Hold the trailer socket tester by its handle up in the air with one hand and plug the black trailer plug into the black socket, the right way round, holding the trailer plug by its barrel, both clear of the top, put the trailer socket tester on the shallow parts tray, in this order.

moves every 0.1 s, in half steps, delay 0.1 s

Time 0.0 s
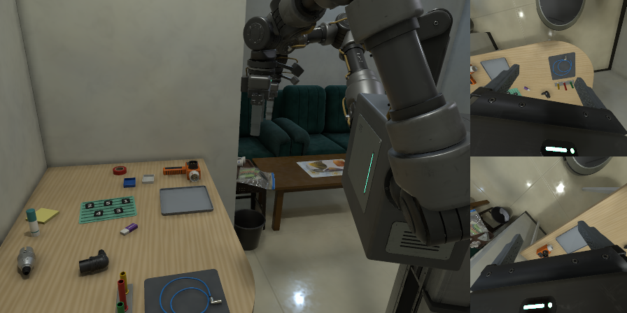C523 R537583563500600500486500401110e599503565 L517560448500600500486500401110e545478384

hold
B500500498
B500500491
B500500481
R502500501 B500500472
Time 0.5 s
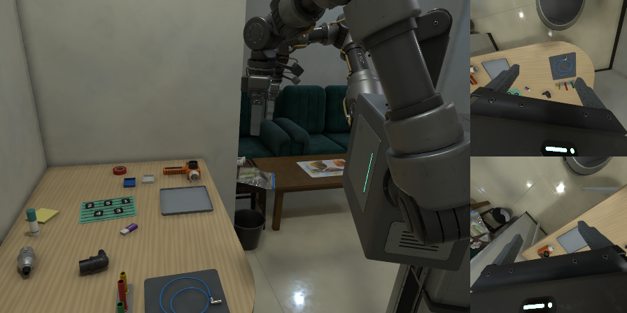C523 R541583564500600500483500401110e603503565 L518560450500600500483500401110e544478386

R504500502 B500500463
R504500502 B500500455
L502500501 B500500447
B500500441
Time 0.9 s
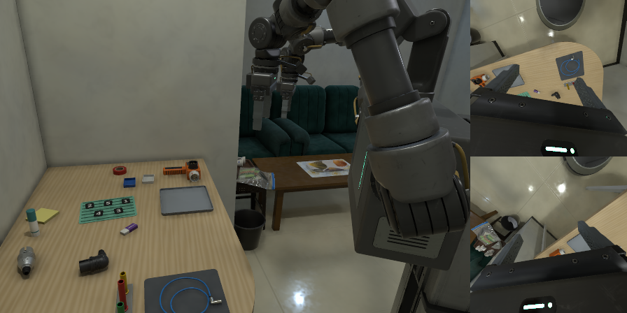C523 R560583572500600500470500404110e621504565 L522560462500600500471500404110e540478395

R503500499 B500500434
L502498501 B500500429
B500500426
R502498501 B500500422
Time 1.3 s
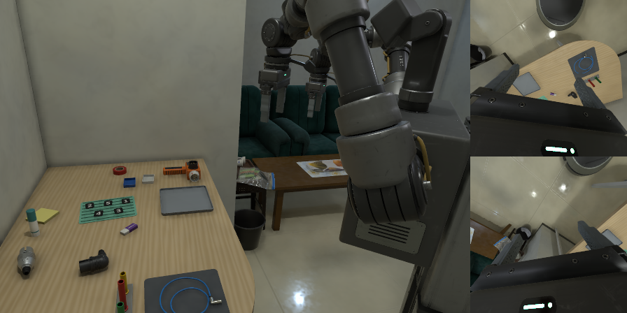C523 R593584580500600500451500413110e651504559 L533560480500600500451500413110e536478410

L501500498 B500500419
B500500419
B500500419
B500500419
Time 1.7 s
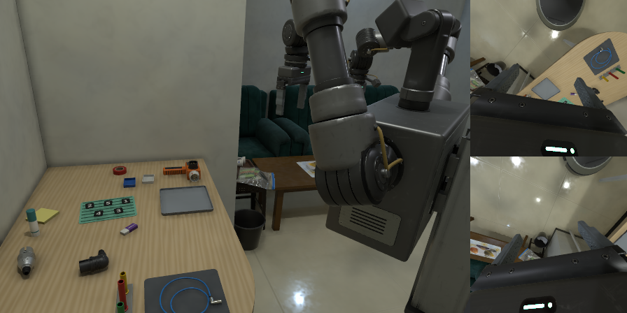C523 R632583579500600500431500427110e684504545 L549560497500600500431500427110e535478429

B500500421
B500500423
B500500428
B500500434
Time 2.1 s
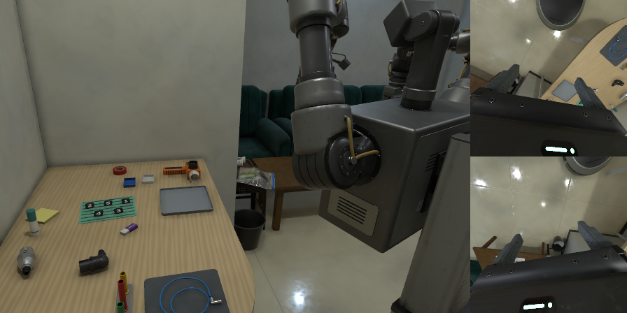C523 R668583570500600500416500445110e710504525 L568560509500600500417500445110e539478446

B500500439
B500500446
B500500453
R497500501 L498500499 B500500462
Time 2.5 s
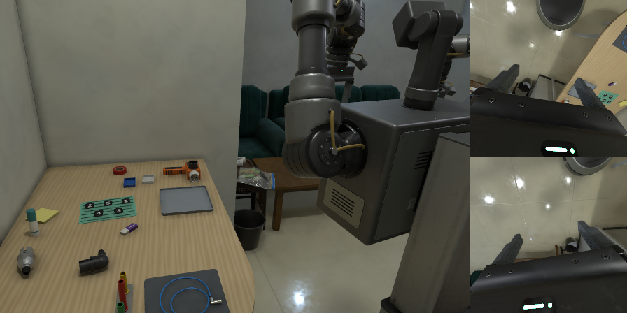C523 R691583558500600500408500460110e725504507 L583560515500600500409500460110e544478458

B500500471
B500500480
R496498500 L496500500 B500500489
B502500496
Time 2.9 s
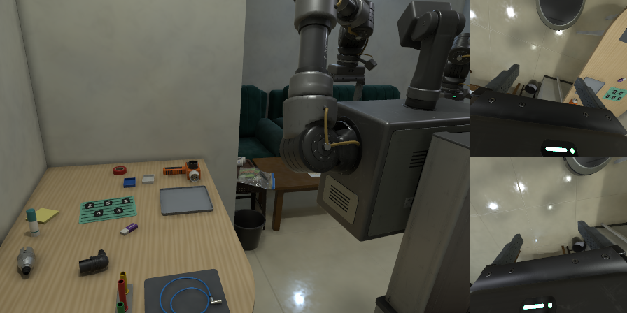C523 R700583553500600500406500466110e731504500 L589560517500600500406500466110e546478462

R496500500 B511500501
B523500502
B535500503
R496504512 B546500504
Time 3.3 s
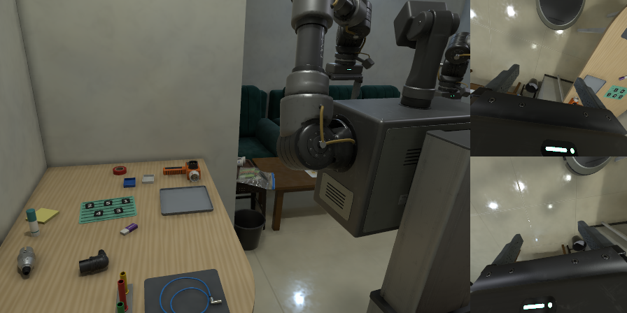C523 R697583560500600500406500466110e727504508 L586560524500600500406500466110e543478470

B555500504
B561500504
B563500505
L498500499 B563500505
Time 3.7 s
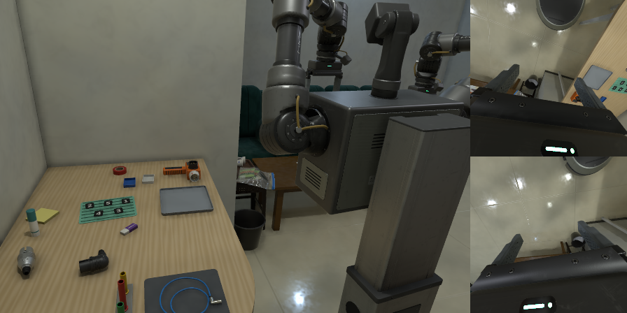C523 R686583587500600500406500465110e717504534 L576560549500600500407500464110e534478493

B562500504
B557500504
B548500504
B539500503
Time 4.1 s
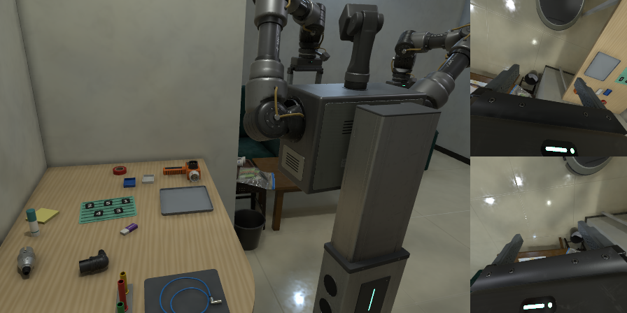C523 R675584611500600499407500464110e708503558 L565561572500600499407500463110e524478515

B526500502
B513500501
B504500501
B500500504
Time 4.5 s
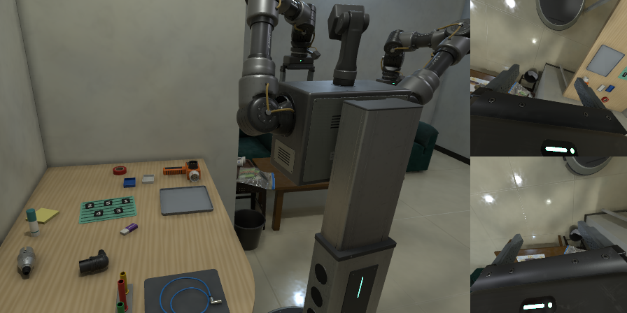C523 R672583618500600500407500463110e704503565 L562561578500600500407500463110e521478522

B499500510
B499500516
B500500522
R496500503 B500500527
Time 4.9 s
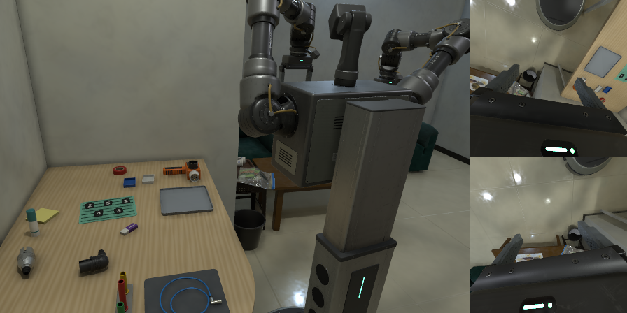C523 R666583621500600500409500459110e701504570 L559560576500600500409500459110e520478519

B500500532
B500500537
R498498499 L499498497 B500500542
B500500546
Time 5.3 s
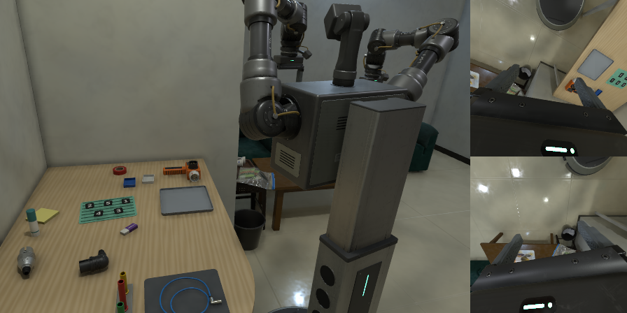C523 R651583629500600500414500449110e690503582 L549560572500600500414500449110e516478511

B500500550
B500500555
L499500497 B500500560
B500500563
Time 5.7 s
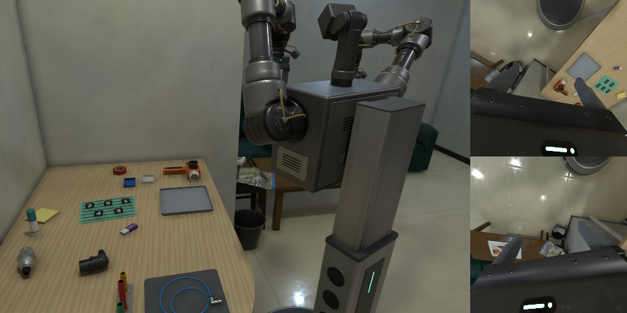C523 R626583638500600500423500436110e673503598 L535560565500600500423500436110e513478499

R496500498 B500500567
L498500499 B500500570
B500500572
B500500576
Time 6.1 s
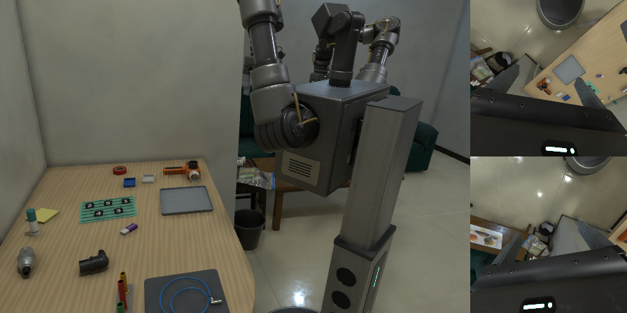C523 R593583642500600500438500421110e647503614 L519560552500600500439500421110e511478483

B500500579
B500500580
B500500582
B500500583
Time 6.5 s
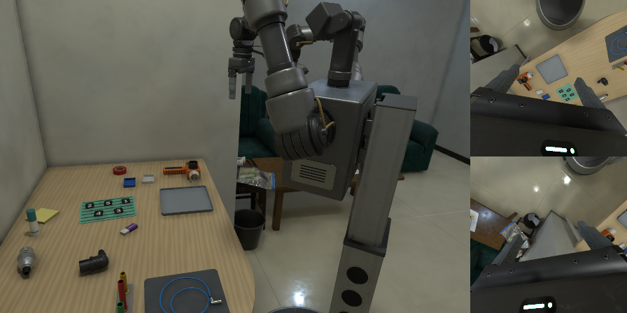C523 R554583639500600500459500409110e614503624 L504560534500600500459500409110e514478465

B500500585
B501500585
B501500587
B500500587
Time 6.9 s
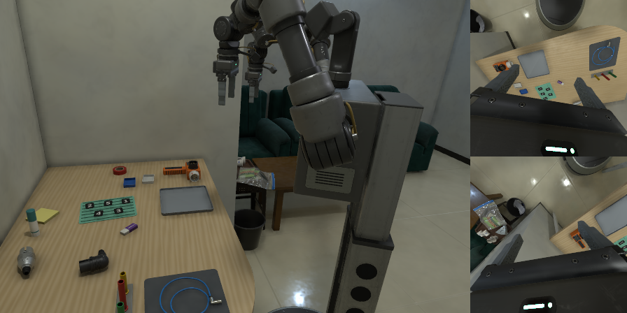C523 R515583625500600500484500401110e577503626 L494560511500600500484500401110e521478447

B500500587
B500500586
B500500585
B500500584
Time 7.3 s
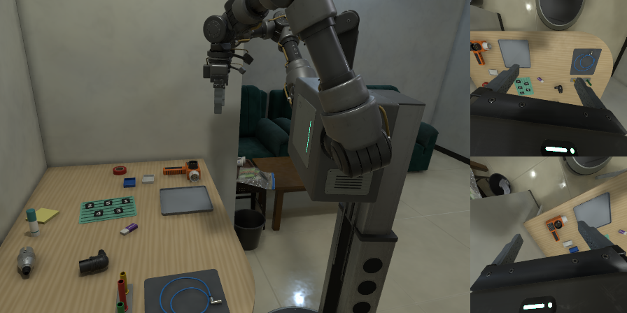C523 R481583602500600500510500401110e540503619 L490560486500600500510500401110e533478431

B500500582
B500500580
B500500579
B500500575
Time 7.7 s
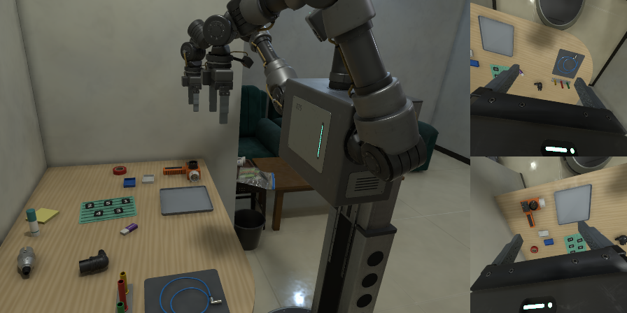C523 R456583573500600500534500406110e509503604 L493560462500600500534500406110e547478419

B500500573
B500500571
B500500567
B500500563
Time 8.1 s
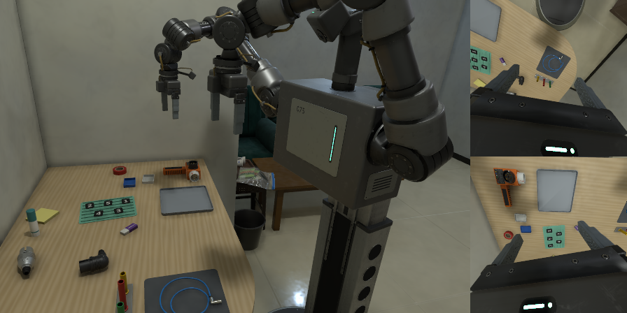C523 R440583542500600500553500415110e485503584 L500560443500600500554500416110e562478412

R502498501 B500500558
B500500555
B500500552
B500500546
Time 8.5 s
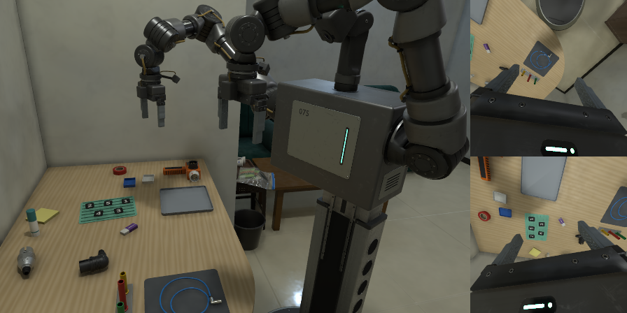C523 R432583517500600500567500426110e470503566 L508560428500600500567500426110e575478409

B500500542
R501500503 L499500502 B500500537
B500500532
B500500527
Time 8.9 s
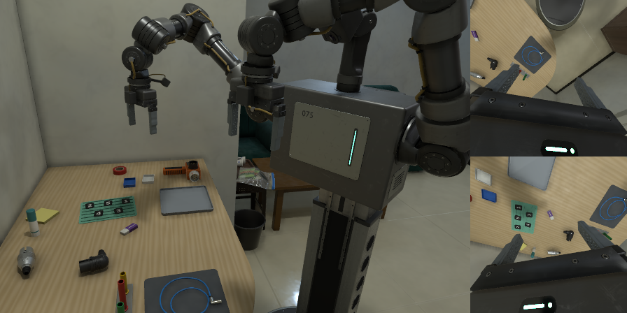C523 R430583499500600500575500434110e462503552 L515560420500600500575500434110e583478408

B500500522
B500500516
R501500503 B500500511
hold
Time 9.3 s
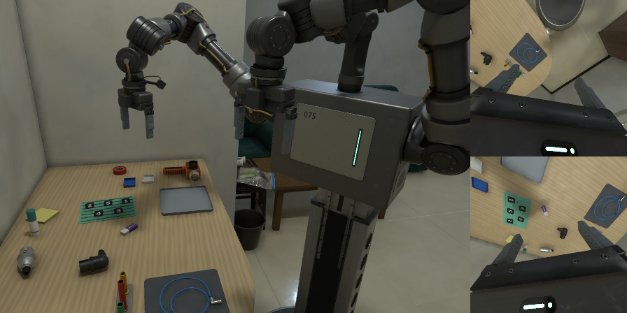C523 R429583491500600500578500438110e458503545 L518560416500600500578500438110e587478408

hold
R501500503500500500460 L499500502500500500460 B500500500
R500506509498494499460 L500502500500500500460
R500512518498488499460e507502517 L500504500502500501460
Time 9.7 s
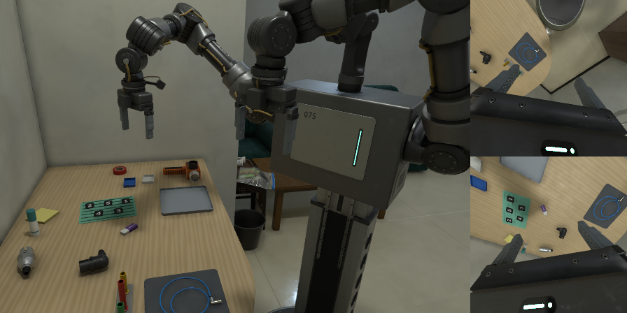C523 R429584492500600500579500439105e458504546 L518561416500600500579500438107e587478408

R501522534496478498460e517498529 L498506499504500500460
R502530550495468497500e523498538 L496508500506500501471
R502536559494462495500e519516552 L496510500508500502500
R500538563492462494500e513530555 L495512502510500503500
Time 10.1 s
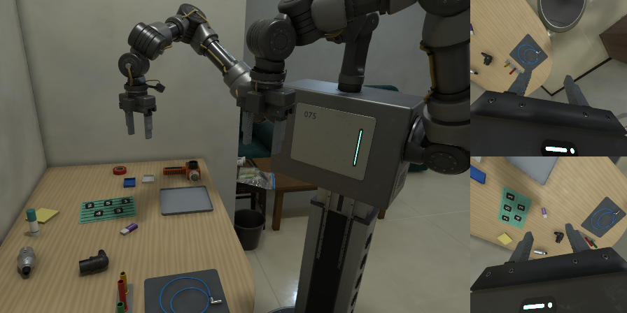C523 R429589501503600497590496456065e462505554 L517562416499600504578503438064e586479405

R500538563491462496500 L490518502513500502500
R501538561493462496500 L488520501514498503500
R503538562496460496500 L489522499514498503500
R501538561496460496500 L492520498516500503500
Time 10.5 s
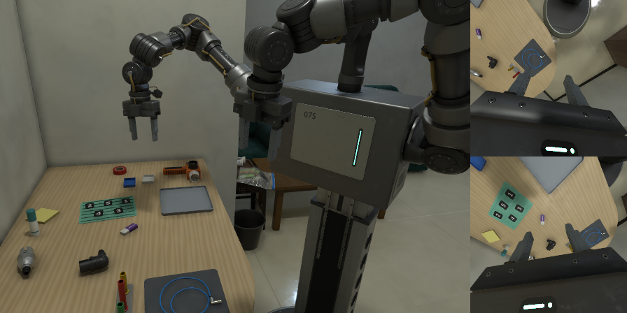C523 R429597513508599492598491482065e464512564 L515566416498599513579510439064e585483397

R503538562493460496500 L491522500516500503500
R503538562493462496500 L488522501515500505500
R501538565494462495500 L488522501514500503500
R499538564494460495500 L490522502514500503500
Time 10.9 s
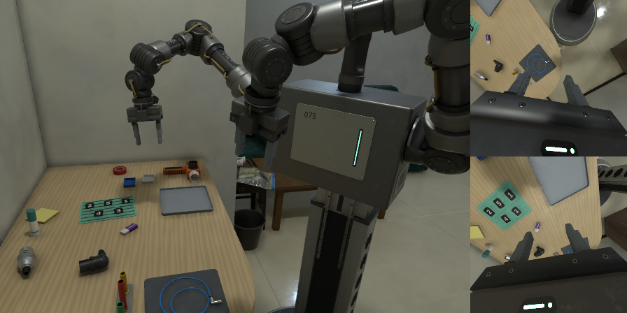C523 R430605526514599490599487510065e467516570 L513571417496597524578518441064e584488389

R500538563493460496500 L488522501516500503500
R503538562495462497500 L489520499516500503500
R502536563495462497500 L489520499516500503500
R502536563494460495500 L489520499516498503500
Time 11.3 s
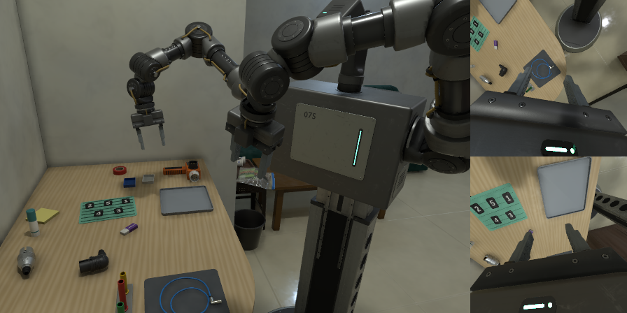C523 R430613539520598490592486538065e467518572 L511575417494594535578526443064e582494381

R502538563494460495500 L488522501516498503500
R502540563493460496500 L488522501516500503500
R501538565493460496500 L489522499514500503500
R502536563493462496500 L489520499514500503500
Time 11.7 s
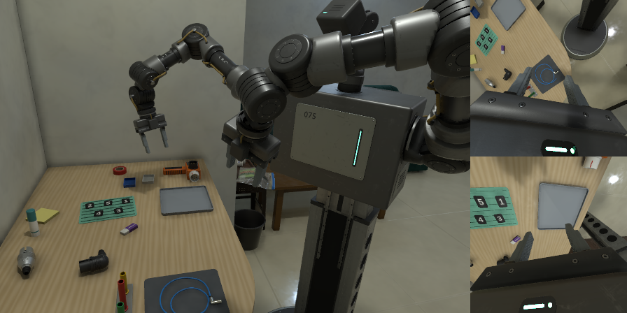C523 R430621552526596491577485562065e465519572 L508579417492589545578534447064e581500374

R502538563494462495500 L491520500516500503500
R502540563494460495500 L491520500516500503500
R501538565493460496500 L489520499516500503500
R501538565493462496500 L488520501514500503500
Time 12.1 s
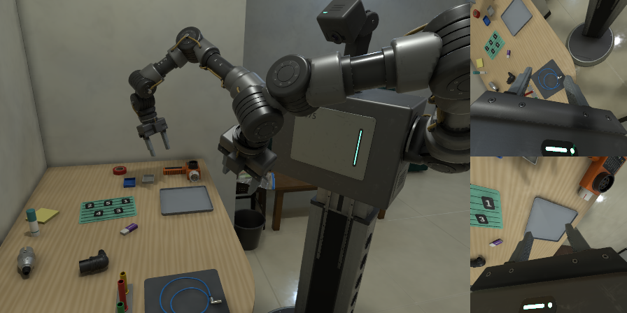C523 R431629565532595493556487582065e461523569 L506583417490583554577541451064e580508367

R501538565495462497500 L488522501514498503500
R501538565495460497500 L488520501516498503500
R501538565493460496500 L489520499516500503500
R500536563494460495500 L490520497516500503500
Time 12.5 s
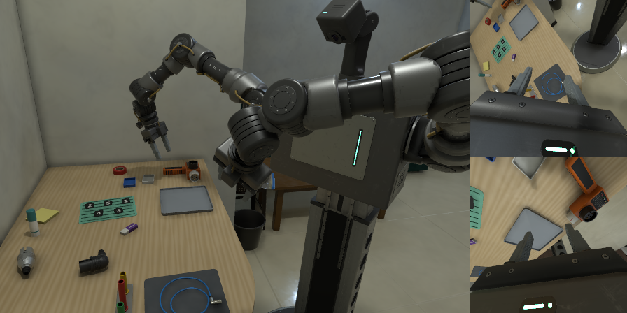C523 R431637578535594498532490594065e456529567 L504588417488577563576548456064e579516362

R499538564494462495500 L489520499514500503500
R500540567493460496500 L489518499513500504500
R502538568493460496500 L491516500513500504500
R501536565493462496500 L493514501512500504500
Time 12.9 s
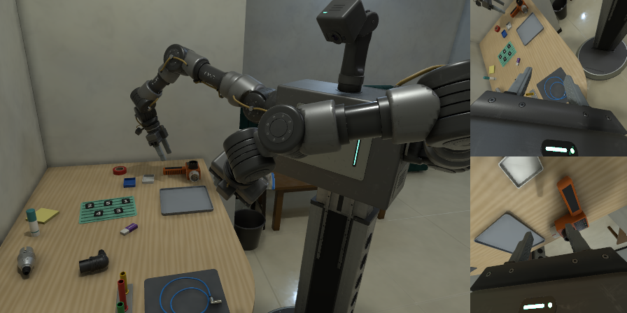C523 R431645592538592503504495600065e451538565 L502591417486570570575554461064e578524358

R500536563495462497500 L496512500508500502500
R500536558495464497500 L496508500506500501500
R499528547496472498500 L497506501506498501500
R500518531496482498500 L498504499
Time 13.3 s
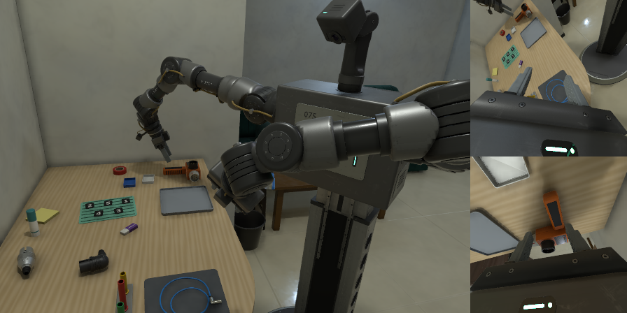C523 R431652603539591508480500598065e448547565 L500594417485566574575556465064e577528356

R499508515
R500502504500496500500 L501500498
hold
hold
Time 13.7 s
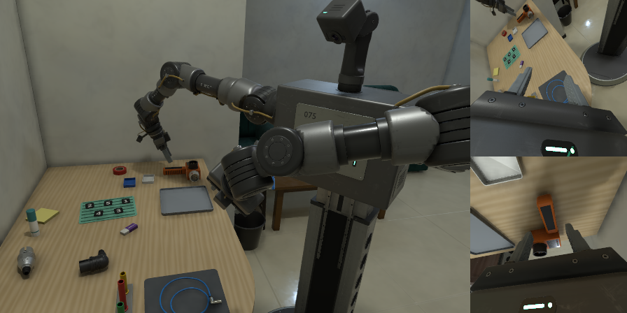C523 R431653605539591510476500597065e448549565 L500594417485565574575557465064e577529356

hold
R508506502
R515514505
R521528506
R524540510502502501500
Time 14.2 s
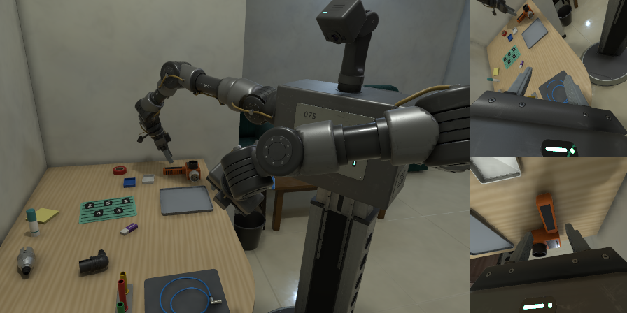C523 R433655606539591510476500597065e449550566 L500594417485565574575557465064e577529356

R521552506
R518556504
R512550504
R510540503
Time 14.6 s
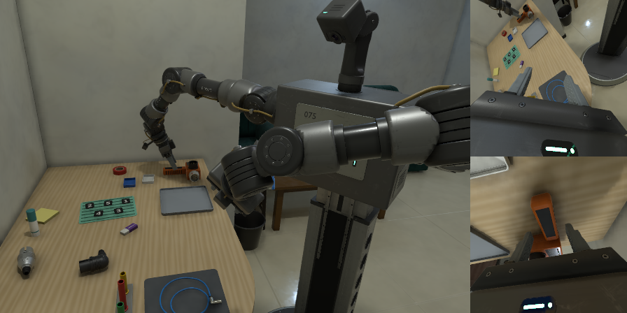C523 R437665607539591510477500597065e449558568 L500594417485565574575557465064e577529356

R508528502
R504514500
R502506501
hold
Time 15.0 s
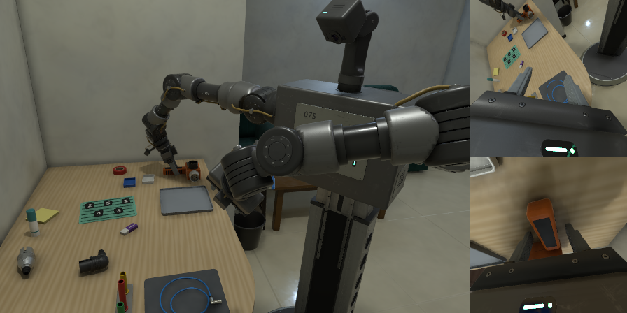C523 R438670608539591510477500597065e450561568 L500594417485566574575557465064e577528356

hold
hold
R501498498500500500460
R501500498500500500460
R500500500500500500460
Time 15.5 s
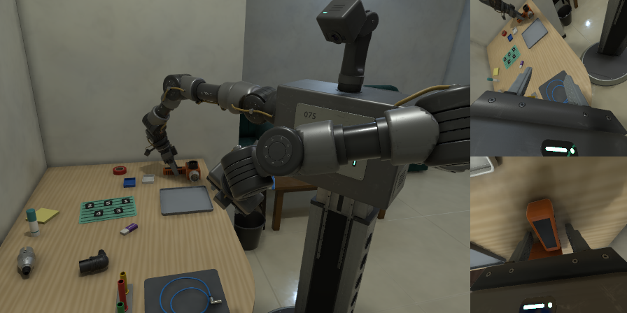C523 R438670608539591510476500597065e450561568 L500594417485565574575557465064e577529356

hold
hold
hold
hold
hold
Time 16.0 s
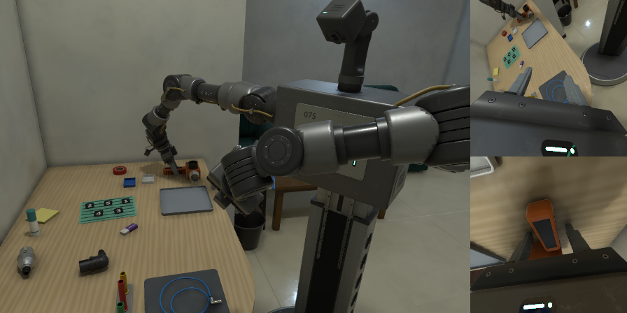C523 R438670608539591510476500597056e450561568 L500594417485566574575557465064e577529356

R501498498500500500460
R500498500500500500466
hold
hold
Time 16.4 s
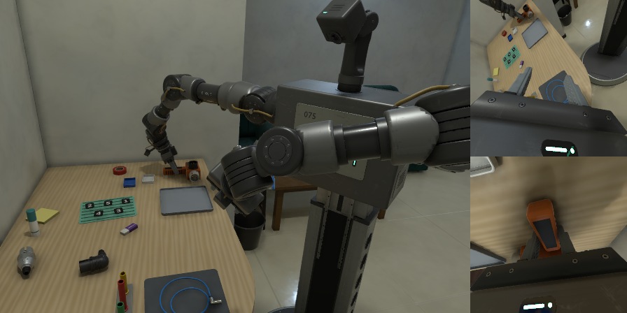C523 R438670608539591510477500597034e450561568 L500594417485566574575557465064e577529356

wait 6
R501488498 L500500500502500501500
R503476499498500499500 L500502500
R504454497494504495500 L498506499504500500500
R504438491488508492500 L498508499506500501500
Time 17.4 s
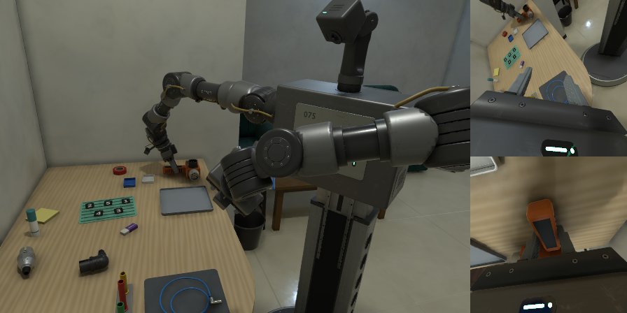C523 R438666608540591508477501597034e450557568 L500594417485564575575557466064e577530356

R506430474483512489500 L496510498508500502500
R515436452478514487500 L495510497510500503500
R522452424478514487500 L494514499513500502500
R525468399478514489500 L492516498513500502500
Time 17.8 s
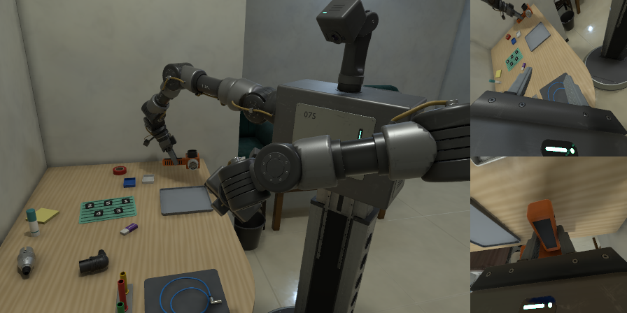C523 R440654599546588492487516598034e450548567 L499597417484559579574560470064e577535354

R527478386478514489500 L492518498514500503500
R529480383479512488500 L490518497513500504500
R529480383479512488500 L490518497514500503500
R530480381479512488500 L489518499514500503500
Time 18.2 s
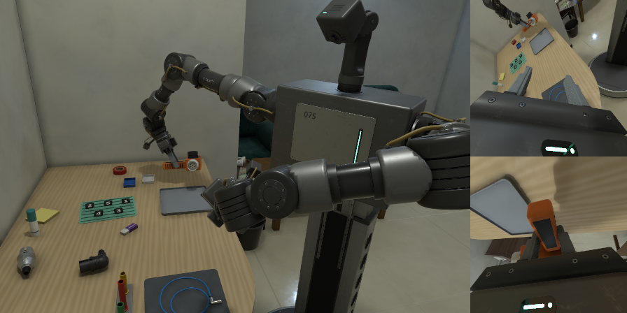C523 R445650576551583476497529596034e452540568 L497600416483551584573564476064e576543352

R530480381479514488500 L491520500516500503500
R529482383479514488500 L491518500516500503500
R528480380478512489500 L490518497516498503500
R527480382478512489500 L490518497514498503500
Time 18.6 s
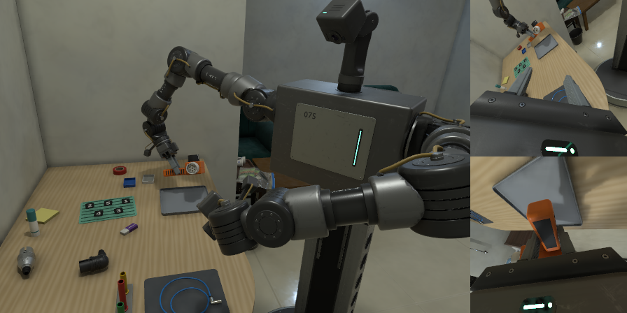C523 R451647552553575461508542591034e455537570 L494604416482541589571568483064e575553351

R525480381478512489500 L492518498514500503500
R526480384478512489500 L489518499514500503500
R527480382477512488500 L489518499516500503500
R527478382478514487500 L490518497516500503500
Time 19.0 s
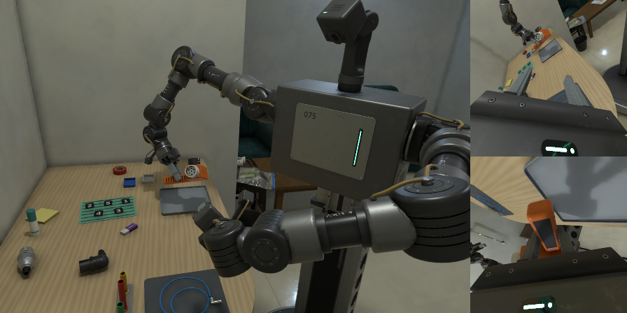C523 R456643528554565446519553583034e458539574 L492608416481531593570571491064e574563352

R525478381479514488500 L490518497516500503500
R527478382478512489500 L490518497514498503500
R527480382478512489500 L490520497514498503500
R524480383478512489500 L492518498514500503500
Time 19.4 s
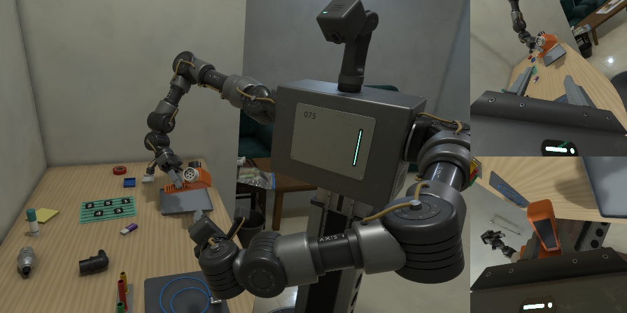C523 R461639505553552433530562573034e457545575 L490612415480521596569573499064e573572353

R524478383478514489500 L489518499516500503500
R524478383478514489500 L489518499516500503500
R526478384478512489500 L490518497514498503500
R524478383478512489500 L491516496514498503500
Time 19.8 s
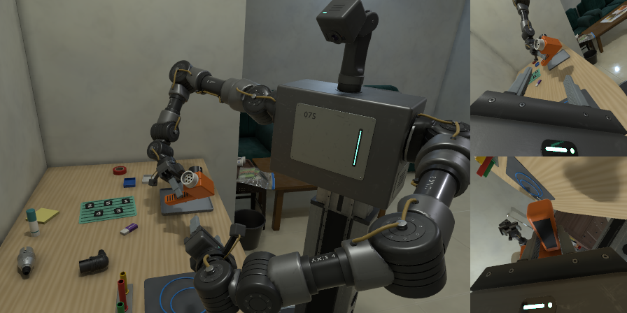C523 R466636481549539422541568560034e453555572 L488615415480510597567574507064e571582356

R524478384478514489500 L490518497516500503500
R524478383478514489500 L492520498516500503500
R526476384478514489500 L490518497514500503500
R524476383478514489500 L492516498513500504500
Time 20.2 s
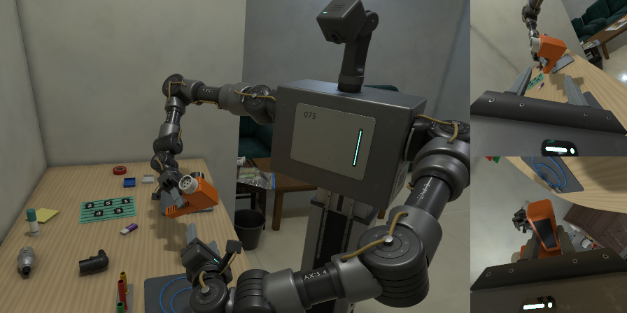C523 R471632458544525414551572547034e447568565 L486619414480499598566574515064e570591361

R524476384478512489500 L492514498512500504500
R524478384478512489500 L495512497510498503500
R524478389480514490500e479578425 L495510497508500502500
R523480395482514491500 L496508498508500502500
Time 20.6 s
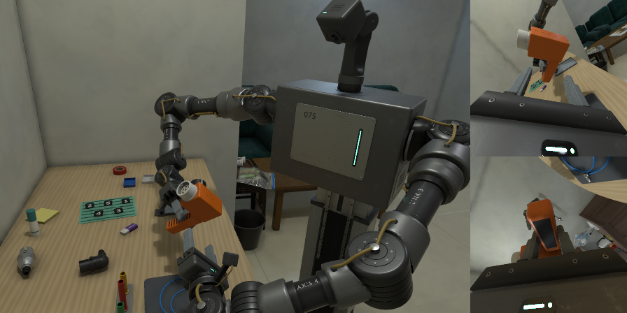C523 R475628436537509408560574532034e443583552 L484622414479491597564574520064e568597365

R517482419486510493500 L497504501
R511488445489506495500
R507492472493504496500 L500500500
hold
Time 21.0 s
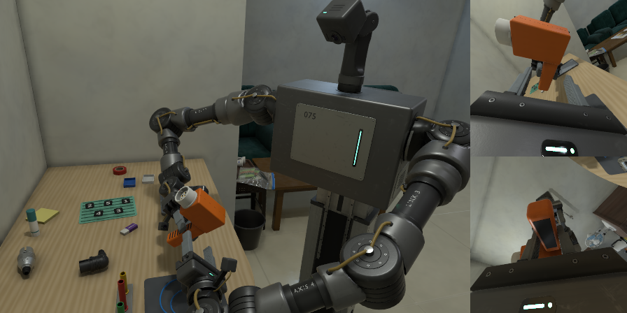C523 R478625423533501406564574523034e441592542 L484622414480489597564574522064e567598367

hold
L502500501502500501500
hold
hold
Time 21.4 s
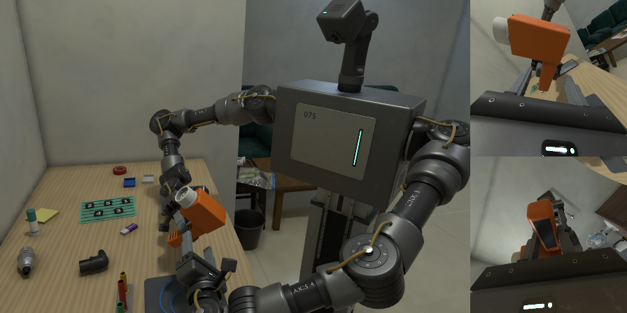C523 R478625423532501405564574523034e441593542 L484623414479488597564574522064e567599367

L501498512
R500498500 L498496526499498497500
L495494547
L491492563
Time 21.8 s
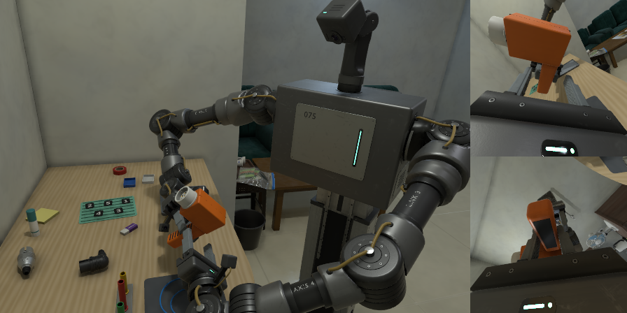C523 R478625423533501405564574523034e441593542 L483622419479489597564573523064e567598367

L488490574
L485490575
L485492566
L488494552
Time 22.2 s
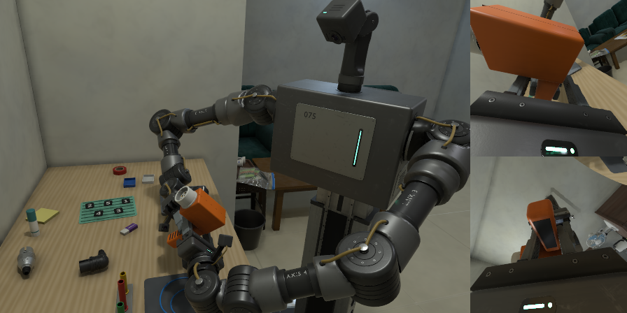C523 R478625423533501405564574523034e441593542 L481620433479489597564573522064e564599370

L493494537
L497496525
L497498514
L497498510
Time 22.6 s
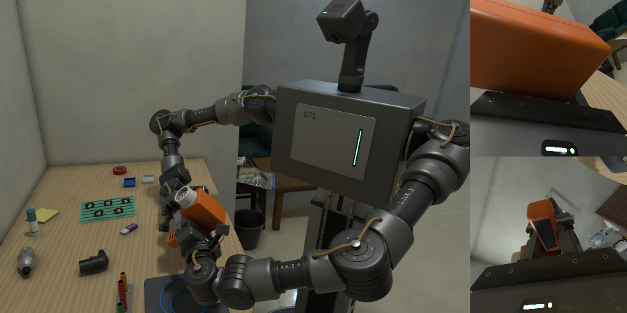C523 R478625423533501405564574523034e441593542 L479620439479489597564573523064e563599372

hold
hold
hold
L502500501500498500460
L502500501500498500460
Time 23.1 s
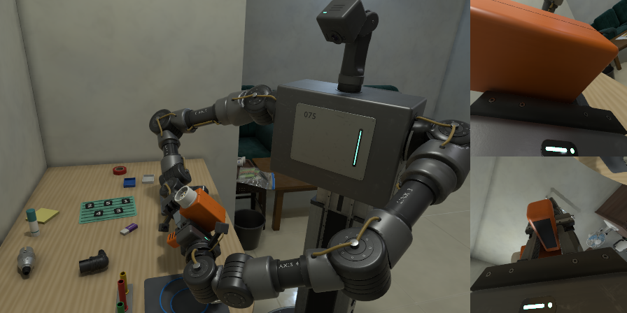C523 R478625423533501406564574523034e441593542 L479619440478489597564573523060e563599372

L502500501500500500460
L500498500500500500460
L502500501500500500466
hold
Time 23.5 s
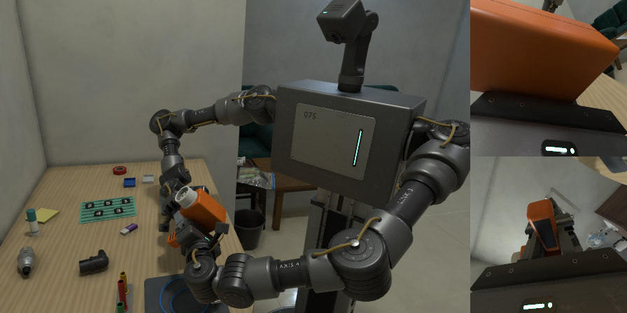C523 R478625423533501406564574523034e441593542 L479619440478489597564573523034e563599372

L502500501
hold
hold
R500498500500500500534
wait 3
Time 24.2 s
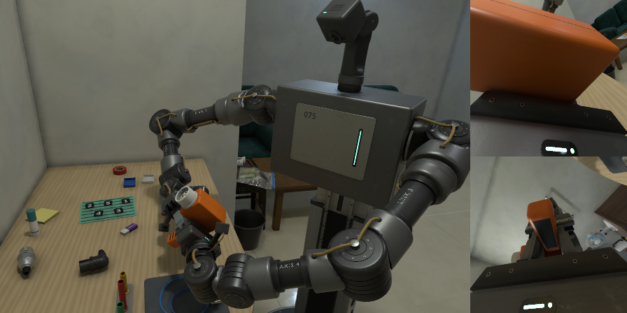C523 R478625423533501406564574523049e441592542 L479620440478489597564573523034e563599372

hold
hold
hold
hold
R499500506
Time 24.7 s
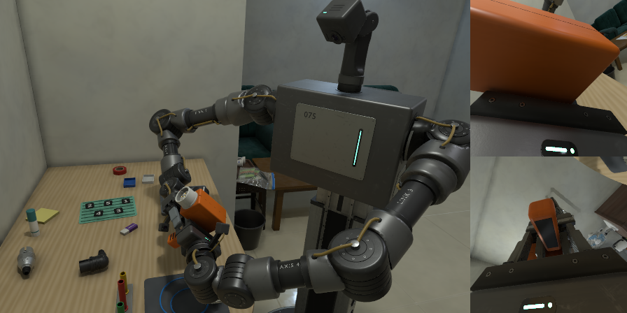C523 R478625423533501406564574523068e441592542 L479620440478489597564573523034e563599372

R494500517
R487500540
R477500569
R470500579501498503500 L502500501499500497500
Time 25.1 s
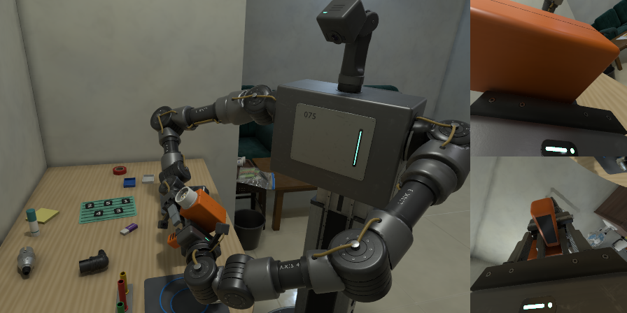C523 R475625431533501406564574523068e442588549 L479620439478488597564573523034e563599372

R465504572505496507500 L504502502497502496500
R459512547513492513500 L505504498496502494500
R459520520520488519500 L509508495498502490500
R456522503522486522500 L512510495497504487500
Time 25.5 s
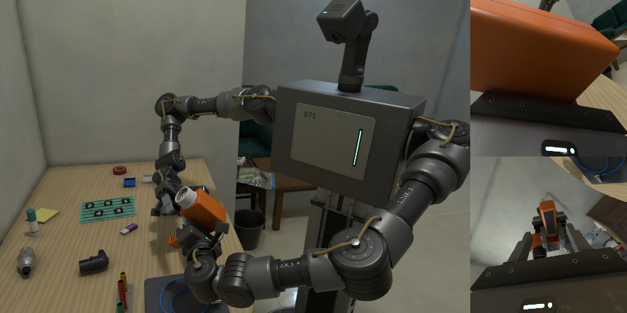C523 R467628442537512408556576532068e444578556 L480621439479491597567571522034e563598371

R455524496526484524500 L511512496495504487500
R454522498525484526500 L510510498495504487500
R454522498525484526500 L510510498495504487500
R454524498527486527500 L513510497497504487500
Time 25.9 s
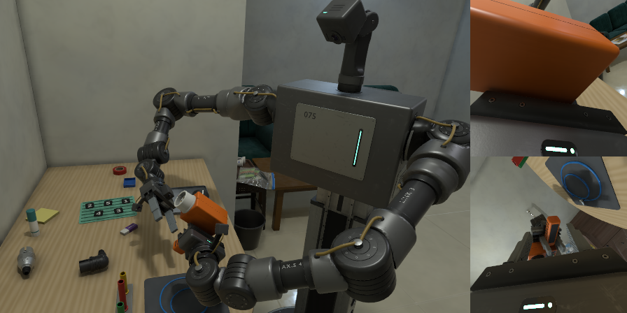C523 R458633441543534416538577551068e442575554 L482623439481495598574564518034e564597370

R453524497527486527500 L513510495496504489500
R452524498527484527500 L513512495495504488500
R453522499526484524500 L511510496495504487500
R453522499526484524500 L511510496495504487500
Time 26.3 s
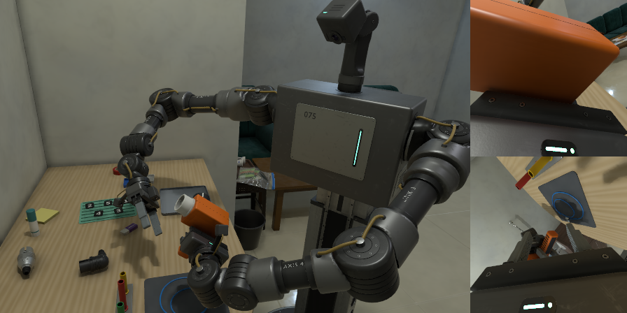C523 R448637441543555429518572567068e439574547 L484625438483499599580558514034e564596369

R451524500528484525500 L511510496497504487500
R451524500527484527500 L511510496497504487500
R452524498527484527500 L511510496497504487500
R452522498527486527500e480484432 L513510495495504488500
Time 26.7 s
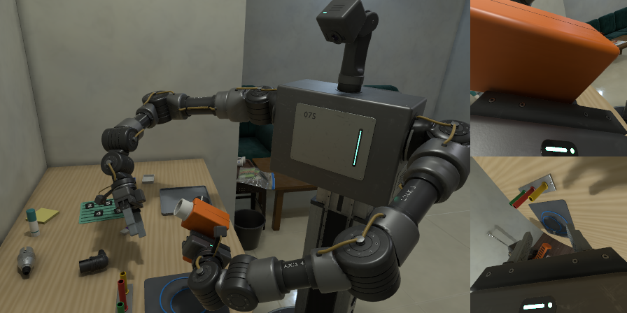C523 R438642441539574445499560580068e434574536 L486628437486502599585551511034e564595368

R451522500527486527500 L513510497495504488500
R450522502527484527500 L513510497495504487500
R450522502527484527500 L511510496497504487500
R449520499525484526500 L511510496497504487500
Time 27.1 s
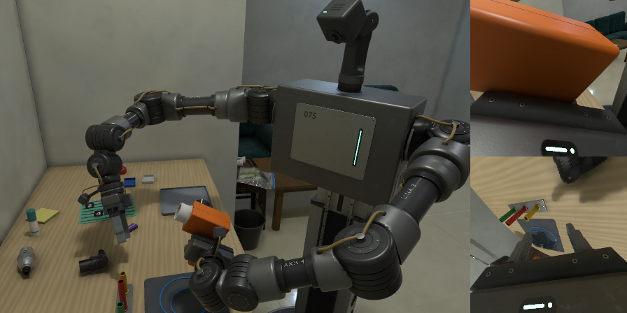C523 R428646441529588464480543588068e431570522 L489630437489506599590543508034e564593368

R449522499527486527500 L511510496495504488500
R448522501527484527500 L513510497495504488500
R448520501527484527500e499474421 L513510495495504488500
R448518501525484526500e500468422 L513510495497504487500
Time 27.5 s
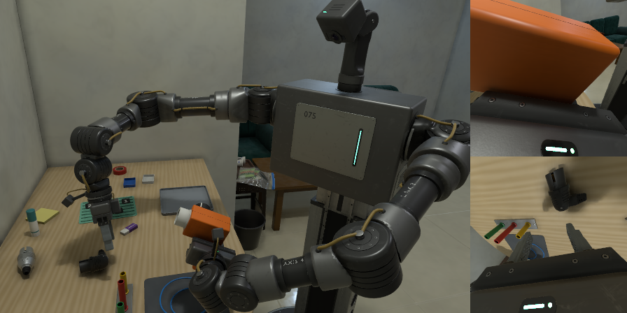C523 R417650441516597483465522591068e430567507 L491632436492509599594535504034e563592367

R449516499525486526500e505466422 L511508496497504487500
R455514500522488522500e509482433 L510508498496504489500
R467510499516492517500e507490450 L507506499496502494500
R482506500508494511500 L504502500
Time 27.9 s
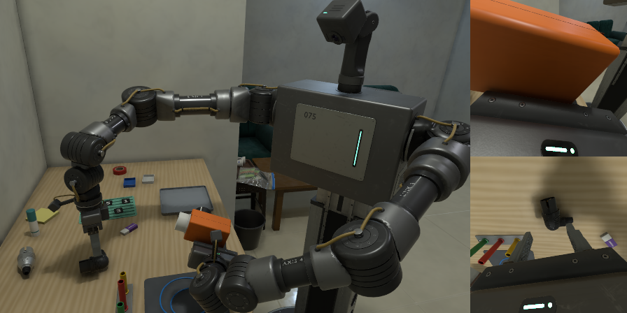C523 R408653441502600499455502589068e432563494 L493634435495512599596528501034e563591367

R493502501
L502500501500500500500
hold
hold
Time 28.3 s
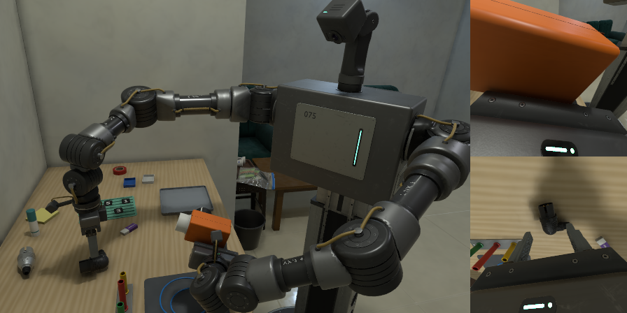C523 R407653442500600500454500589068e432562493 L493635435495512599596528501034e563591367

hold
hold
R502500501 L502498501
L502496501
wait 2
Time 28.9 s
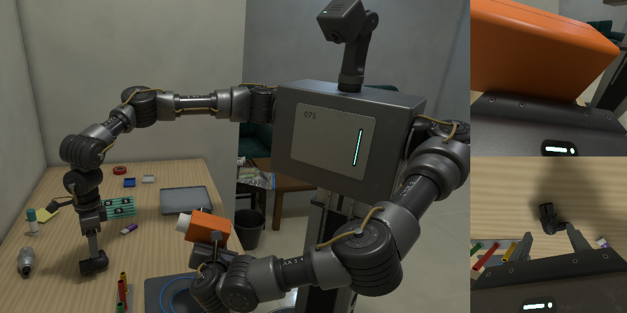C523 R407654441500600500454500589068e432562493 L493634435495511599596528502034e563591367

hold
R498508499500502500500
R496518498
R495532497503502499500
R495544497503502499500
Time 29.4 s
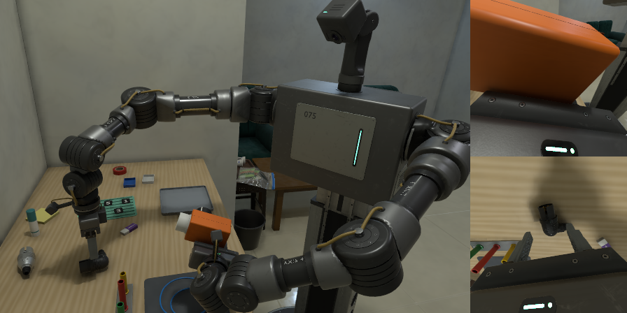C523 R407656441500600500455500589068e432564491 L493634435495512599596528502034e563591367

R496552498500502500500
R500552500
R499544502
R499536502
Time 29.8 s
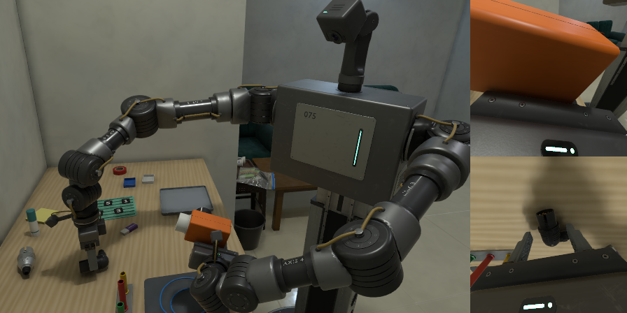C523 R406666441501600500456500590068e434571488 L493634435495512599596528502034e563591367

R502526501
R503514499
R501506498
hold
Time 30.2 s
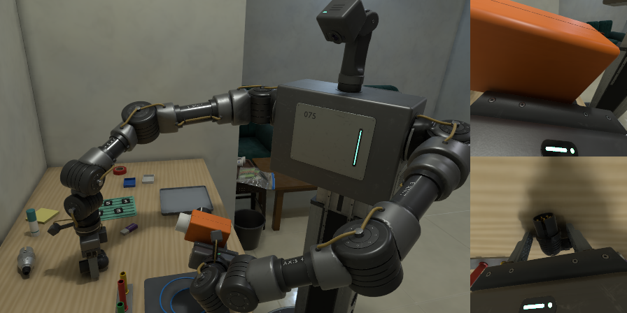C523 R406671441500600500456500590068e434573487 L493634435495511599596528502034e563591367

hold
hold
R502498501500500500460
R502498501500500500460
R500498500500500500460
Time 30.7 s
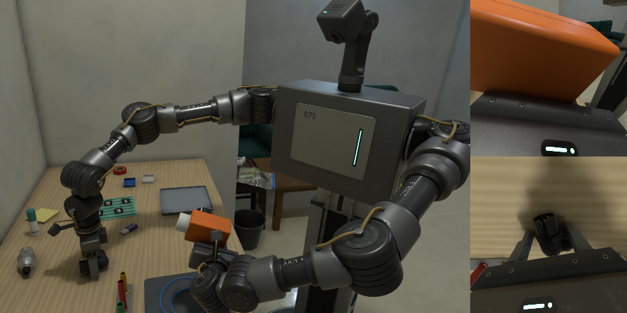C523 R406671441500600500456500590058e434573487 L493634435495511599596528502034e563591367

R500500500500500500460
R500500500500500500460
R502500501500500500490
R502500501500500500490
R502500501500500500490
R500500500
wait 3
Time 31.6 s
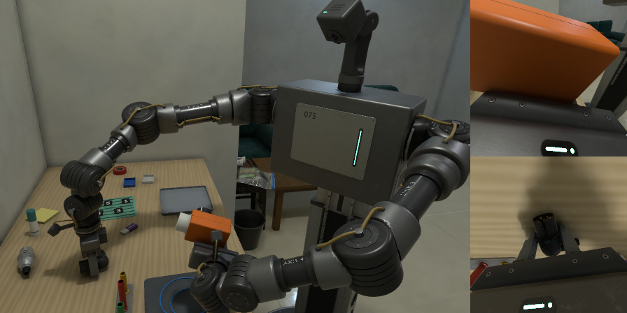C523 R406671441501600500456500590044e434573487 L493634435495511599596528502034e563591367

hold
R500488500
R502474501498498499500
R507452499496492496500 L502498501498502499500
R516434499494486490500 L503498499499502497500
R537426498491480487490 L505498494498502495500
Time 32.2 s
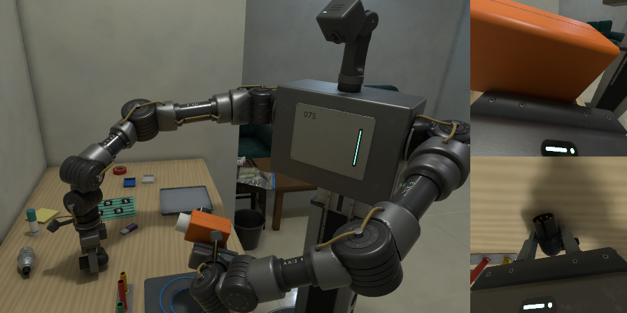C523 R407665441502600498453502588045e433568491 L493634435496512599596527501034e562591367

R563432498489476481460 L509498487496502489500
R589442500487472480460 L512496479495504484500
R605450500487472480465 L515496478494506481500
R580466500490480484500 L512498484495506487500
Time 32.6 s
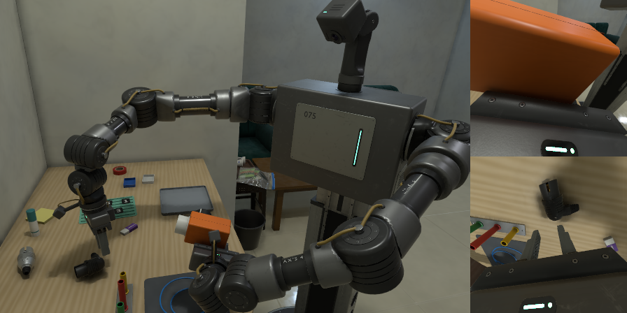C523 R420652440515599492439515578027e431562501 L495634432499514599598518498034e562588366

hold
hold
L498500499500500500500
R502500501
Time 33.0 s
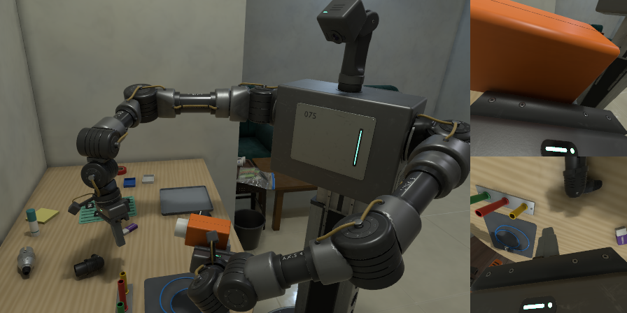C523 R428649440520597490435521573000e431562503 L496634431502515599599514496034e562587367

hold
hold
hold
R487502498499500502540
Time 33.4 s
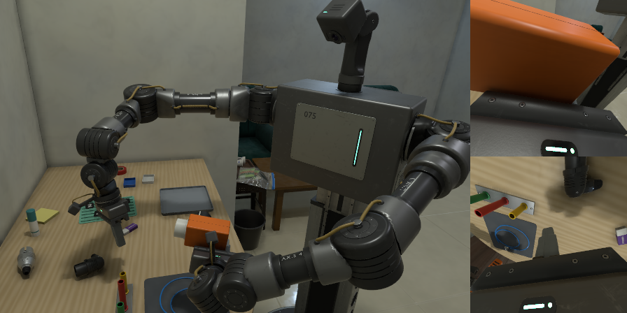C523 R428649440521597490436521573000e431562503 L496634431502515599599514496034e562587367

R472504497498502504540
R449506495499504506540
R430510492498506508540
R418512491497508510540
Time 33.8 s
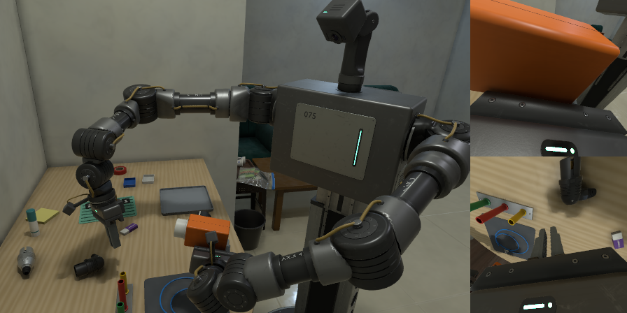C523 R421650440518598489436520574024e431563500 L496634431502515599599514496034e562587367

R418512491497508510531
R435508492498506508500
R456506494499502506500
R479502497
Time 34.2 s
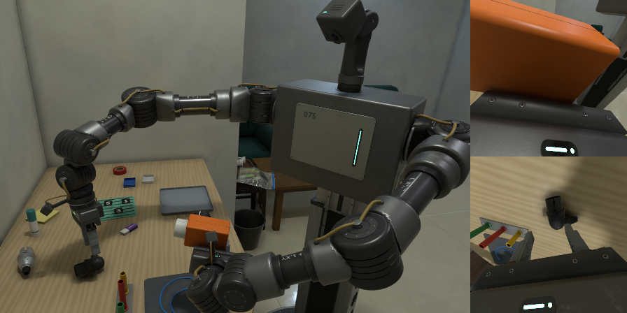C523 R406652438512598487439518577062e432564494 L496634431502515599599514496034e562587367

hold
R500498500499502502500
hold
hold
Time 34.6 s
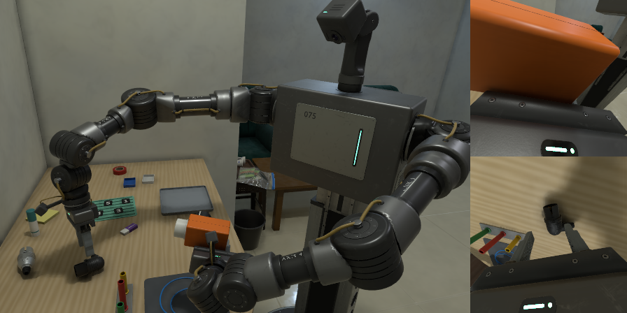C523 R404652438511598486439517577062e432564494 L496634431502515599599514496034e562587367

hold
R500508500
R500518500
R502534501
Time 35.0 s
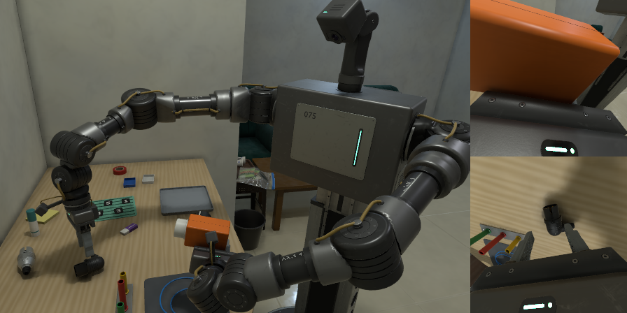C523 R404654438511598486439517577062e432565493 L496634431502515599599514496034e562587367

R502546501500502500500
R500552500
R501550498
R501544498
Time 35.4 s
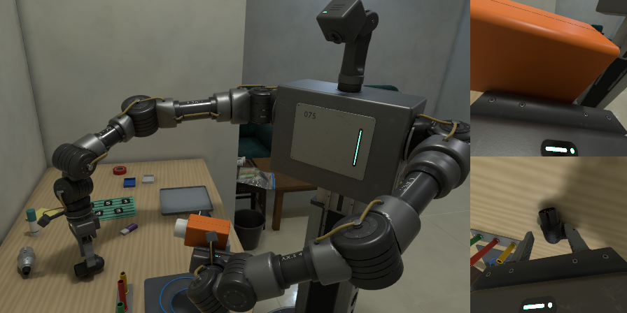C523 R404664437511598486439517578062e433571491 L496634431502515599599514496034e562587367

R502536501
R500522500
R500512500
hold
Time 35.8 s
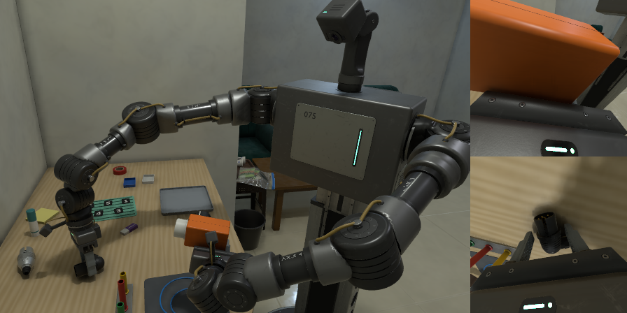C523 R404669438511598486440517578062e434574489 L496634431502515599599514496034e562587367

R502502501
R502500501
hold
hold
R500498500500500500460
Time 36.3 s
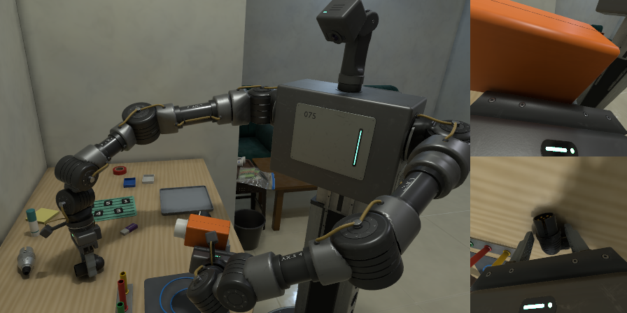C523 R404670438511598486440517578062e434574490 L496634431502515599599514496034e562587367

R500498500500500500460
R500500500500500500460
R502500501500500500460
R502500501500500500490
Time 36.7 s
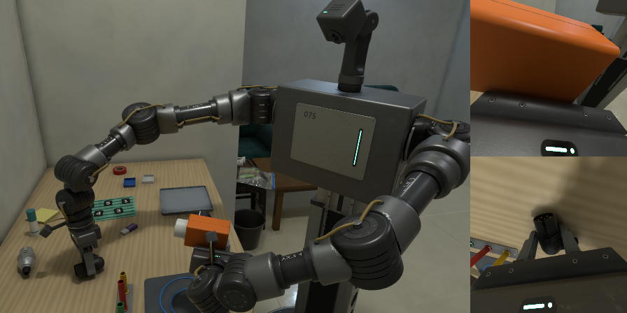C523 R404669438511598486440517578044e434574490 L496634431502515599599514496034e562587367

R502500501500500500490
R500500500500500500490
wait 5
R502490501
R503476499499500497500 L500500500500500500500
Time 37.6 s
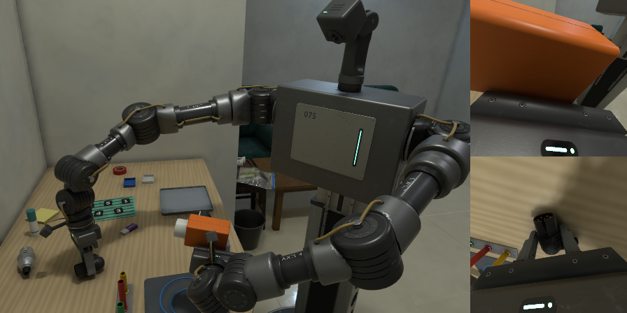C523 R404669438511598486440517578044e433574490 L496634431502515599599514496034e562587367

R507450499498494495500
R515432501496488489500 L503498499499500497500
R538426503495482484500 L505498498499502493500
R564432507494480481500 L509498495499502488500
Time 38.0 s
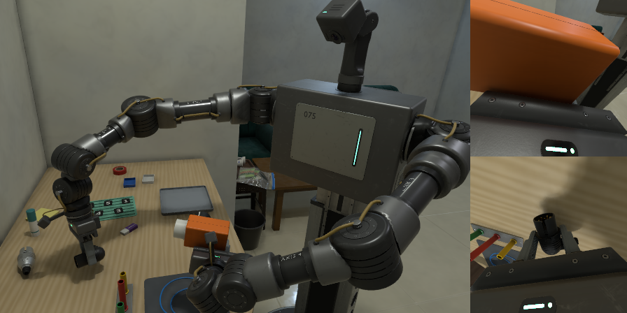C523 R408657438518597485435523573044e432567493 L496634430503515599599511496034e561587367

R587442509493478479500 L509498495498502486500
R601450512493476479500 L510498494499502484500
R609454514494476477500e498482546 L510498494499504479500
R612456513493476479500e495482542 L511500492499504479500
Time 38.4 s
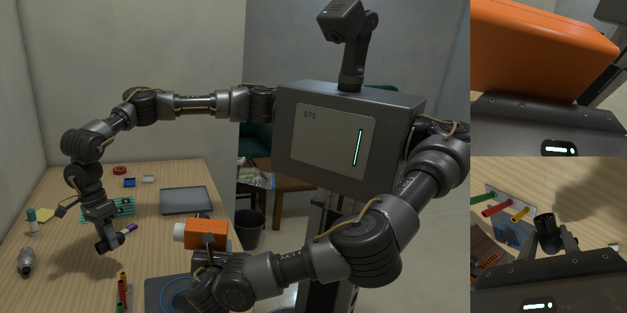C523 R427647440534593484429536560044e431563503 L498634429506515599600499494034e561586367

R612456513493478479500e498490539 L511498492499504479500
R612456513494478477500 L511498492499504479500
R612454513494476477500 L512498495498504481500
R611456515494476477500 L512500495498504481500
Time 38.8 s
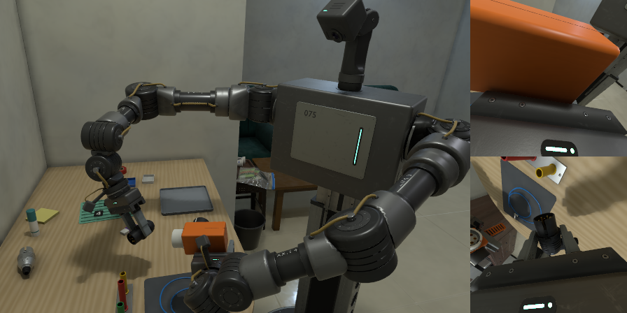C523 R449638442549586487426549547044e430561510 L500634428511514598598484491034e559585369

R609456514493478479500 L510498494498502481500
R609456514493478479500 L511498492499502479500
R609454514493476479500 L511498492499504479500
R607454513494476477500 L510498494500504482500
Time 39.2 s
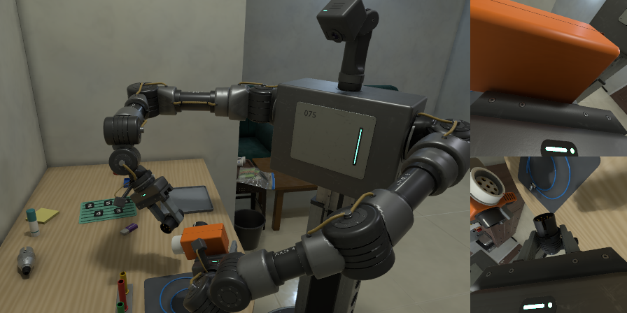C523 R470629445562578491428561532044e430562513 L502634426515513598595469489034e558585370

R598462504495478479500 L509498495499504484500
R583472494495480479500 L507498495500502487500
R560484474495482482500e501506453 L504498496500502491500
R533496460496486485500e502506445 L504498497
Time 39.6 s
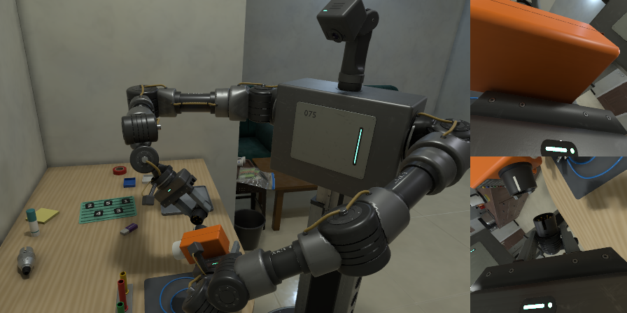C523 R487623444573569498433571520044e430563508 L504634425518511598591460488034e557585371

R515504461496490489500e501504449
R505504471496494494500 L501500498500500500500
R503502486
hold
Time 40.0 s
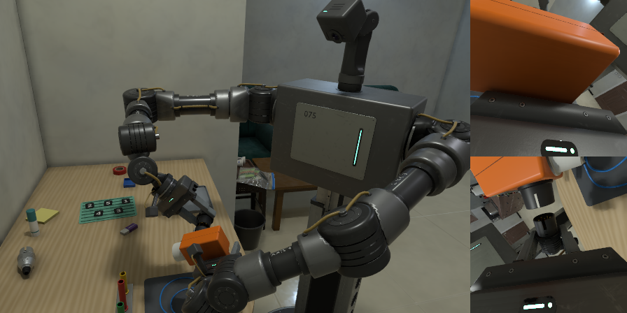C523 R489624438576565501436575515044e431564500 L504634425518511598590459487034e557585371

R502500501500500500500
hold
L500498500
R501500498
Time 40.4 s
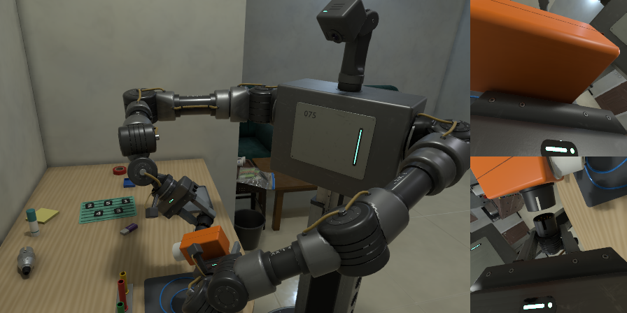C523 R489624438576565501436575515044e431564500 L504634425518511598590459487034e557585371

R500500496502498501500
R501502494
R501502489503498499500
R501502489
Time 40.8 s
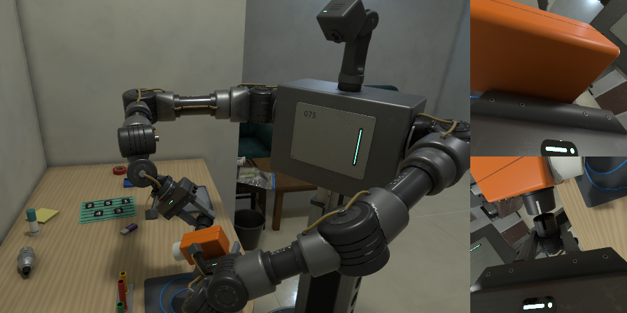C523 R489625436576565503436575515044e431564497 L504634425518511598590459487034e557585371

R499500488
R498500490
R500500491
R501502489
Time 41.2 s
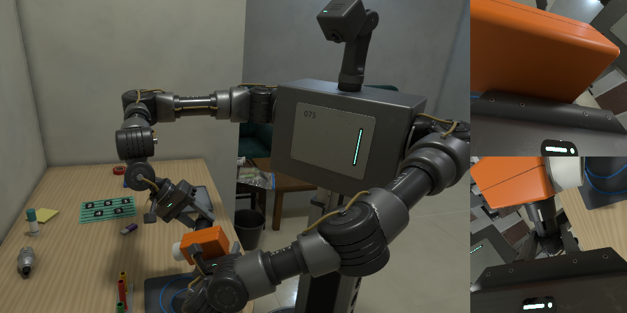C523 R488625434576564503436575515044e432564495 L504634425518511598590459487034e557585371

R501502489
R500502487
R501502485
R501500503500500500500 L502500501500500500500
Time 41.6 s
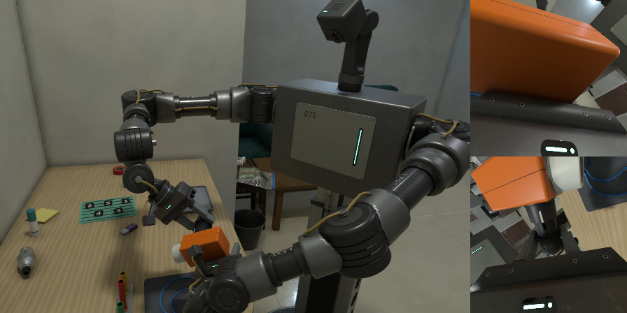C523 R488625432576565503436575515044e432564492 L504634425518511598590459488034e557585371

R501498512500500500500 L501500498
R503498508
hold
hold
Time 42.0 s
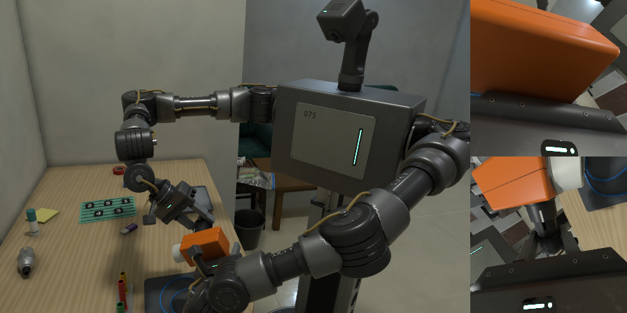C523 R488625433576565503436575515044e432564494 L504634424518511598590458488034e557585371

hold
hold
R501500503
R500500504501498498500
hold
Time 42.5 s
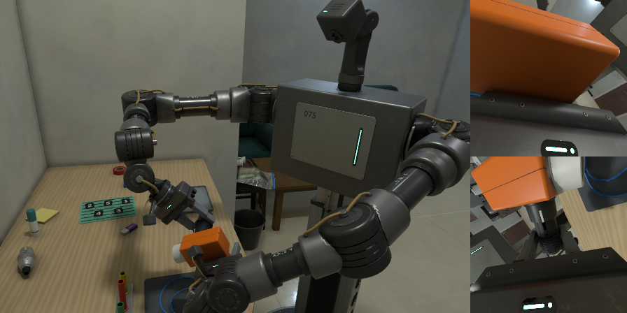C523 R488625433576564503436575515044e432564494 L504634424518511598590458488034e557585371

hold
R501500498
R500500496
R500500491
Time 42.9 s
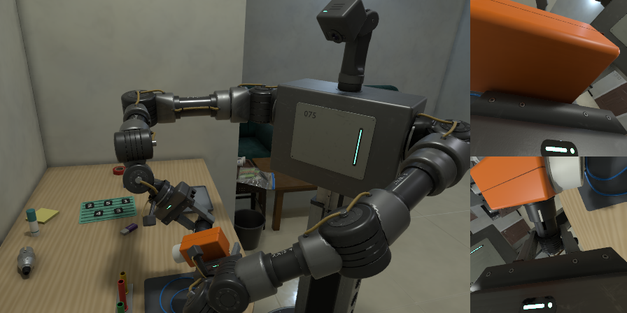C523 R488625433577564504436576515044e432564493 L504634424518511598590458488034e557585371

R501500489
R502500487
R501500489
R501500489
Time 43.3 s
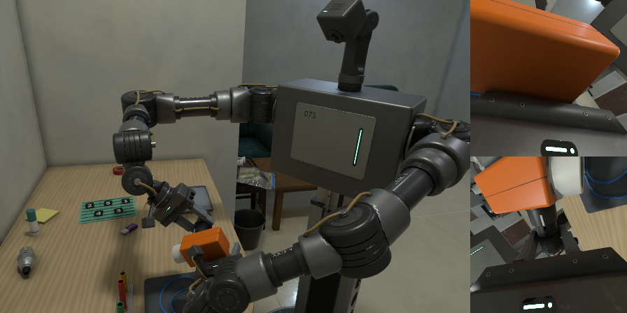C523 R488626431577564504436576515044e432564491 L504634424518511598590458488034e557585371

R501502489
R501502489
R500502491
R501500494
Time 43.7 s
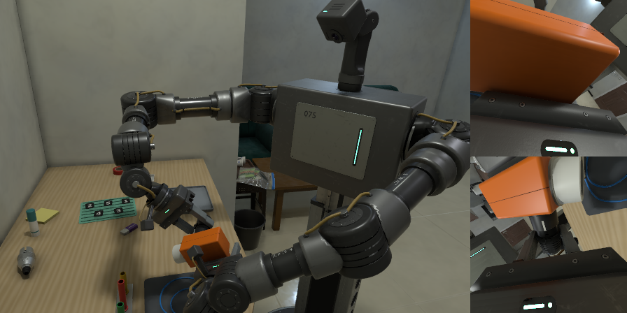C523 R488626429577564504437576515044e433564489 L504634424517510598590458489034e558586371

hold
R502500496
hold
hold
R500500500500500500500
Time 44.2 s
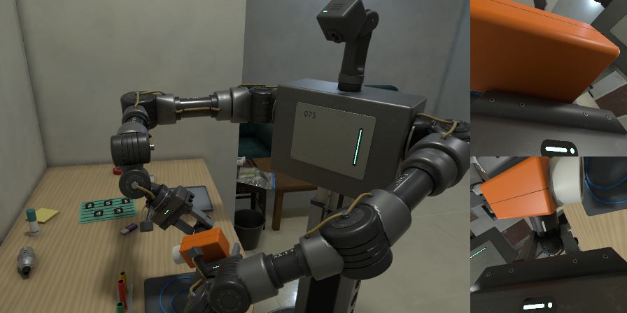C523 R488626429577563505437576515044e433564488 L504634424517510598590458489034e558586370

hold
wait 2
R501500498499500502518
hold
hold
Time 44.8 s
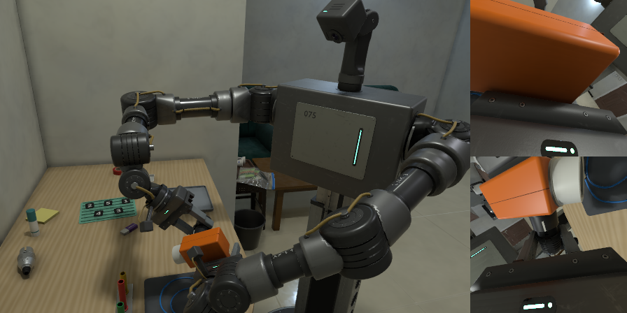C523 R488626429577563505437576515054e433564488 L504634424517510598590458489034e557585371

hold
hold
R500498500
R499498497
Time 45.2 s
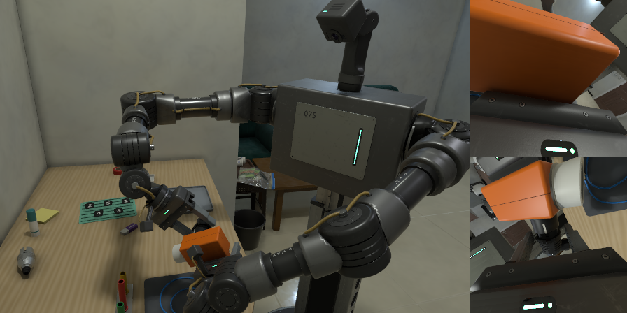C523 R488626429577564504436576515062e433564488 L504634424518511598590458488034e557585371

R488490496500502500500 L499498502501498503500
R474480498499502497500 L496498503502494501500
R462472504501508494500 L494500508502488501500
R456472507503512490500 L492500516504482500500
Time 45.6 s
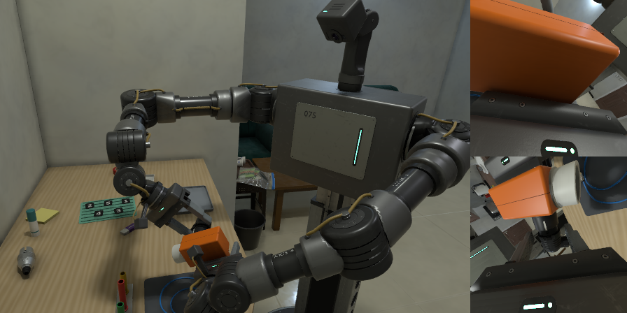C523 R483622429578562502438577516062e433562490 L503634425514510599590458492034e559586369

R455476514503520486500 L488498525506476501500
R459482520504526482500 L485494530509472500500
R463486524506528479500 L481494533511468501500
R465488525506530479500 L481494535511466501500
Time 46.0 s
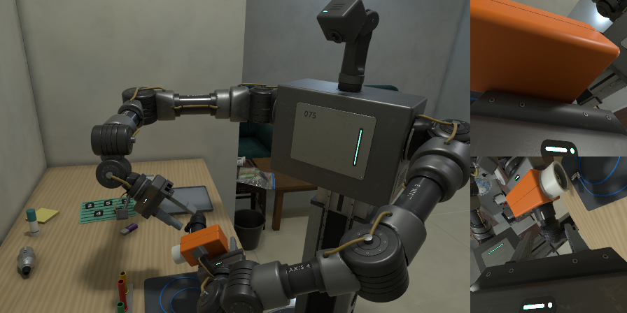C523 R474618432585553491451583528062e431564500 L500634431495504600590457506034e568595364

R468492524508530479500 L479494534509466500500
R472494526510530480500 L478492536509466500500
R473496527510532480500 L476492535511466501500
R472496529512532481500 L474494534511466501500
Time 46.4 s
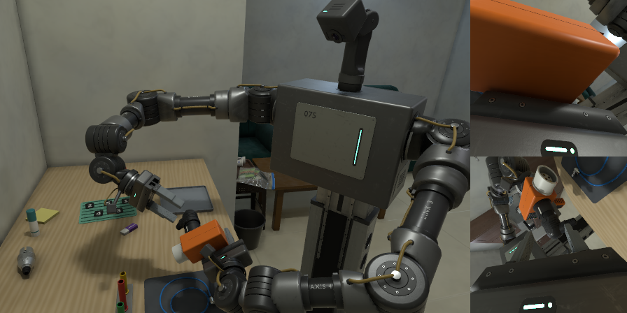C523 R468617437587542475471586542062e431569515 L495633438472498596586456524034e579609364

R476498526512532484500 L472492533509466500500
R479500521514532485500 L472492533509466500500
R482502518516534486500 L472492533511466501500
R482502514515534487500 L471492532511466501500
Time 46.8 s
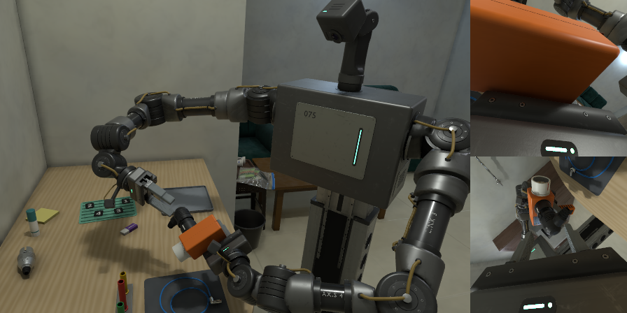C523 R463617441584535459491583555062e433573529 L489632445451491587579453540034e587621369

R489504508514532489500 L472490531509468500500
R496508503513530491500 L472490529509470500500
R507510495512524493500 L478492522506476501500
R519514485509518495500 L484494514504482500500
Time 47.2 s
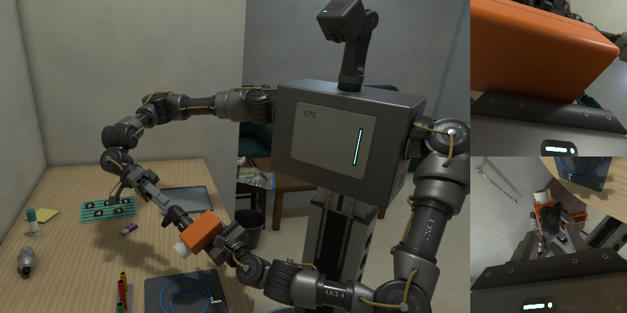C523 R462619442577535446509578563062e436575540 L484630450434487574569449552034e590630378

R526514479505510498500 L490496506502490501500
R526514479 L496498503
R521510484 L499498502500498500500
R517508488
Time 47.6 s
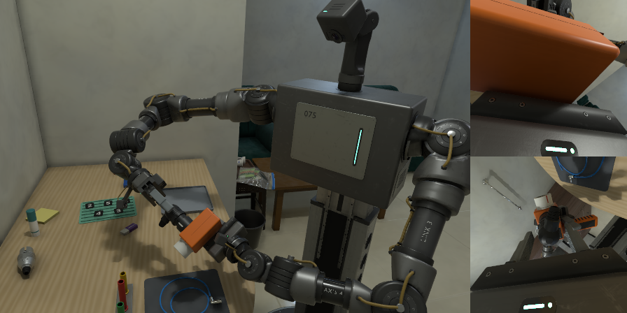C523 R467622438575536444512576564062e436577539 L482630451431486571566448554034e591632380

hold
L502498501
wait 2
R503500499500500500460
R503500499500500500460
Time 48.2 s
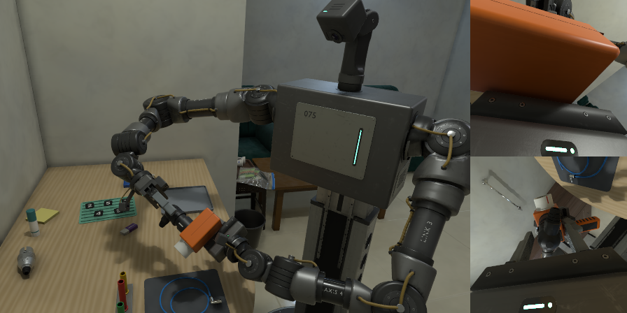C523 R468622438575535444512576564062e436578539 L482630451431486571566448554034e591632380

R502500501500500500460
R500500500500500500460
R500498500500500500490
R500498500500500500490
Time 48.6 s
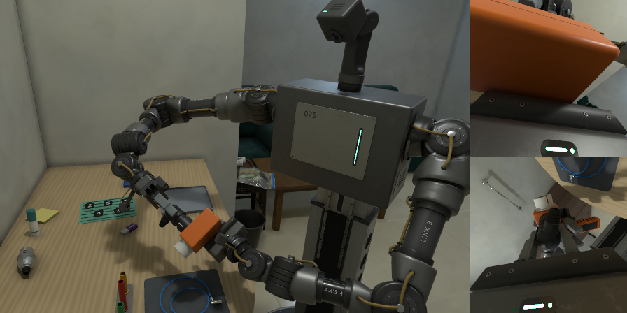C523 R468622438575535444512576564041e436578539 L482630451431486571566448554034e591632380

R500498500500500500490
R500500500500500500490
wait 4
R503500499 L501498503497502501500
R506500496 L498498504497504501500
R510502494 L497496505496506500500
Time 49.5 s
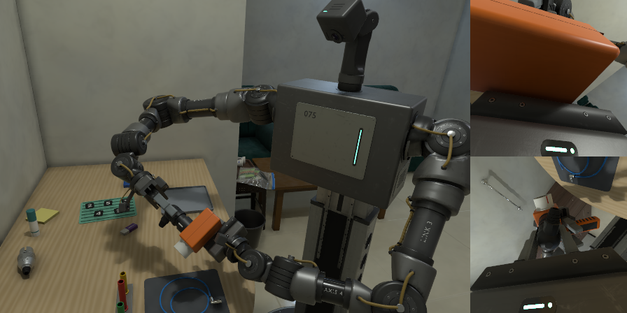C523 R468622438575535444512576564041e436578539 L482630451431486571566448554034e591632380

R512504493 L496496509494508499500
R516504490 L494494513493510501500
R519506489 L493494514493510501500
R519506489 L492492516493512501500
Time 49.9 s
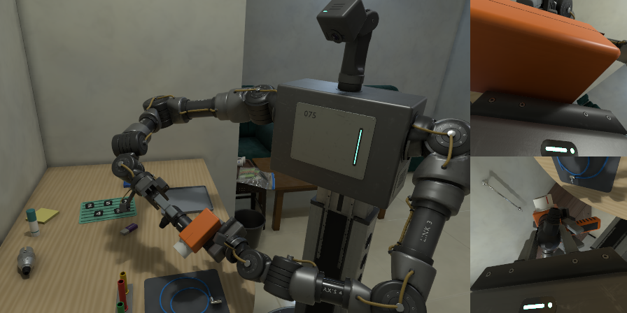C523 R469622437574536443512576564041e436578538 L482630451431487572566449554034e590631379

R521506488 L491490518493514501500
R525508486 L488488521491516500500
R528508485 L487488522491516500500
R532510485 L486486524491518500500
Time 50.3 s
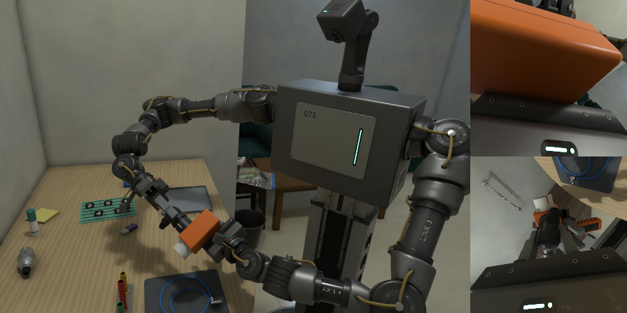C523 R469623436574536443512576564041e436579538 L482631451432489573567449554034e589630378

R535510484 L484484528491520500500
R537512483 L483482530490522502500
R538512481 L482480531490522502500
hold
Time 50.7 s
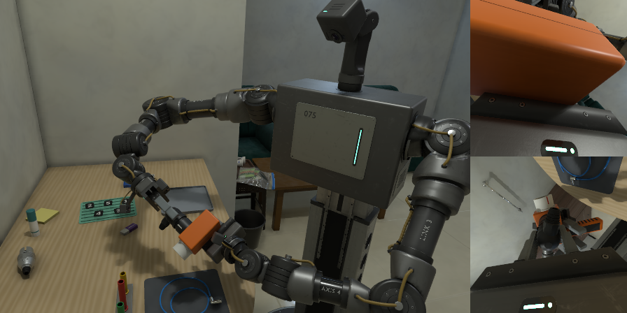C523 R469623435573537443512576564041e436579537 L482631451433491574567449554034e588629378

hold
hold
R532508489 L488482525495516502500
R526506493 L492484521496512503500
R520504496 L496488513497508501500
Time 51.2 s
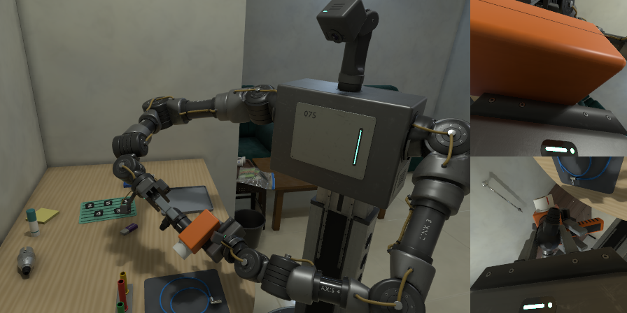C523 R470623435574537443512576564041e436579537 L482631451433491574567449554034e589630378

R513502500 L498490508499504502500
R505500503 L502492501501500503500
R500498504 L504496497503496504500
R497498505 L505498494504494502500
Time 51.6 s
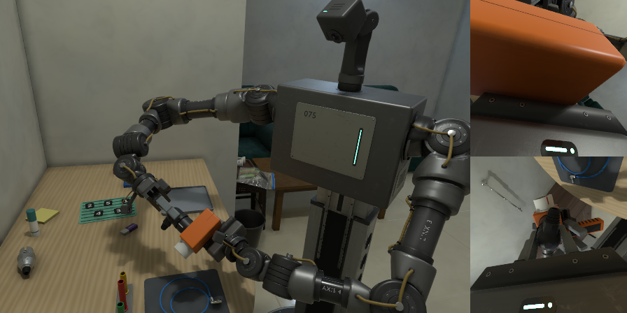C523 R470623436574535443513576564041e436579538 L482631452432490573566448554034e590630378

R496498504 L508500493
L506500492502496501500
hold
hold
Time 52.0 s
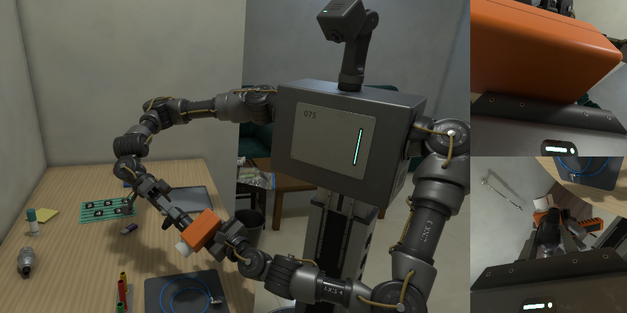C523 R470623436575535443513576564041e436579538 L483630451432489572566448554034e590631379

L504500496500496500530
R496498503 L504500496499498502500
L502500496499500502500
R500498500
L506500492498500499500
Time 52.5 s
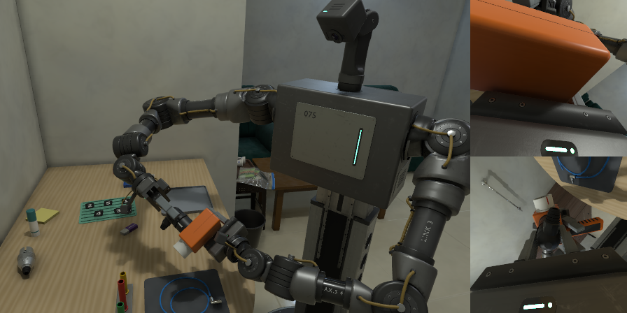C523 R470623436574536443512576564041e436579538 L483630451432488572566449554064e590631378

R504498500 L519502480
L541506458
L560508436
R500498504502502501500 L570510425
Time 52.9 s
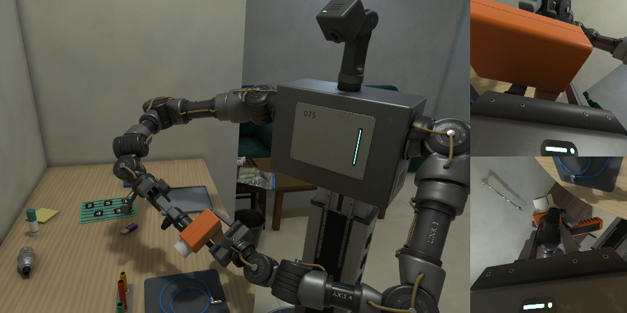C523 R470623436574535443512576564041e436579538 L490631444432489572566449555064e598630373

R499498511504504500500 L569510429
R494500530511510501500 L553510448
R487502549517518502500 L533506465
R482504563521524502500 L517502484
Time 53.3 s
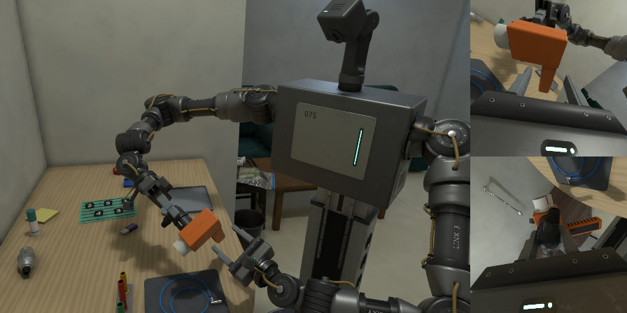C523 R469624441569541441516571568041e438576544 L500633432432489572566449555064e610628366

R481504571524528501500 L511500492
R480504573527528500500 L507500495
R482504573527528500500 L508500493
R480506573526528502500 L508502493
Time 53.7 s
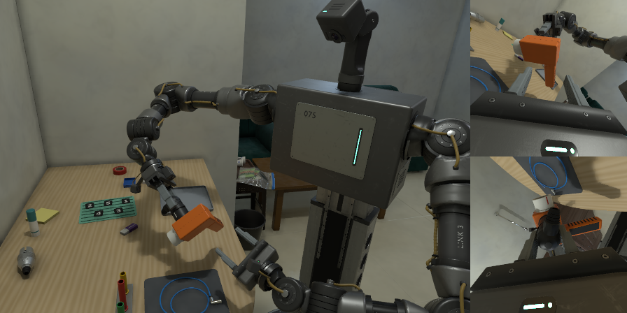C523 R465625456556554437530558576041e444566559 L502633431432489572566449555064e612628365

R479506574526530502500 L507502495
R481504575526530502500 L507500495
R483504576526528502500 L505500494
R481504575529528501500e540462546 L506500492
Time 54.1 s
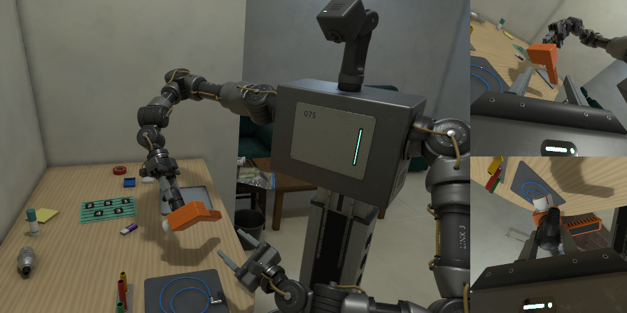C523 R460626471541567438545544578041e452556571 L503634429432489572566449555064e613628365

R481504575529528501500 L508502493
R479504574526528502500 L508500493
R482506578526528502500 L507500495
R482504578526530502500 L507500495
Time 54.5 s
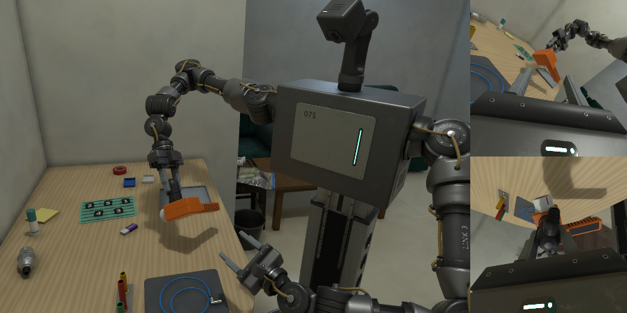C523 R456628487528579445560530574041e460548579 L505634428432489572566449555064e615627364

R482504578528530503500 L507500495
R479504579528530503500 L508500493
R482502578526528502500 L506502492
R482502578526528502500e531474518 L506502492
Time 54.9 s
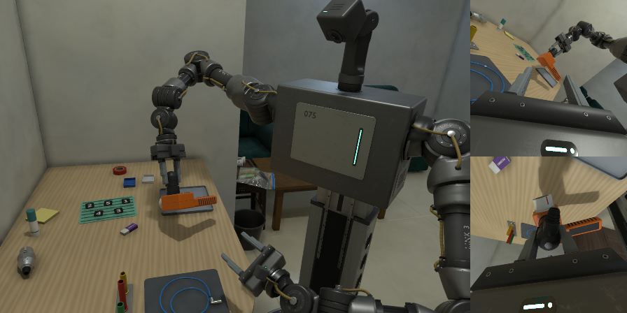C523 R452629503516589457574518565041e467541583 L506634427432489572566449555064e616627363

R482504578528528503500 L507500495
R481504580528528503500 L507500495
R483502581528530503500 L505500494
R483500581526530502500 L506502492
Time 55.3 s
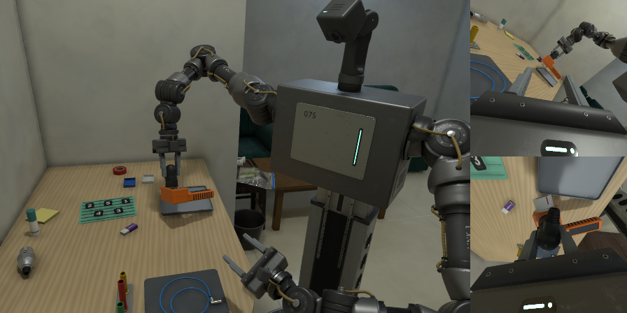C523 R448630519507596473586508551041e472536585 L507634425432489572566449555064e617627363

R484500581526530502500 L508500493
R483502581528528503500 L508500493
R484504577528528503500 L507500495
R487512567523524503500 L505502494
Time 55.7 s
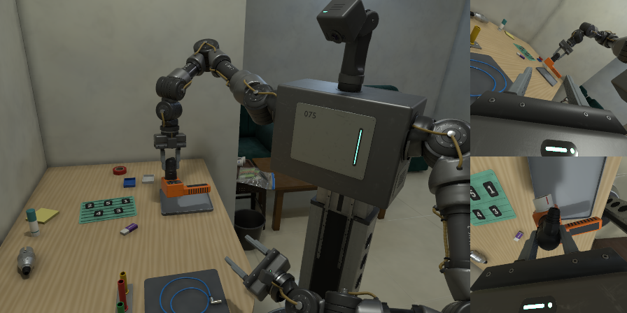C523 R445631535501600491594502533041e474531585 L508634424432489572566449555064e619626362

R490524553517520502500 L504502496
R494542530509512500500
R498552513504504500500
R501546503
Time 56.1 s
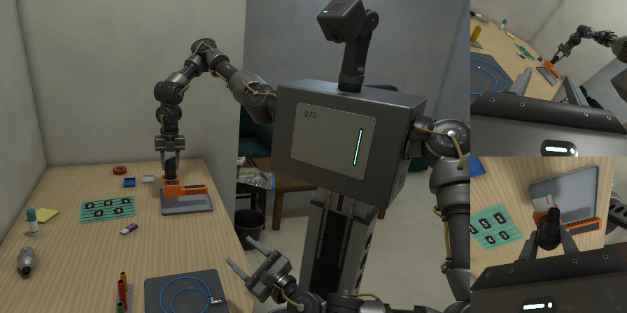C523 R443639543500600500597500524041e471533584 L509635423432489572566449555064e619626362

R502530501
R503514499
L503498499
hold
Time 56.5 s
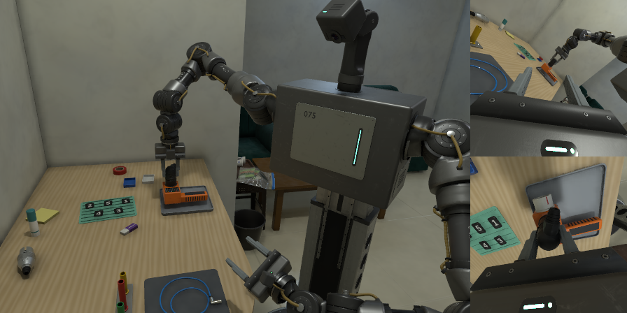C523 R443644543500600500597500524041e469535583 L509635423432489572566449555064e619626362

hold
hold
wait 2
R501494498
hold
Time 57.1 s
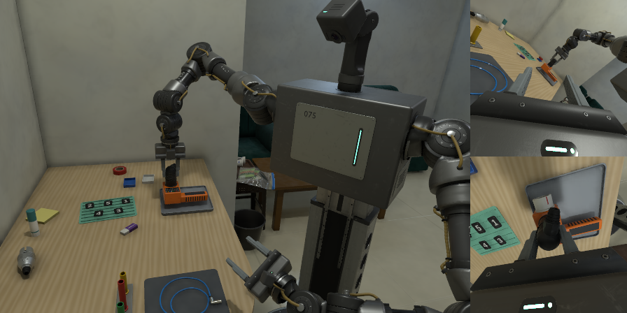C523 R443644543500600500597500524041e469535583 L509634423432489572566449555064e619626362

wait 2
R500498500
R500502500501500498500
R500504500
R500508500502500496500
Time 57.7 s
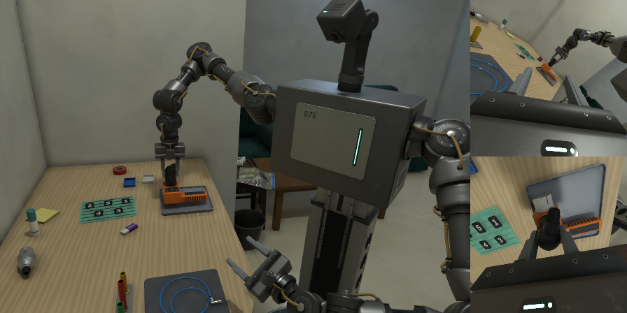C523 R443644543500600500597500525041e469536583 L509634423432489572566449555064e619626362

R499508502
R499508502501498498500
R500508500
R501508498
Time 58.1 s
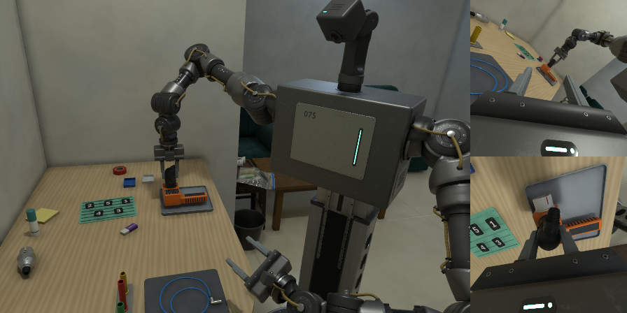C523 R443646543501600501597498525041e467537582 L509634423432489572566449555064e619626362

R501508498
R502508501
R502508501
R502508501
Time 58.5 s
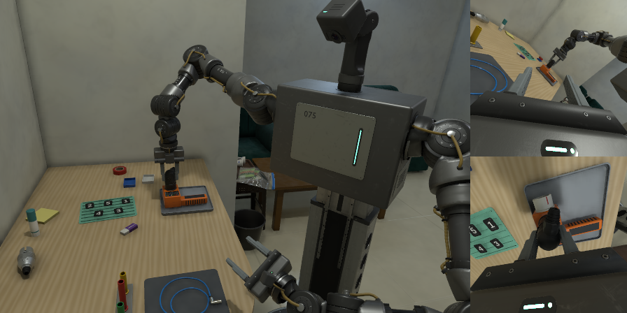C523 R443648543501600501597498525041e466538581 L509634423432489572566449555064e619626362

R501506498
R501508498
R500500500
hold
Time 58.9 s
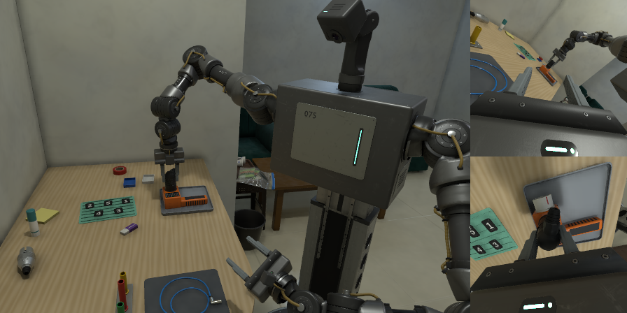C523 R443649543501600501597498525041e466539581 L509634423432489572566449555064e619626362

R500500500
hold
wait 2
R500500500500500500522
hold
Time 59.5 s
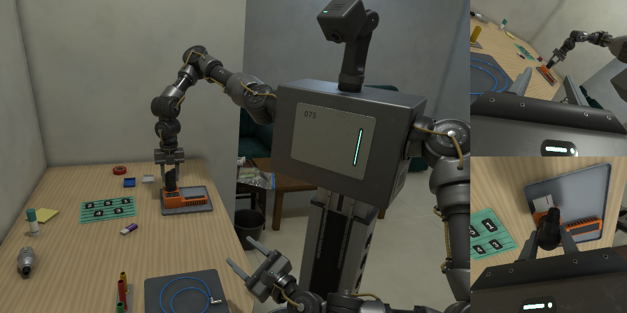C523 R443649543501600501597498525041e466539581 L509634423432489572566449555064e619626362

hold
hold
hold
hold
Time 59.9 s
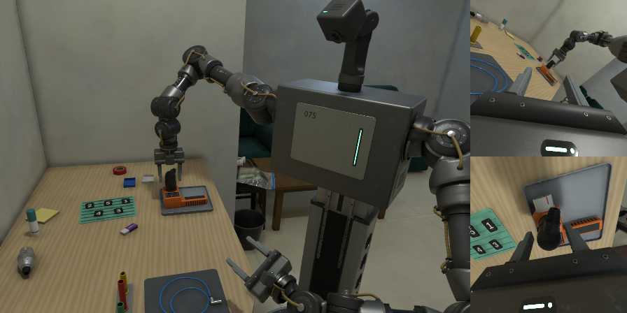C523 R443649543501600501597498525063e466539581 L509634423432489572566449555064e619626362

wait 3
R500494500
R500488500
R503470499
R503452499
R509436495
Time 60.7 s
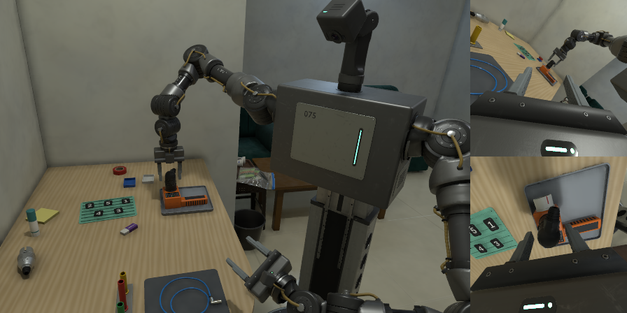C523 R443645543501600501597498525063e468536582 L509634423432489572566449555064e619626362

R517426493
R530424488
R541426485
R538440485
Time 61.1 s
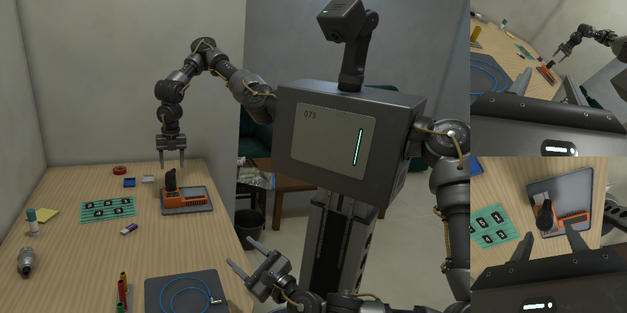C523 R447631541501600501597499525063e475527584 L509634423432489572566449555064e619626362

R529458487e521482506
R515478492
hold
hold
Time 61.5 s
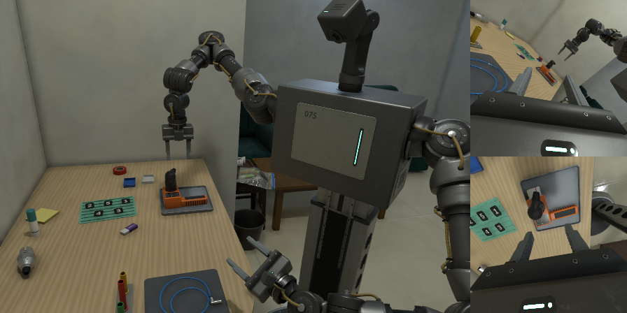C523 R452623539501600501597499525063e478524585 L509634423432489572566449555064e619626362

hold
hold
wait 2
R500502500
R500504500
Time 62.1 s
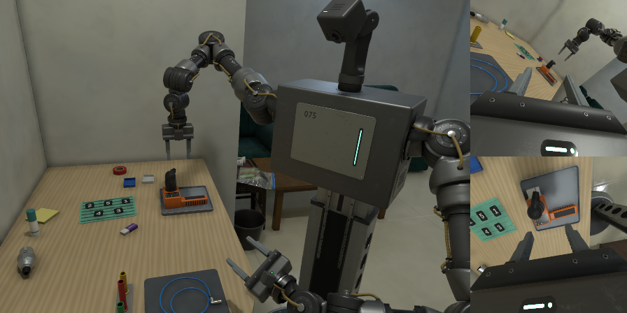C523 R452623539501600501597498525063e478524585 L509634423432489572566449555064e619626362

R500502500
hold
hold
hold
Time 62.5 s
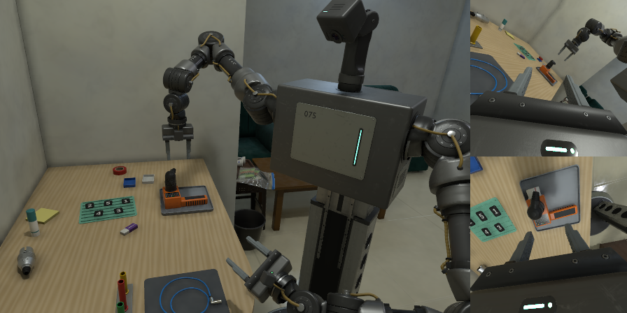C523 R452623539501600501597498525063e478525585 L509634423432489572566449555064e619626362

hold
hold
hold
hold
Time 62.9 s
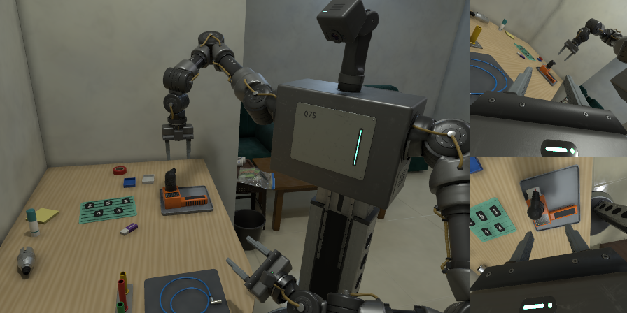C523 R452623539501600501597498525063e478525585 L509634423432489572566449555064e619626362

hold
hold
hold
hold
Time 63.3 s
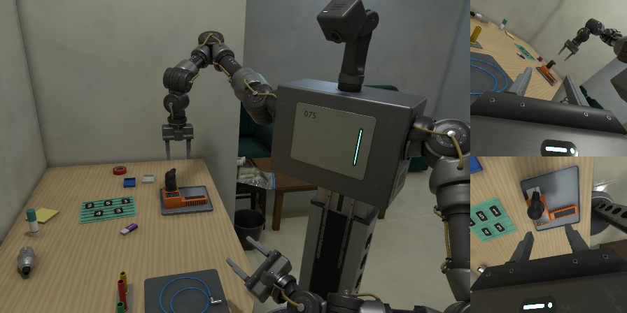C523 R452623539501600501597498525063e478525585 L509634423432489572566449555064e619626362

done
